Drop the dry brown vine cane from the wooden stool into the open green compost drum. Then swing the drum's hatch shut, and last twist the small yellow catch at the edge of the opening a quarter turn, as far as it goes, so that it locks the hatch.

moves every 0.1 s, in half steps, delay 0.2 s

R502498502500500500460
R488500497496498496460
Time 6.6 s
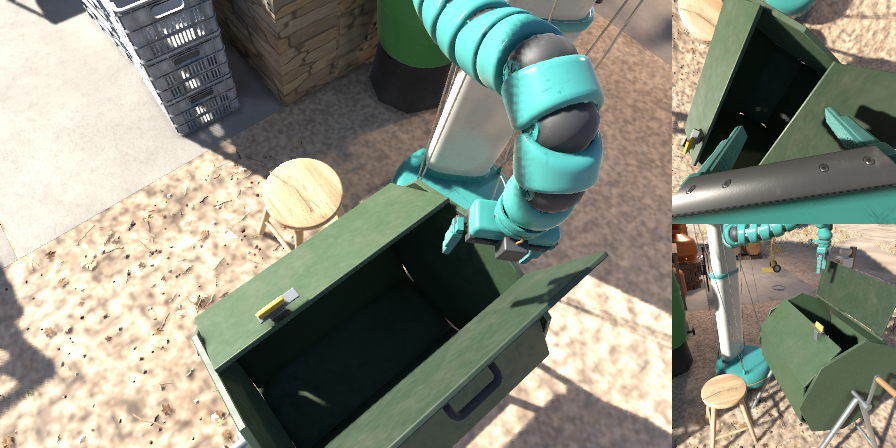C565 R559656313500600500599500486110e549599366

R465502487489494489460
R434506478482490482500
R410510470474488476460
R395510462468486471468
R391512460467484469500
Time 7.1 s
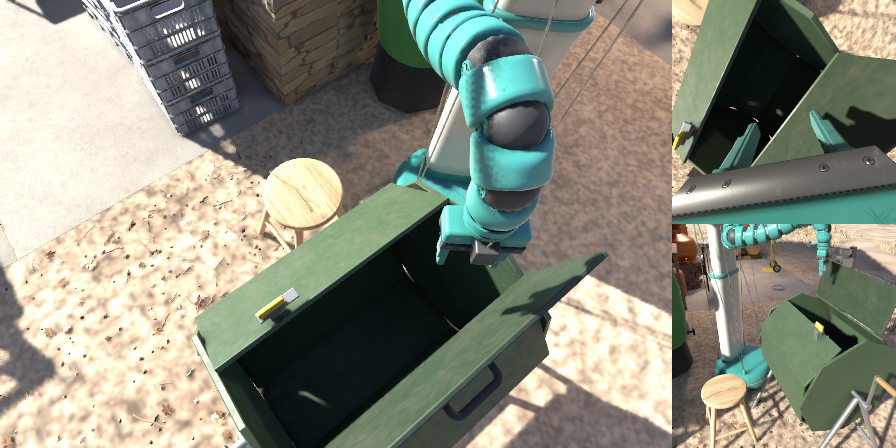C565 R549658309510599492599489492060e542602368

R391514466468484473500
R388520474468484477500
R388528490469486487500e413538526
R391542506472490497500
R399552527475494510500
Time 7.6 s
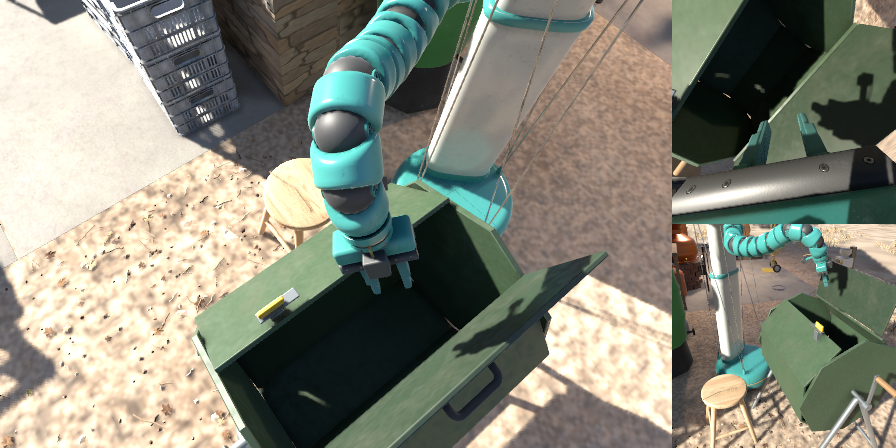C565 R523662301534589471594467510039e516615372

R406562538478498520500
R420564545484500527500
R437560549487502529500
R448558547489504529500
R451556550491506529500
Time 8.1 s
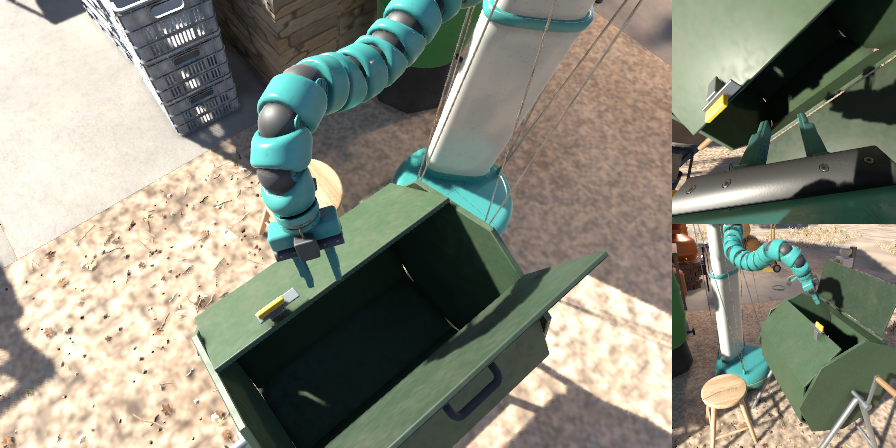C565 R496676307528584454596480521039e506635382

R455558554493506532500
R455560558495506536500
R452566568496508542500
R451570576496510546500
R454576584498510546500
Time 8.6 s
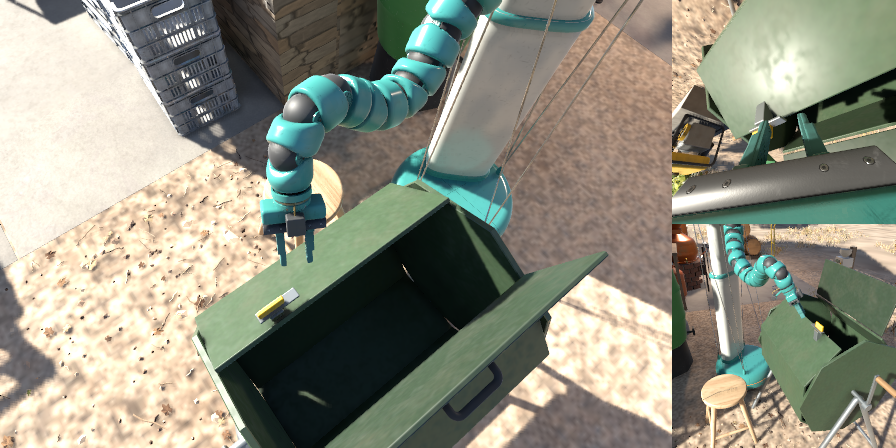C565 R481693323499584446598512516039e519661388

R456576588502508546500
R460576591506506545500
R464574593508504543500e551586575
R469574598513502539500
R475572600517502538500
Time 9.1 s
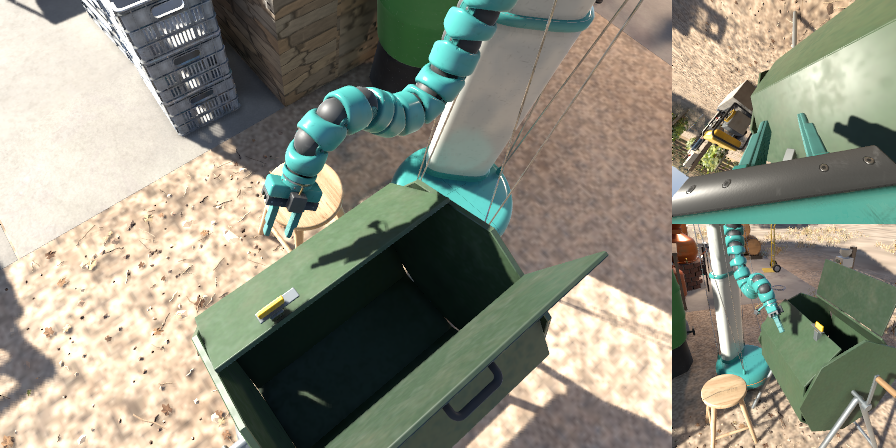C565 R469714346462577449586549511039e534687404

R481574603523500532500
R486570607530498529500
R492568612536496525500
R498568612542494520500e524532570
R504564613547494514500
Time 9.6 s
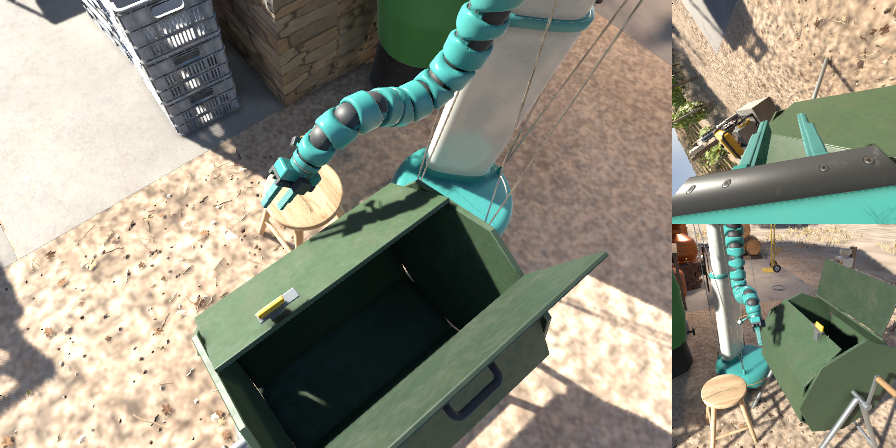C565 R463733373440572463568569524039e544704425

R510558611549494510500
R516554608552494507500
R517548602554494503500
R519544600554496501500
R521544600554496499500e508506527
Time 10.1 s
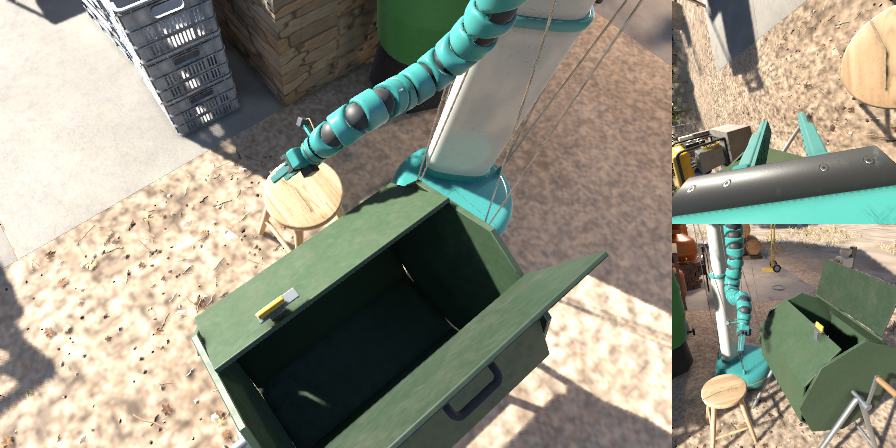C565 R466749402434575492559558557039e549710443

R521542598554496499500
R519540596554496501500
R520538592552496501500
R520536590548496500500
R517528574540498500500
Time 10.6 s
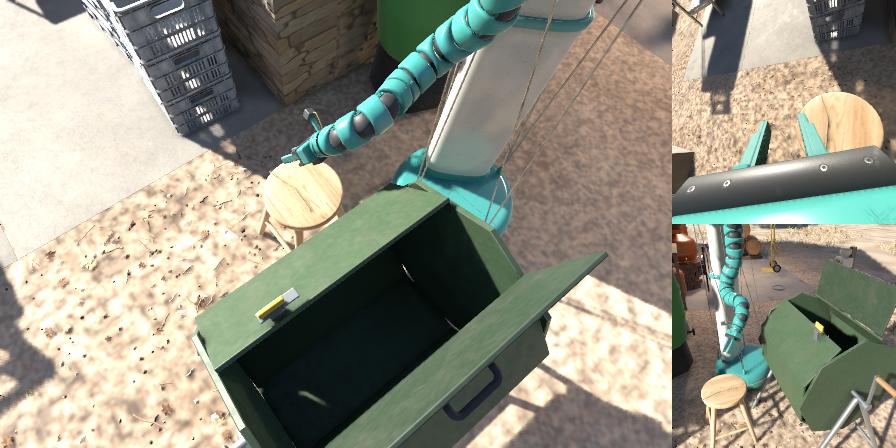C565 R470761428434571525555523580039e551711452

R511518553530498501500
R507512529518498500500
hold
hold
hold
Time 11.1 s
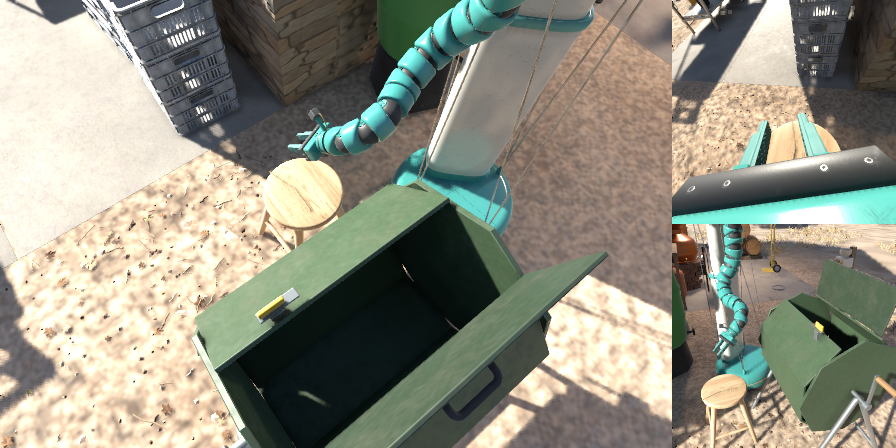C565 R473767443433561542553500585039e552714456

hold
hold
R504498500
hold
hold
R502498502
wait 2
R502500500
R502508500e503514494
R502522500e502528496
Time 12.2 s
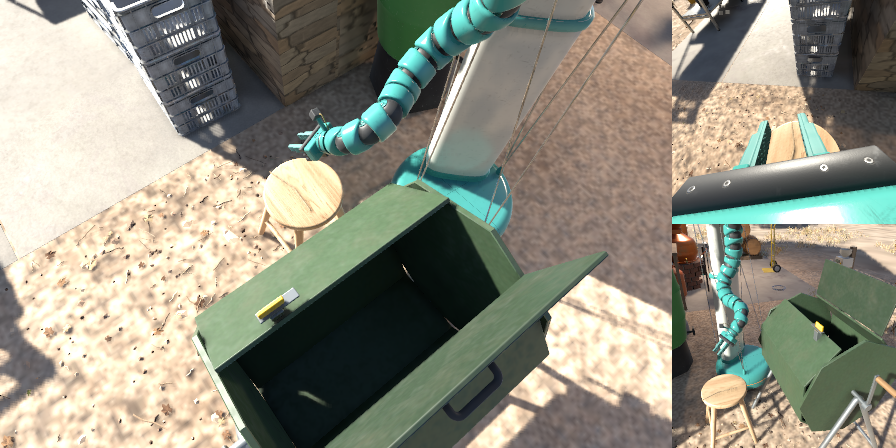C565 R474766443433562542553500585039e552714457

R502534500e500538498
R502544500e498544498
R502550500e498546496
R500546498e498544496
R500540498e498542498
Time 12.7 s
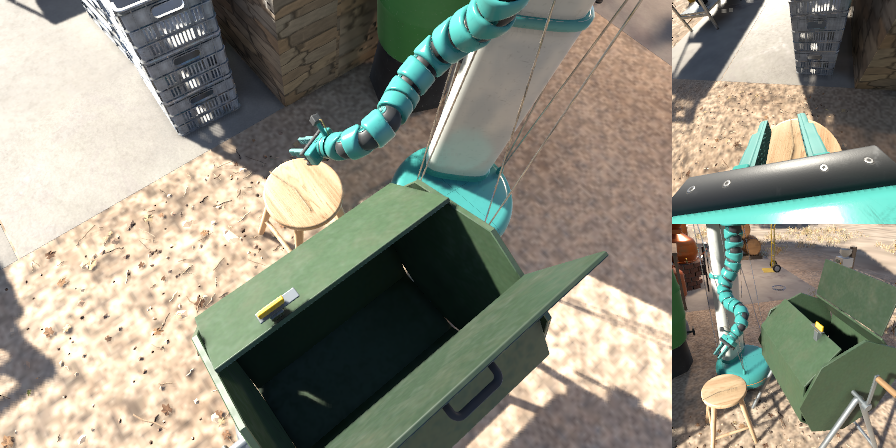C565 R474774443433562542553500585039e553721456

R502540498e498542498
R502538500e498540500
R500538500e498540498
R500536500e498540498
R502536500e498540500
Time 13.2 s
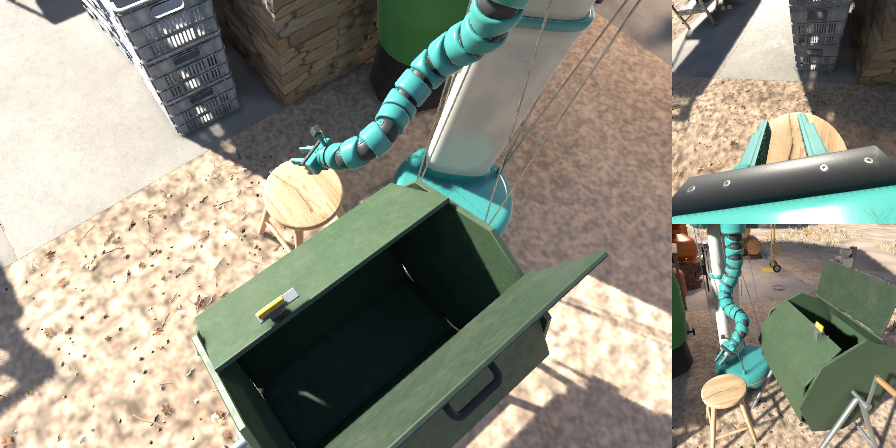C565 R474786443433562542553500585039e553732456

R502538500e498540500
R502538500e498540498
R502536500e498540498
R502534500e498540500
R500538500e498542498
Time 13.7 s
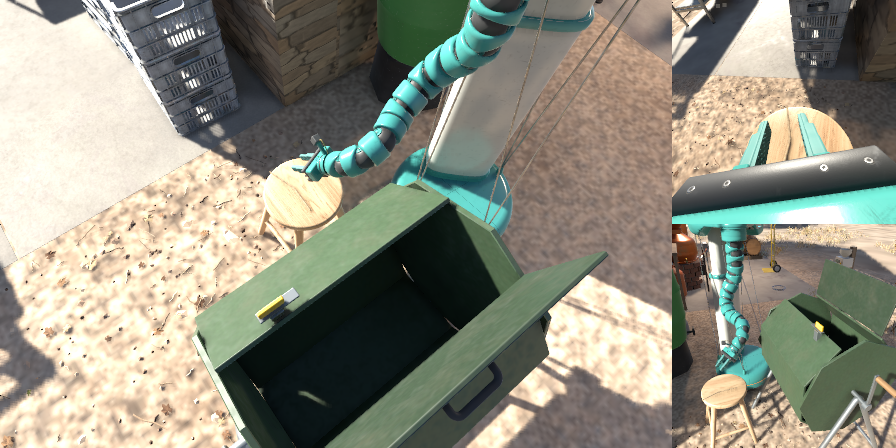C565 R474796443433562542553500585039e552742456

R500538500e498542498
R502528500e498538502
R502514500e498524502
Re498510500
hold
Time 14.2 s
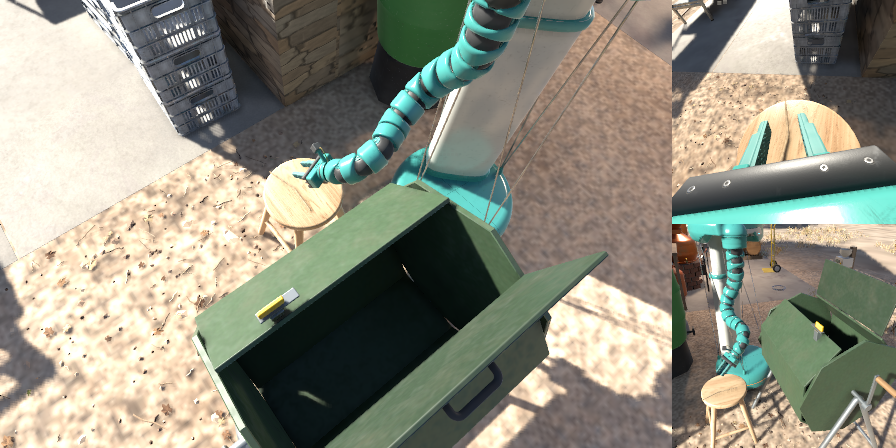C565 R474806442433562542553500585039e552753456

hold
R494524503500502500497
R485550507
R477574506500504502500
R473584506500504502497
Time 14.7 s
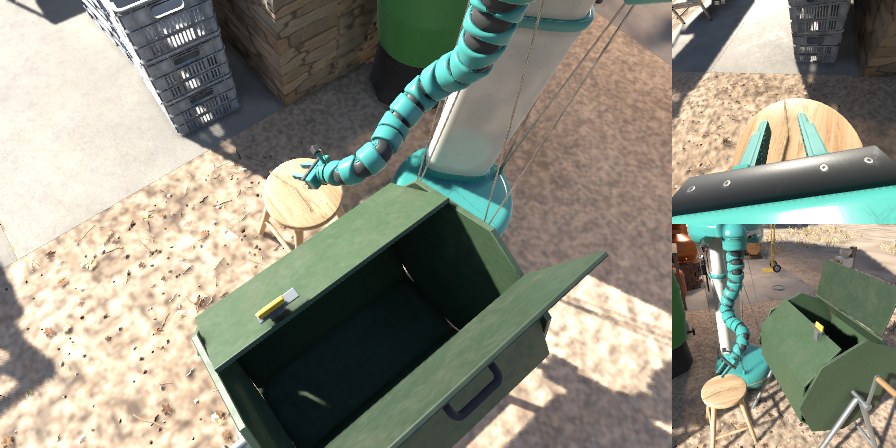C565 R473810443434562543554500584038e552755455

R477580506e489528449
R482566504500502500497e488520453
R488552505e487512461
R490540503498500500497
R493534505
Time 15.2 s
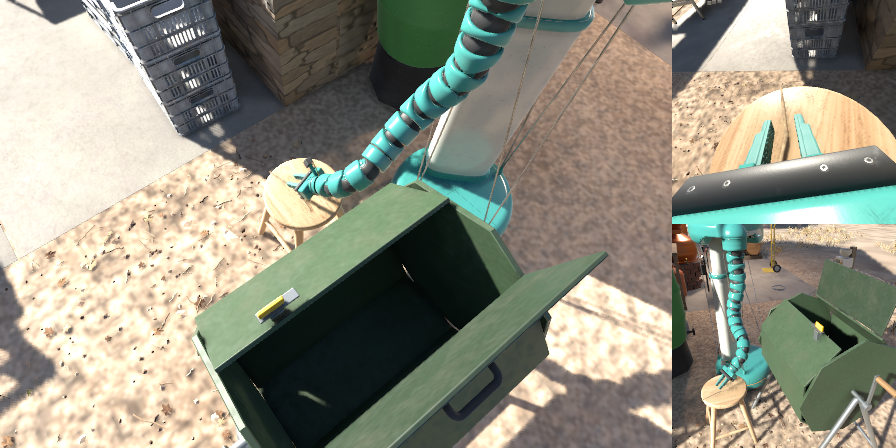C565 R466829445434561545557500582030e549761444

R494530503
R496518500
R502506504
R502502502500500500500
R502502500500500500497
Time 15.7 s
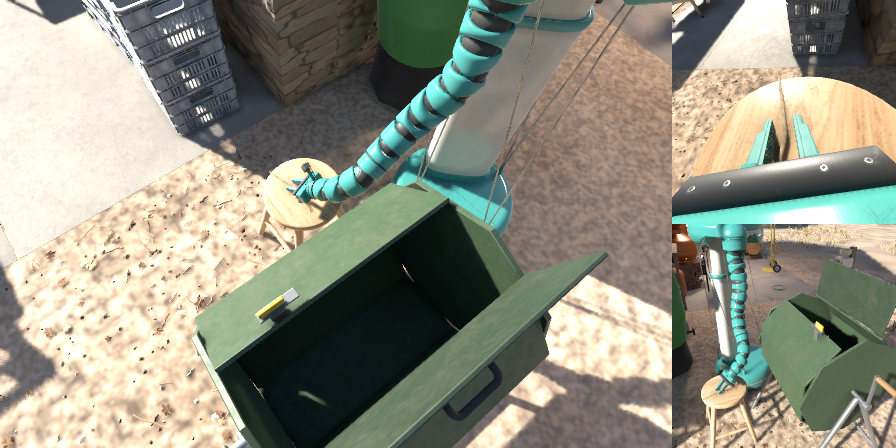C565 R465836446434561545556500583027e546762437

hold
hold
hold
R502502500498500500497
hold
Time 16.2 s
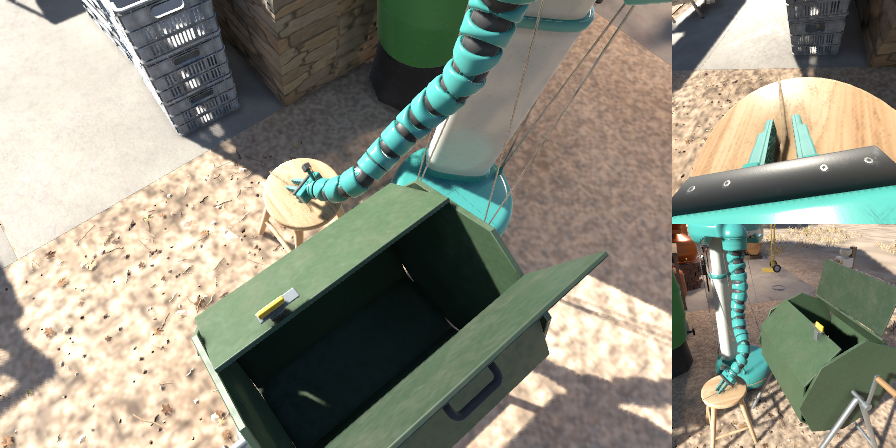C565 R465836446434560545556500583024e546762437

R500502502500500498497
hold
R502502500498500500497
hold
R502502500500500500497
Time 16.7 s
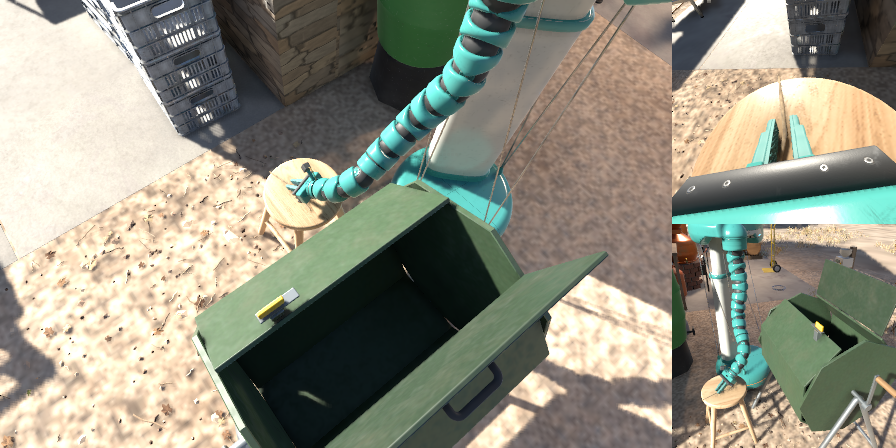C565 R464836446434560545556500583018e545762436

hold
R502502500498500498497
hold
R502502502500500500497
hold
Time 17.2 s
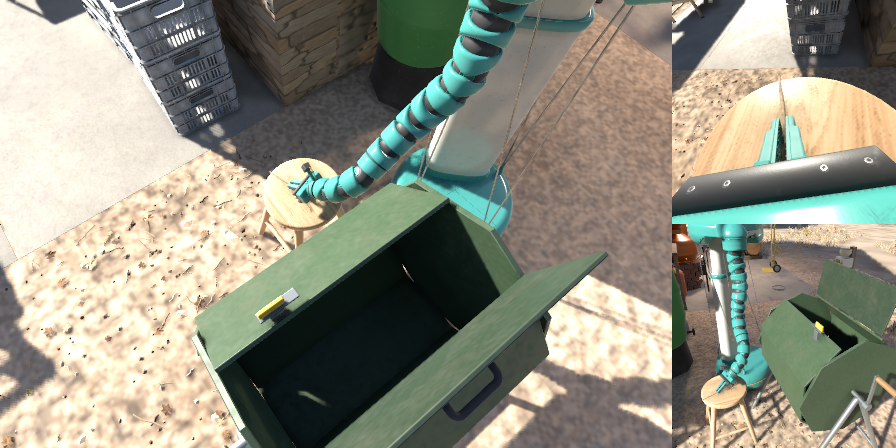C565 R465836446434561545556500583007e546762437

hold
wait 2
R502502500498500500507
hold
hold
R502502500500500498500
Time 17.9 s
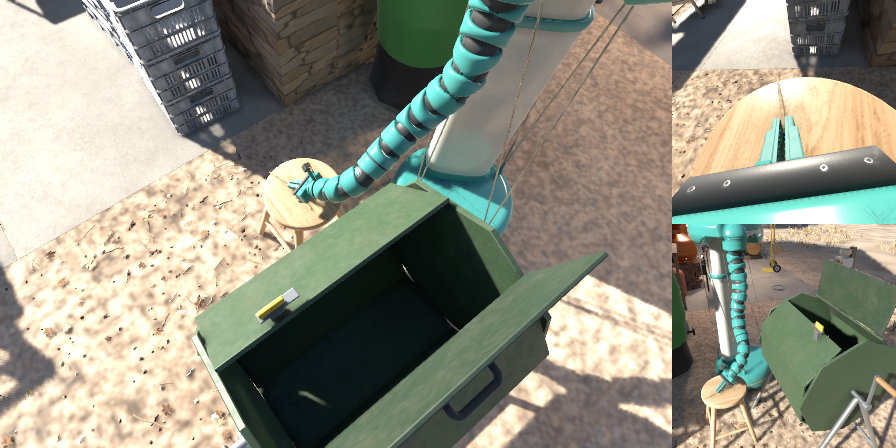C565 R465836446434560545556500583005e546762437

hold
hold
hold
R502498500
R502490500e498486498
R500478500e496474496
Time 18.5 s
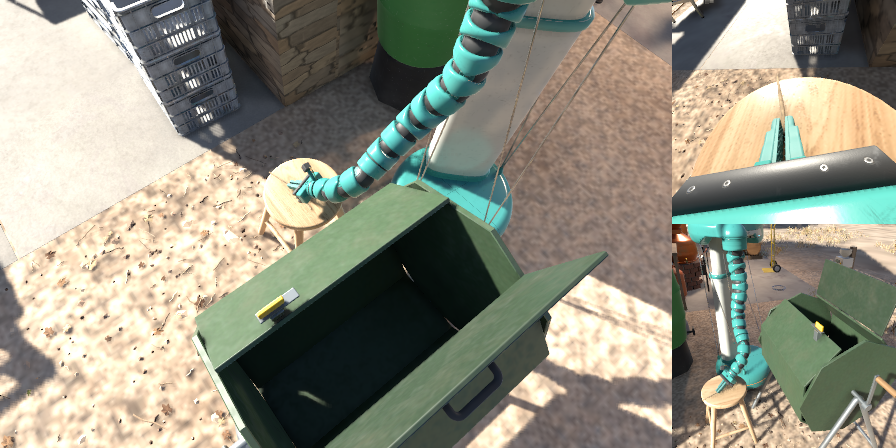C565 R465836446434560545556500583006e546762437

R500466502e496464496
R502458500e500460500
R502450500e502458504
R502446500e501456508
R502450504e499456506
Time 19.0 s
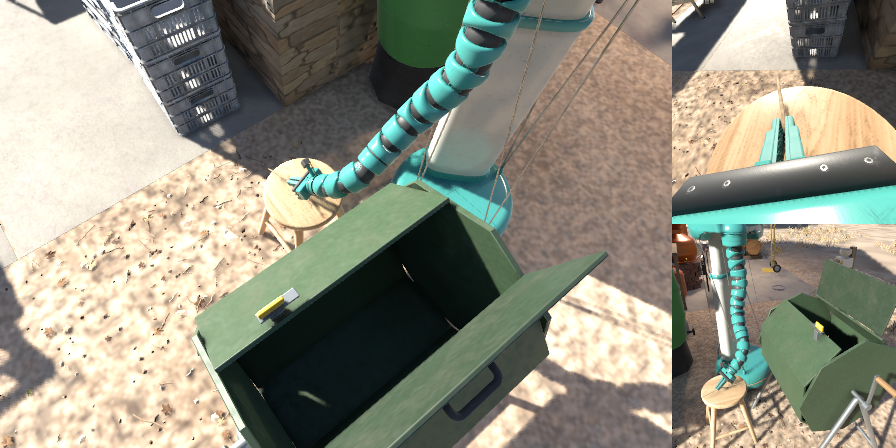C565 R465829446434561545556500583006e546756437

R500456504e498458500
R500460500e499460494
R502458500e498460496
R502456502e498458500
R502458502e498458498
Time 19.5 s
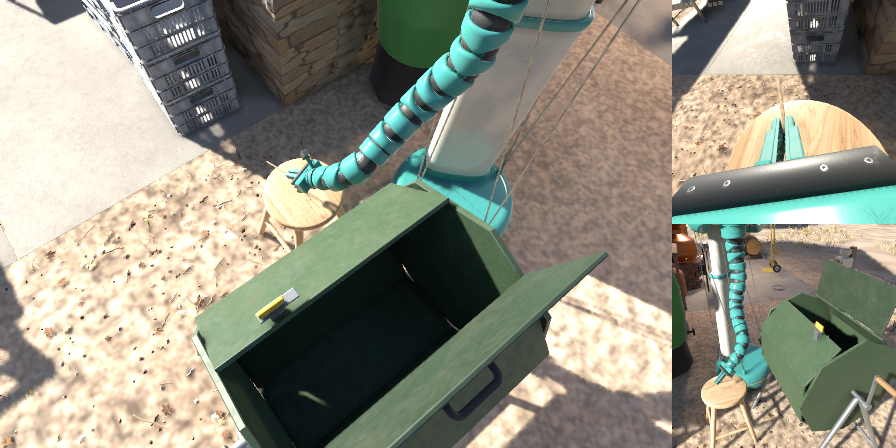C565 R465818446434561545556500583006e546745438

R500460500e499458494
R500456500e498458498
R502456502e498458500
R502458502e498458498
R500460500e497458494
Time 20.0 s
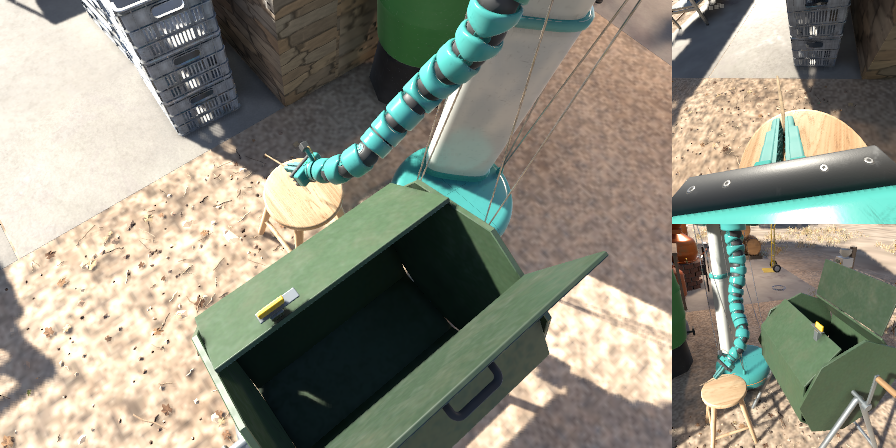C565 R465806446435561545556500583006e546734438

R502456500e498458498
R502456500e498458498
R502458502e498458496
R500458500e499458494
R502456502e498456498
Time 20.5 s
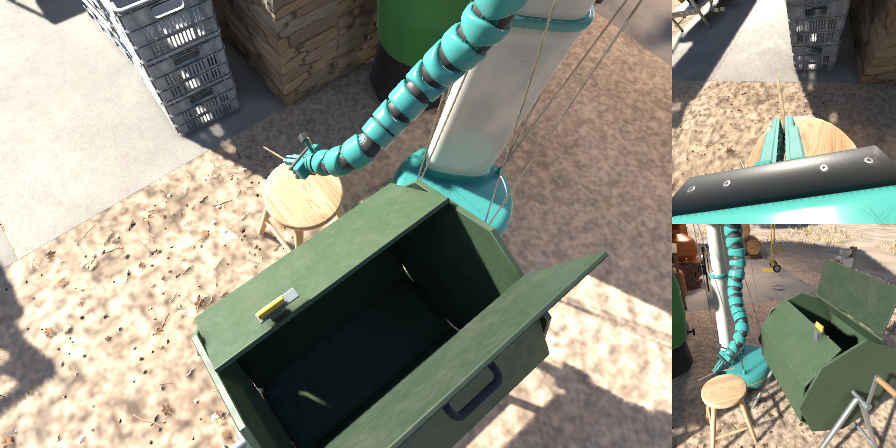C565 R465795446434561545556500583006e546723439

R502454500e498456500
R502456500e498456500
R502458500e496458496
R502456500e498458498
R500458500e498458496
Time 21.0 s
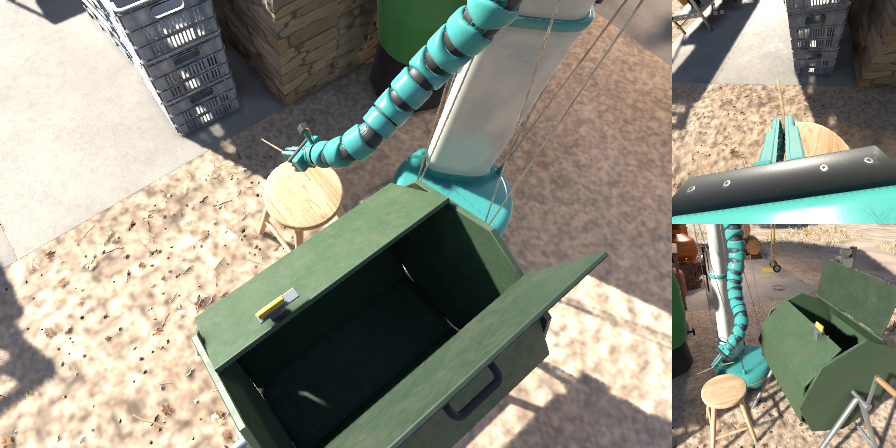C565 R465784446434561545556500583006e546712438

R500458502e498458496
R502458502e496458496
R502464502e497458492
R502472500e495462486
R502480500e495474490
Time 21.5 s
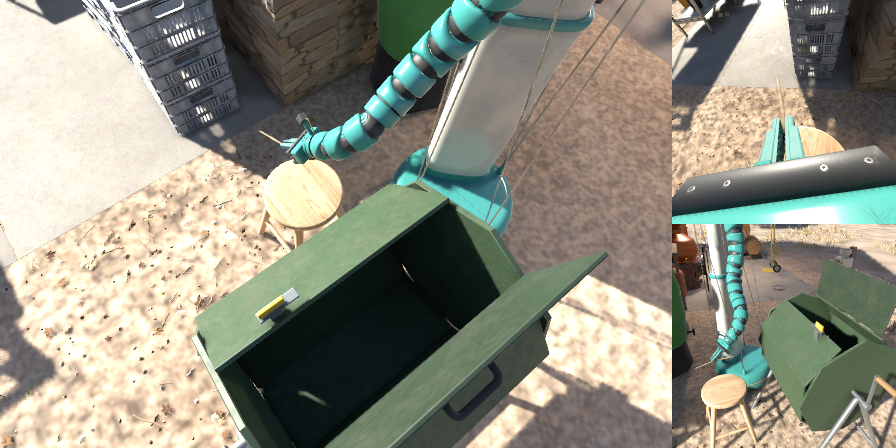C565 R465773446434561545556500583006e546701438

Re498488496
hold
hold
R506482476500486502500
R512466451502470502500
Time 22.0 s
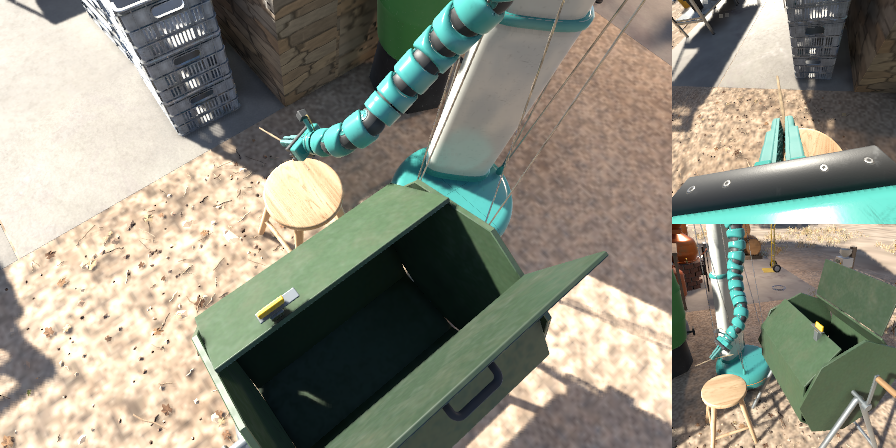C565 R465770446435561545556500583006e546695436

R520454434504456504500
R523448422502450504500
R526444412502446504500
R531440406504446504500
R537436399502450504500
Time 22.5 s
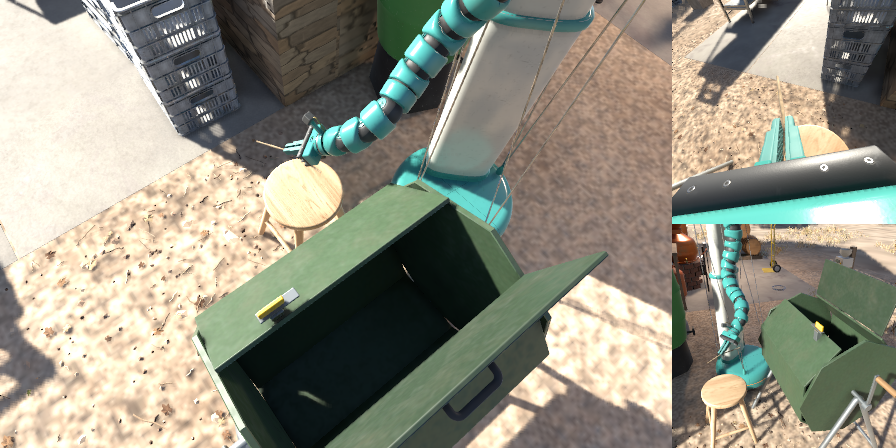C565 R469761431423559523527499596006e553696448

R542432395500454504500
R546432396500460502500
R548432396500466502500
R550430396500470502500
R551432400500472500500e496478480
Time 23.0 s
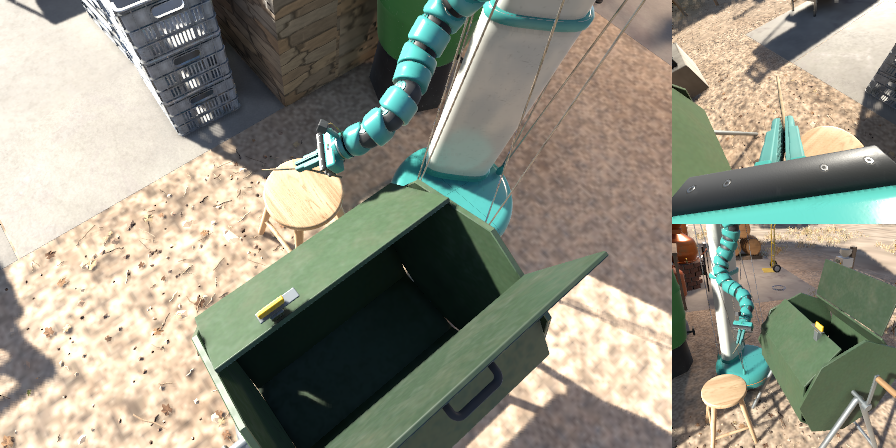C565 R478744404418557491487498599006e556690458

R551432402500474500500
R551430402498476500500
R553434404500480500500
R555432403498480500500
R555432405498480500500e497478446
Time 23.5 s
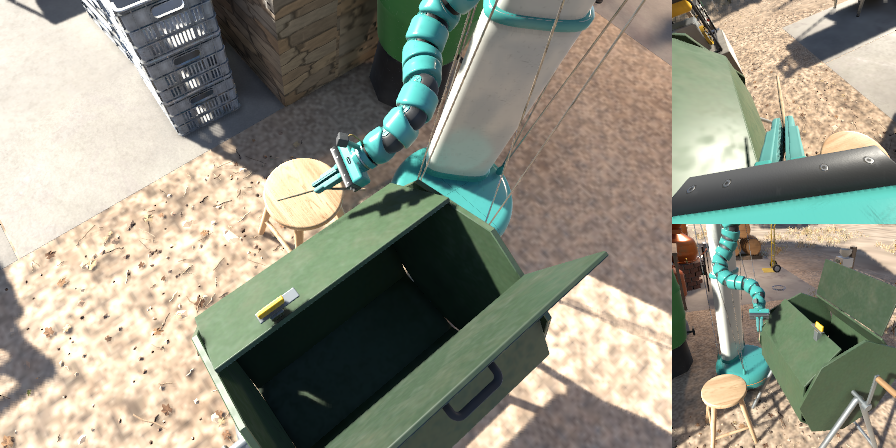C565 R491726379423557472465498594006e554684451

R555432407498480500500e497478444
R557430405498478500500e497476442
R557432407500478500500e497476440
R558434409500476500500
R561432407498474500500
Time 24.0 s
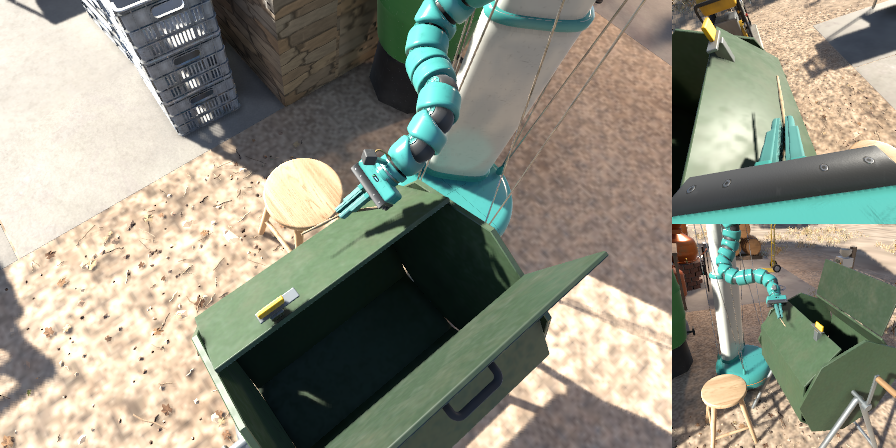C565 R505709353429557458448499585006e553678437

R564432409498474500500
R566430412498472500500
R568430414498468500500
R570436418498466502500e500472450
R567452422498468502500
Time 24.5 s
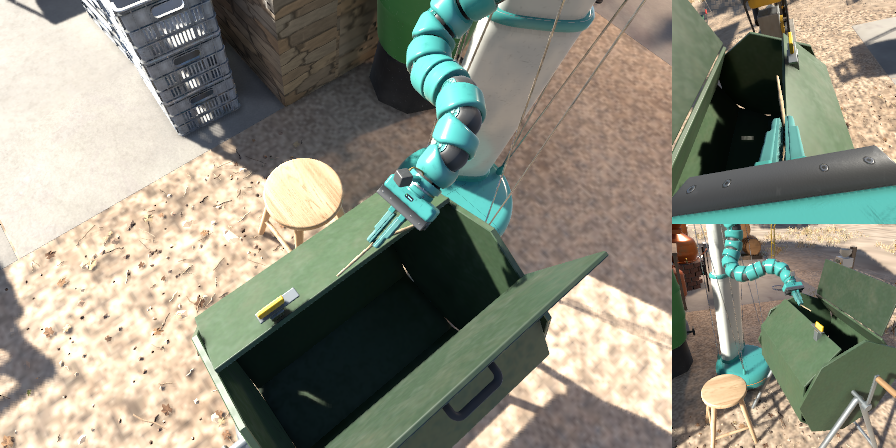C565 R521691329442557442429500571006e552670421

R559476429498472500500
R539516447498480500500
R521546466498490500500
R506558482
R503548492498498500540
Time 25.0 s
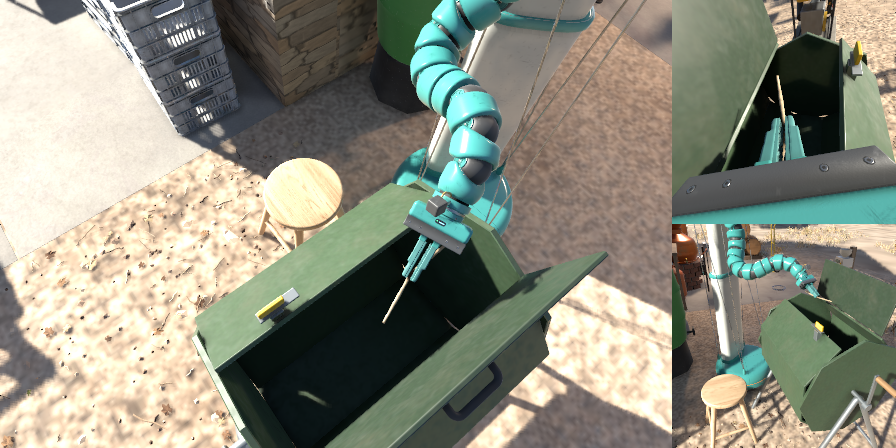C565 R535687310456556429415500552006e553665409

R500530500500500500540
R502508502500500502540
R502498502500500500540
R502498502500500500540
hold
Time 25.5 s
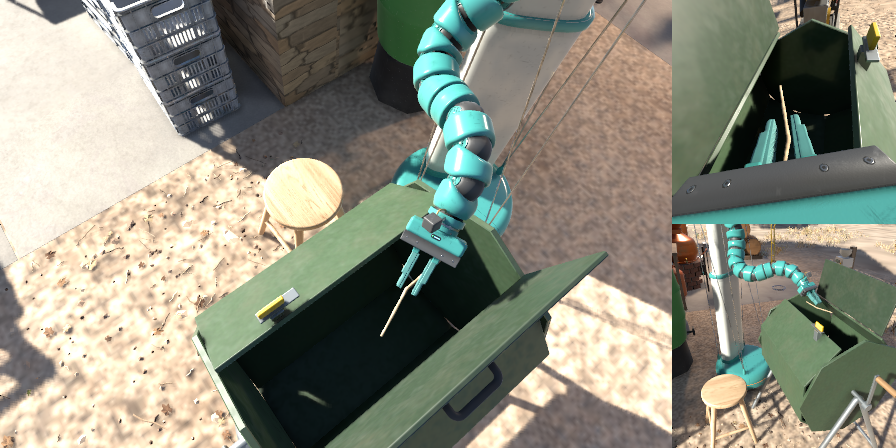C565 R535695308457555429414500551031e555669408

hold
hold
hold
hold
hold
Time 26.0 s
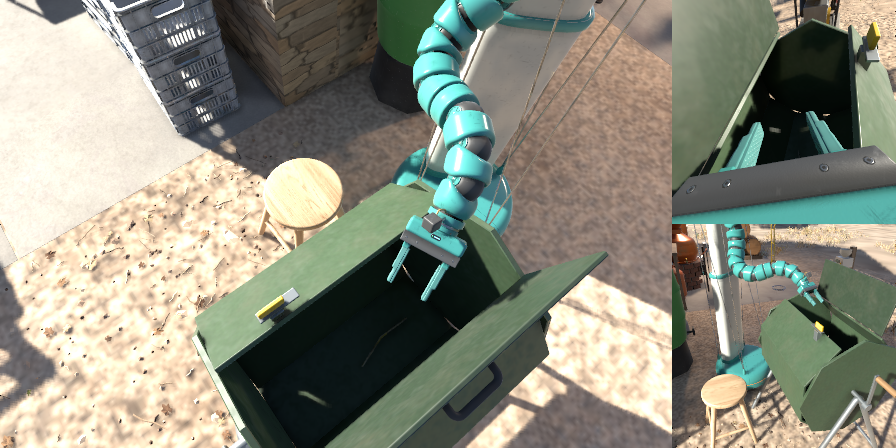C565 R535695308457556429414500552060e555669408

hold
hold
R502498504
hold
hold
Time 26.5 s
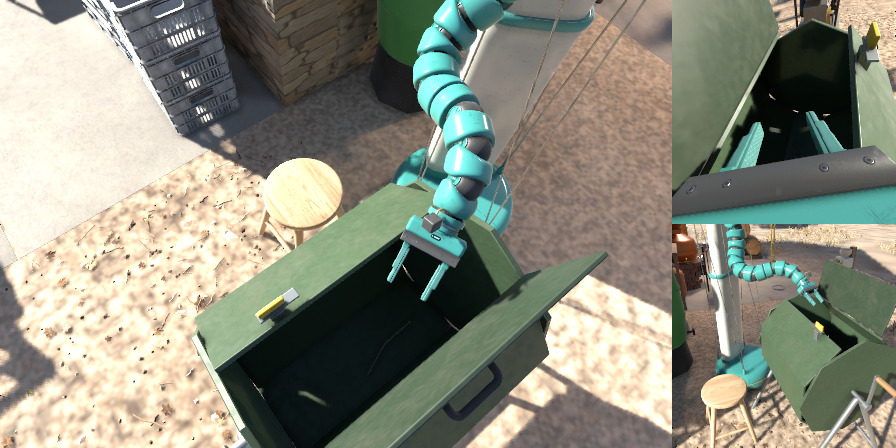C565 R535695308457556429414500552060e555669408

hold
R511472493498500496500
R520444484497498490500e502482478
R530416475493498485500
R535402469493498483496
R545400470495498484500
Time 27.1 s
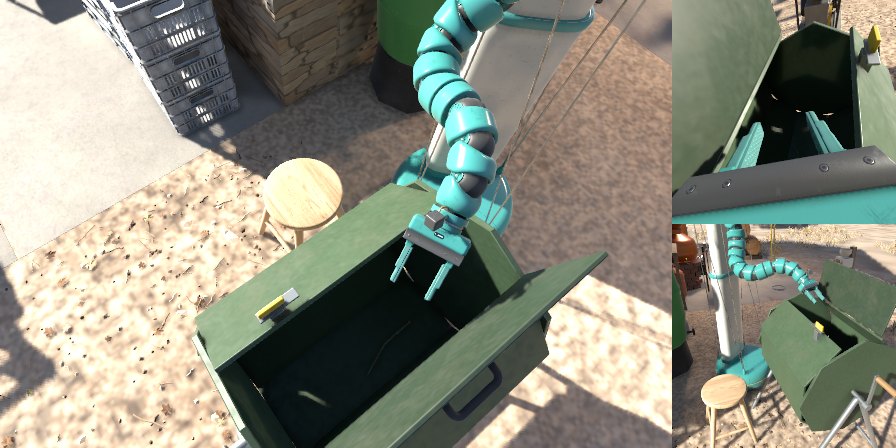C565 R537690307459556428414503551060e555667406

R555398473497500484500
R562402475499504484500
R568408478502504482500
R574410481501504484500
R574414483503506486500e554444431
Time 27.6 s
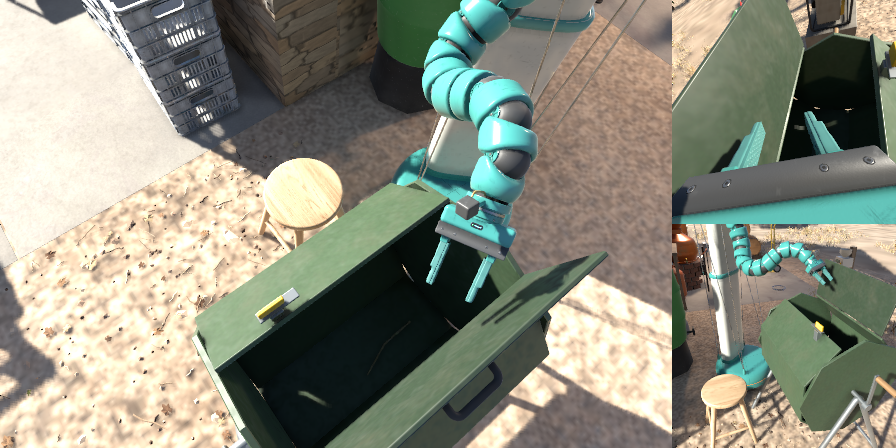C565 R548665299468559426416518551056e558655393

R569430474503508486500
R558452461503506486500
R529492450503504492500
R501524448500502496482
R480540460
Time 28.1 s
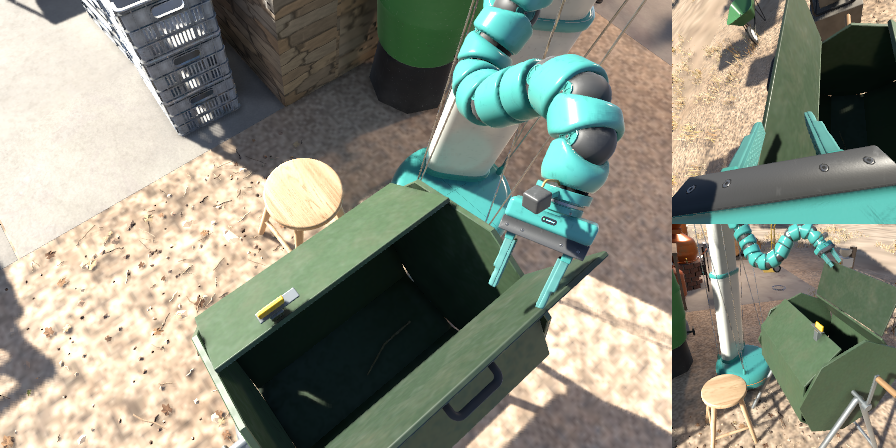C565 R566646291473565429422528555056e570641375

R472538481
R465526511498500500500
R459518534498502496500
R458516544497504494500
R458516544495504491500
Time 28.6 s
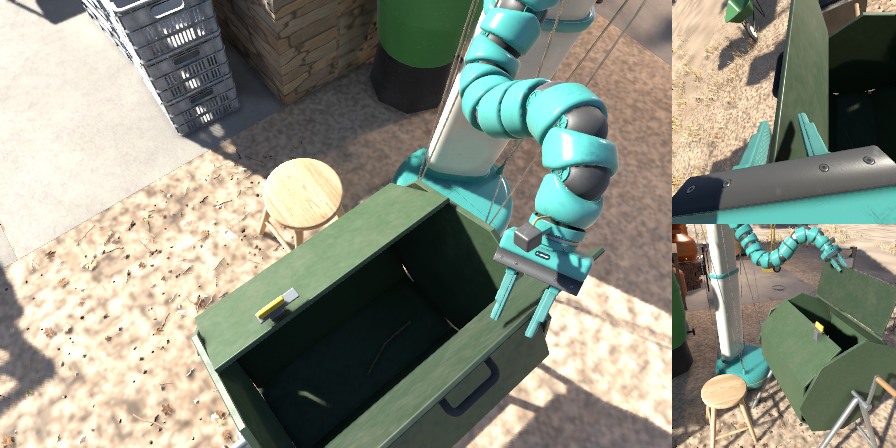C565 R562652284474565429423531556039e570643373

R459516551493504487500
R457518556493506485500
R450526566493506483500
R446532569492506481500e465548573
R443544571492506479500
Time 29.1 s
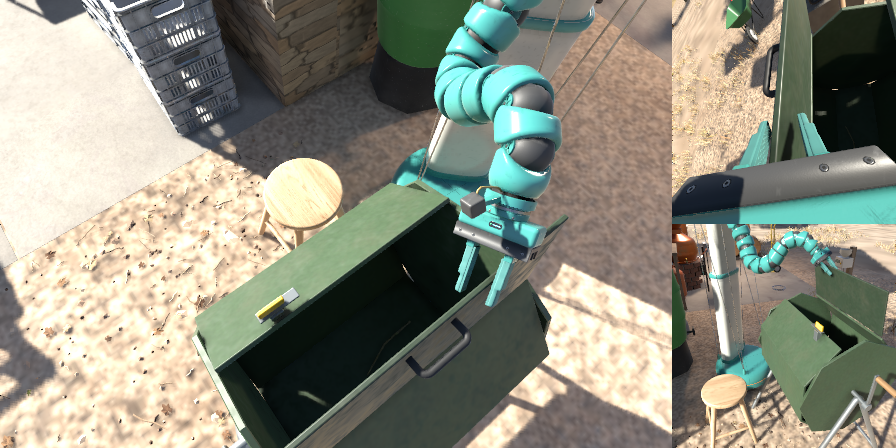C565 R552656296478564426429541557038e559650385

R446550565490506479500
R452558560490506479500
R457564556492504481500
R461570551494504481500
R466576545494504479500
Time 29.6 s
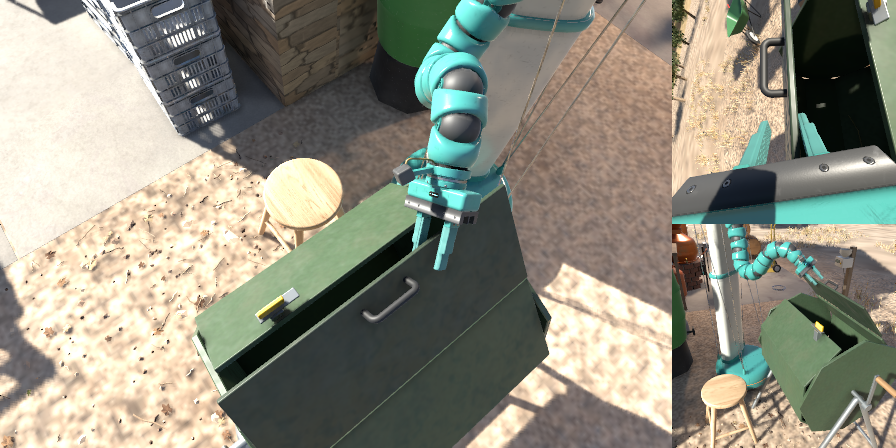C565 R538667313486561422441558556039e552663405

R473572536494504481500e505546551
R479572528495504484500
R486564519495502486500
R491556515497502490500
R493550511499502494500
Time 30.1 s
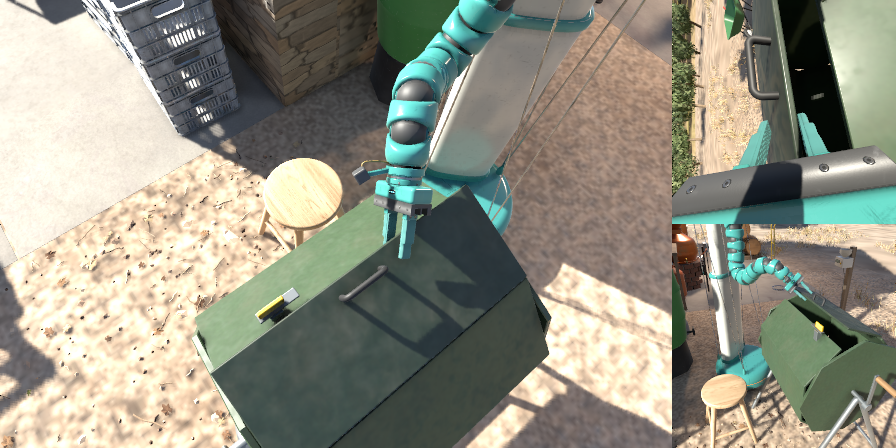C565 R529687323493558419454570554039e552675420

R497544510501500494500
R497526510
R495510514
R492496517
R492486521
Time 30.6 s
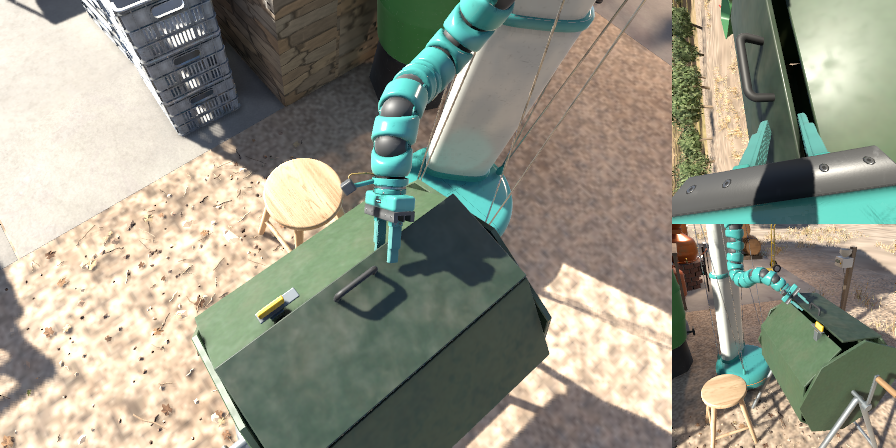C565 R527699325497558418460574554039e552680425

R494480528
R489478531
R470482515508502503500
R446492493518502506500e453470460
R422498471527500508500e434454428
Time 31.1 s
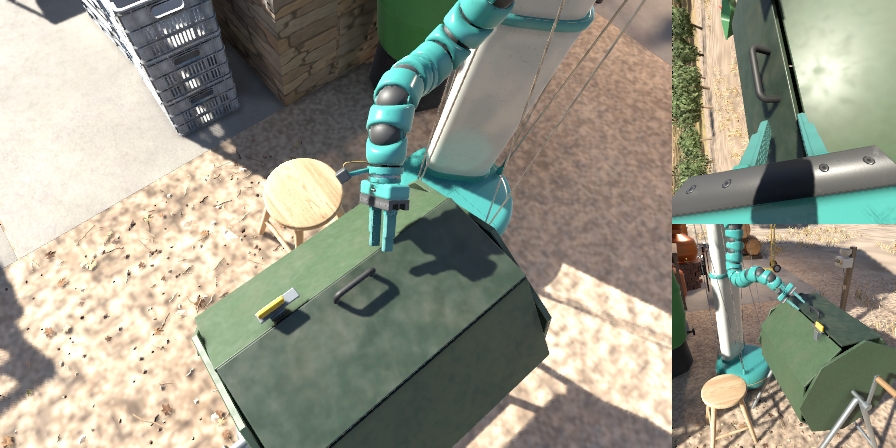C565 R524697331497558418460574554038e550680430

R408496456533500511500
R408496454537502513500
R414486454537502517500
R426480457536500521500
R436474458534500523500
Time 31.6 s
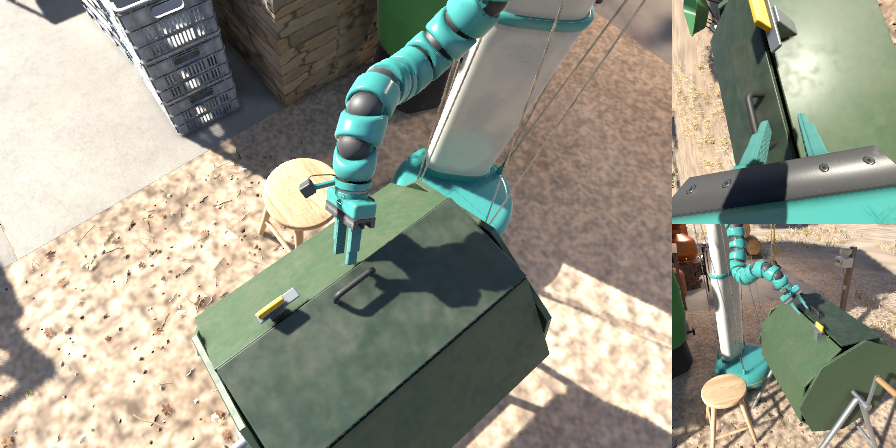C565 R503696323492575434455556569038e534667412

R445470461532498525500
R451466463532498527500
R455466464532498529500
R459466464532498527500
R465468469528498525500
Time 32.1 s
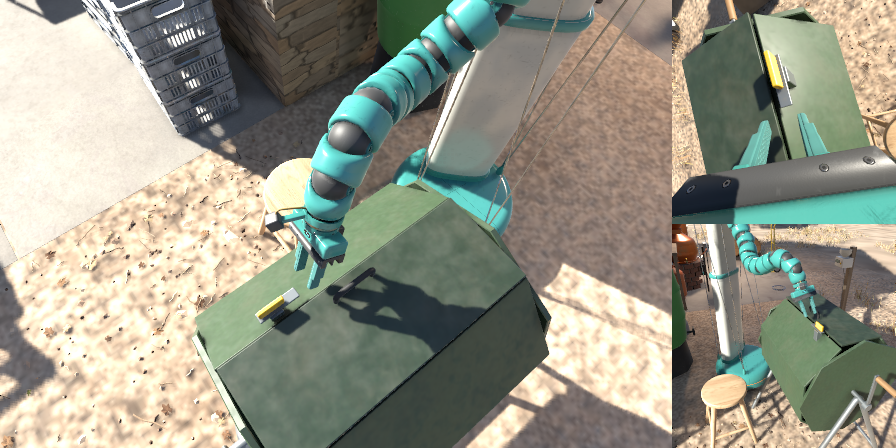C565 R486691312476588459446523581038e529647386

R474472474522498522500
R487482487515498513500
hold
R502496502
hold
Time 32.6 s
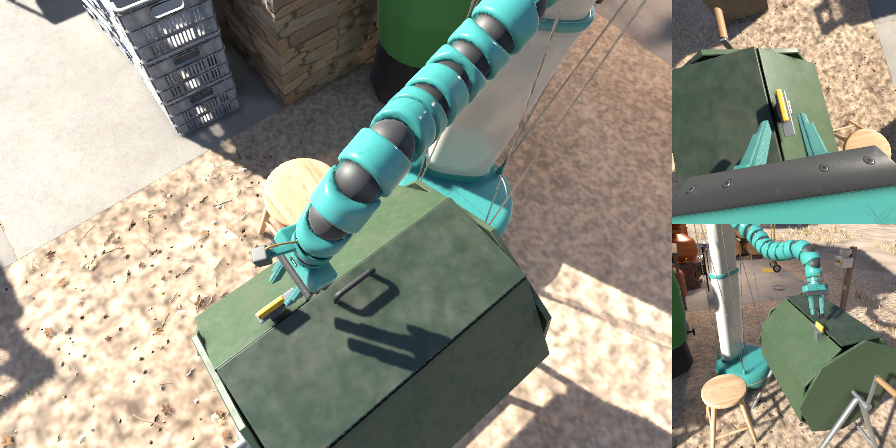C565 R477684305461589478443496582038e536629363

hold
R492520495500500502494
R483540490
R481548490
R481542490
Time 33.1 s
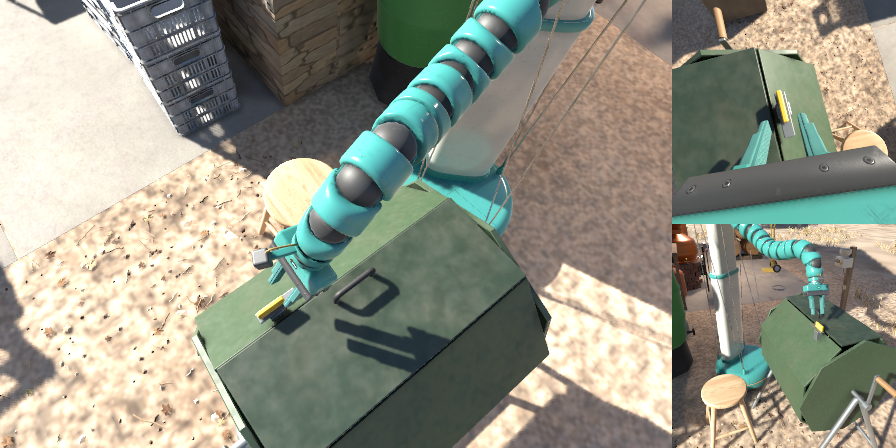C565 R476686304460589478443494582038e537629362

R487536491
R489526493
R494514499
hold
R504494500
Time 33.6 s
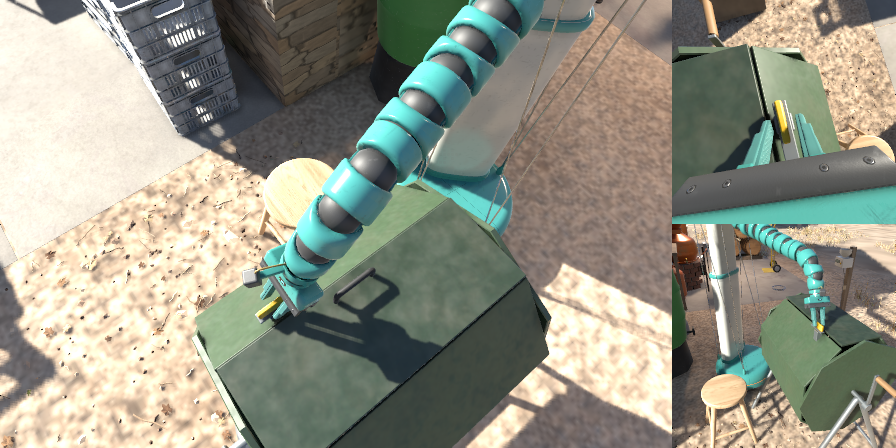C565 R471697301460589479443494582032e532623356

R506494503498500500468
R504496504
hold
hold
hold
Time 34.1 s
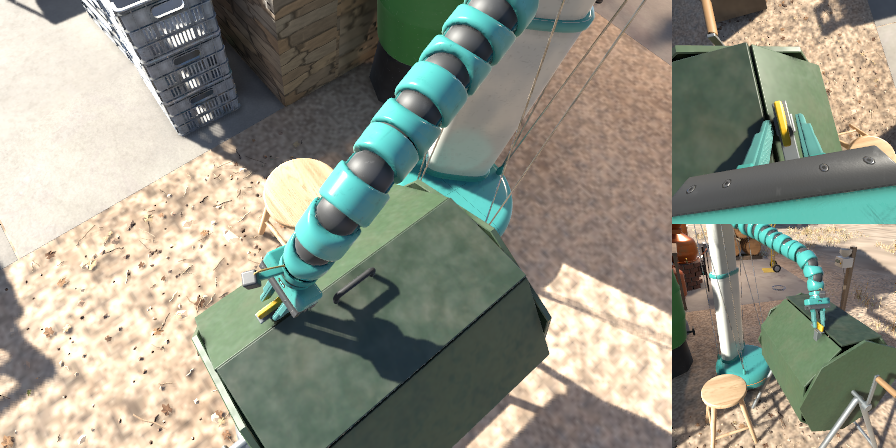C565 R471698301460589478442495582032e531623356

R501496506
R501496506502502502500
R501496506498514500500
R501496506490528495500
R501496506483544492500
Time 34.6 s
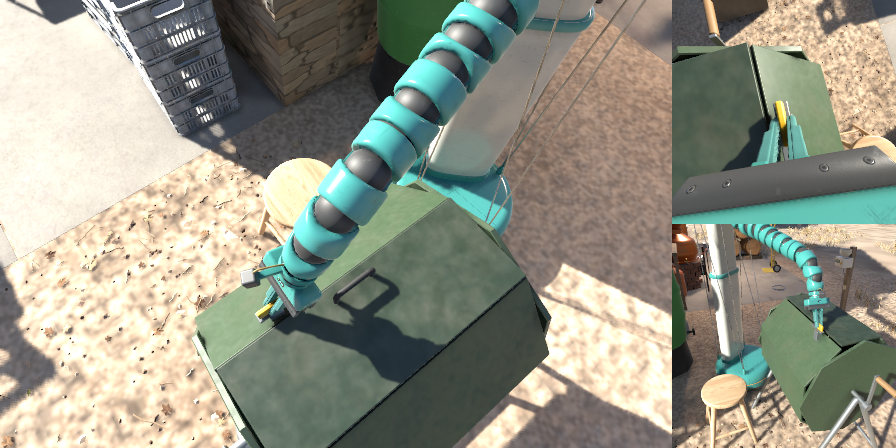C565 R471698301461589477443497582010e531622356

R502496504477556488500
R502496504467562485500
R502496504465564483500
R504496504466564481500
R504498504466564481500
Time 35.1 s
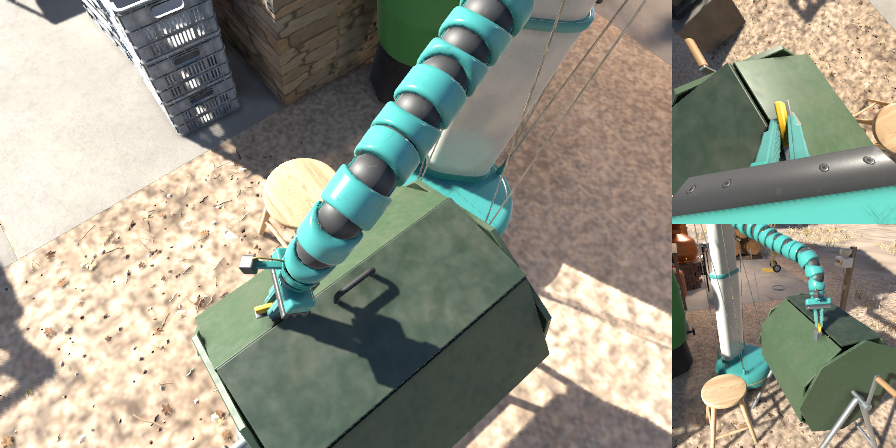C565 R471698301459589480473509596012e531624356

R504498504465564483500
R504498504465564483500
R504498504465564483500
R504498502467562483500
R504500502471556485500
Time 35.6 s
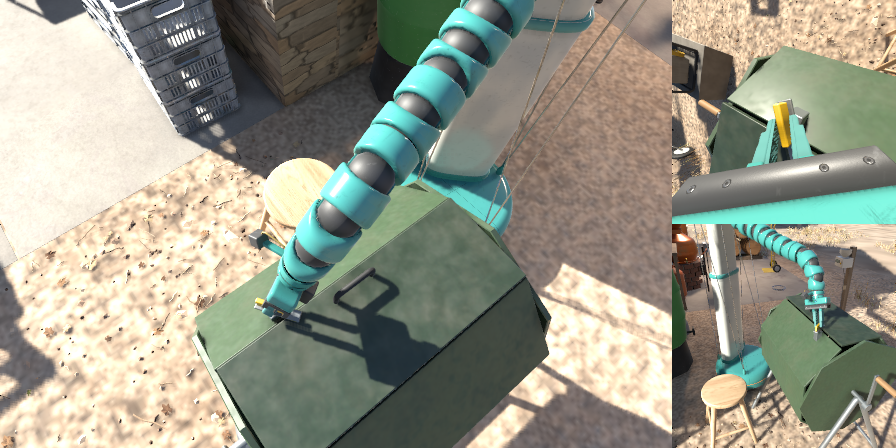C565 R471698301459589480535536587017e531624356

R504500502475548488500
R504500500479538492500
R504500500480532494500
R504500500482534494500
R504500500482534494500
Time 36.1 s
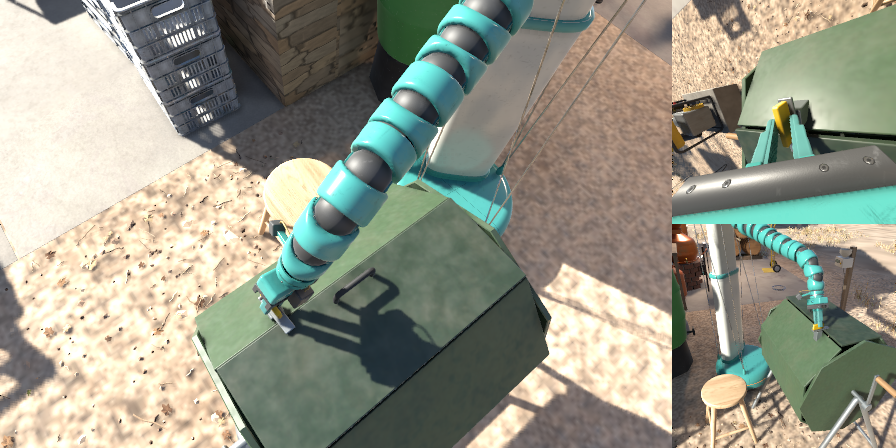C565 R471698301461590479571544555019e530623356

R504500500482532494500
R504500500484530495500
R504502500488522497500
hold
R502502502492510501500
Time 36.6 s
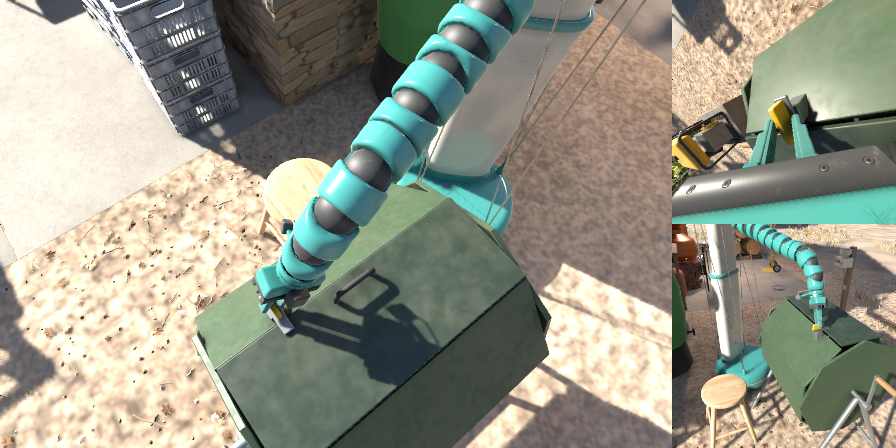C565 R471697301461590479583544534023e530622356

hold
hold
R504502500
hold
R502502502494508499517
hold
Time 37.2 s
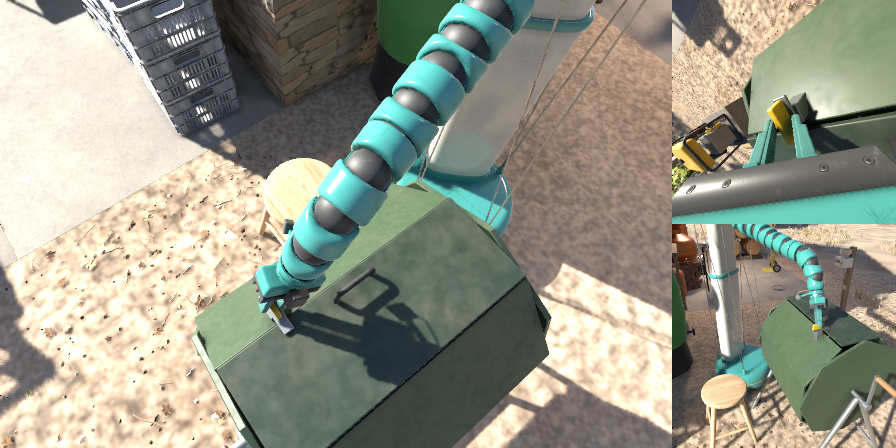C565 R471697301461590479584544531023e530623356

hold
hold
R504496500496506502500
hold
R509488507
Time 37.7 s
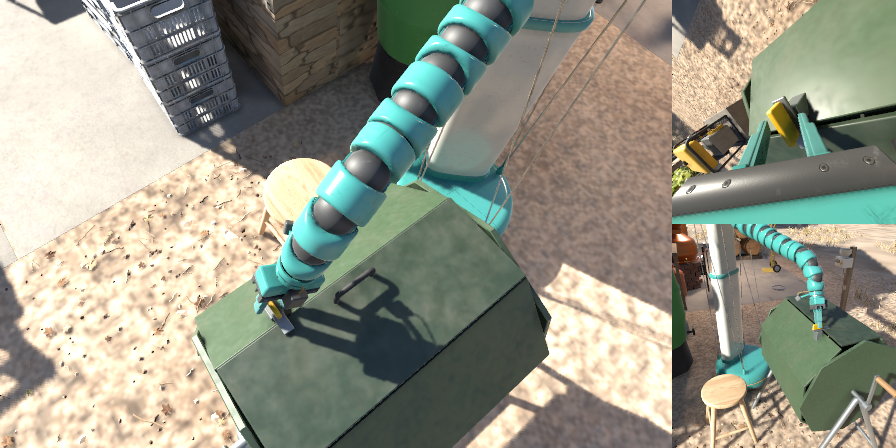C565 R470698301461590478585544528040e530623357

R517472514
R525452516500500500540e528520519
R530432521500500500540e530498519
R530426521500500500540
R529426517500502500540
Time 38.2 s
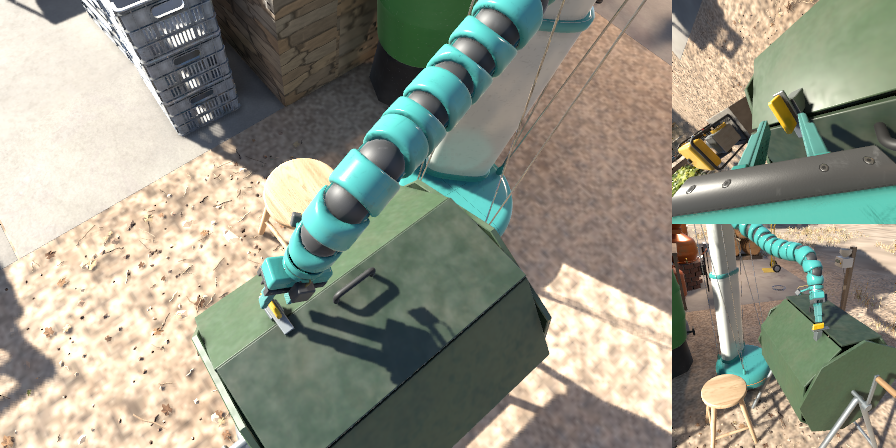C565 R474691303461589478585544527040e535628359

R523440514500502500540
R517452512500500500540
R513468507502500500531
R506484505
hold
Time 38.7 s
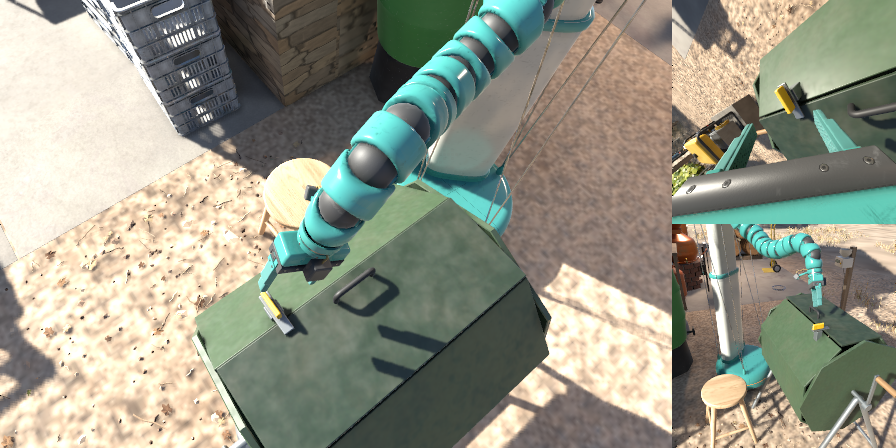C565 R480675306460589477585545527088e538627365

hold
R502498504
hold
hold
hold
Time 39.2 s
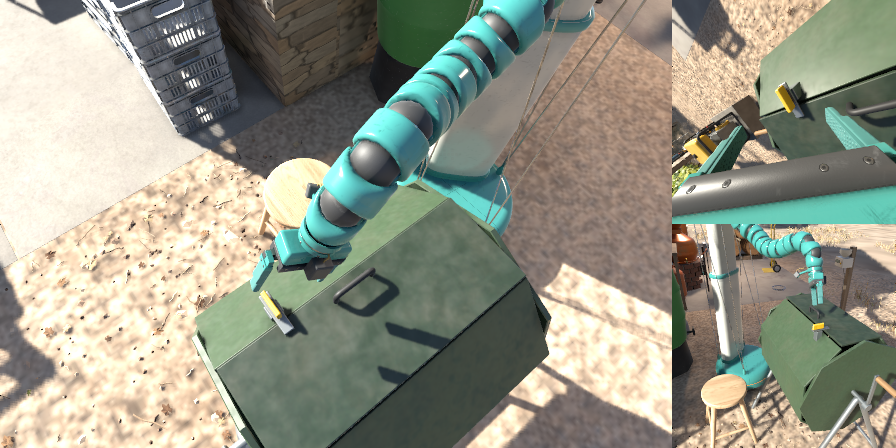C565 R480674306460589478585545527110e539626365

hold
hold
hold
hold
hold
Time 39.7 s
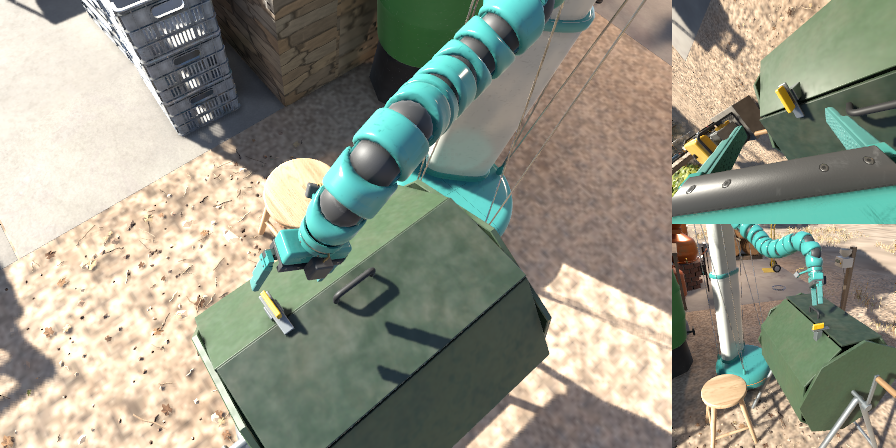C565 R480674306460589478585545527110e539626365

hold
hold
hold
hold
hold
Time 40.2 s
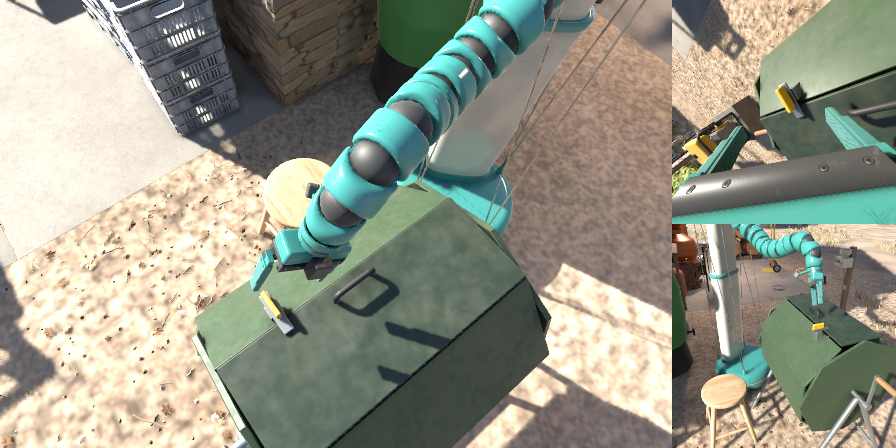C565 R480674306460589478585545527110e539626365

done
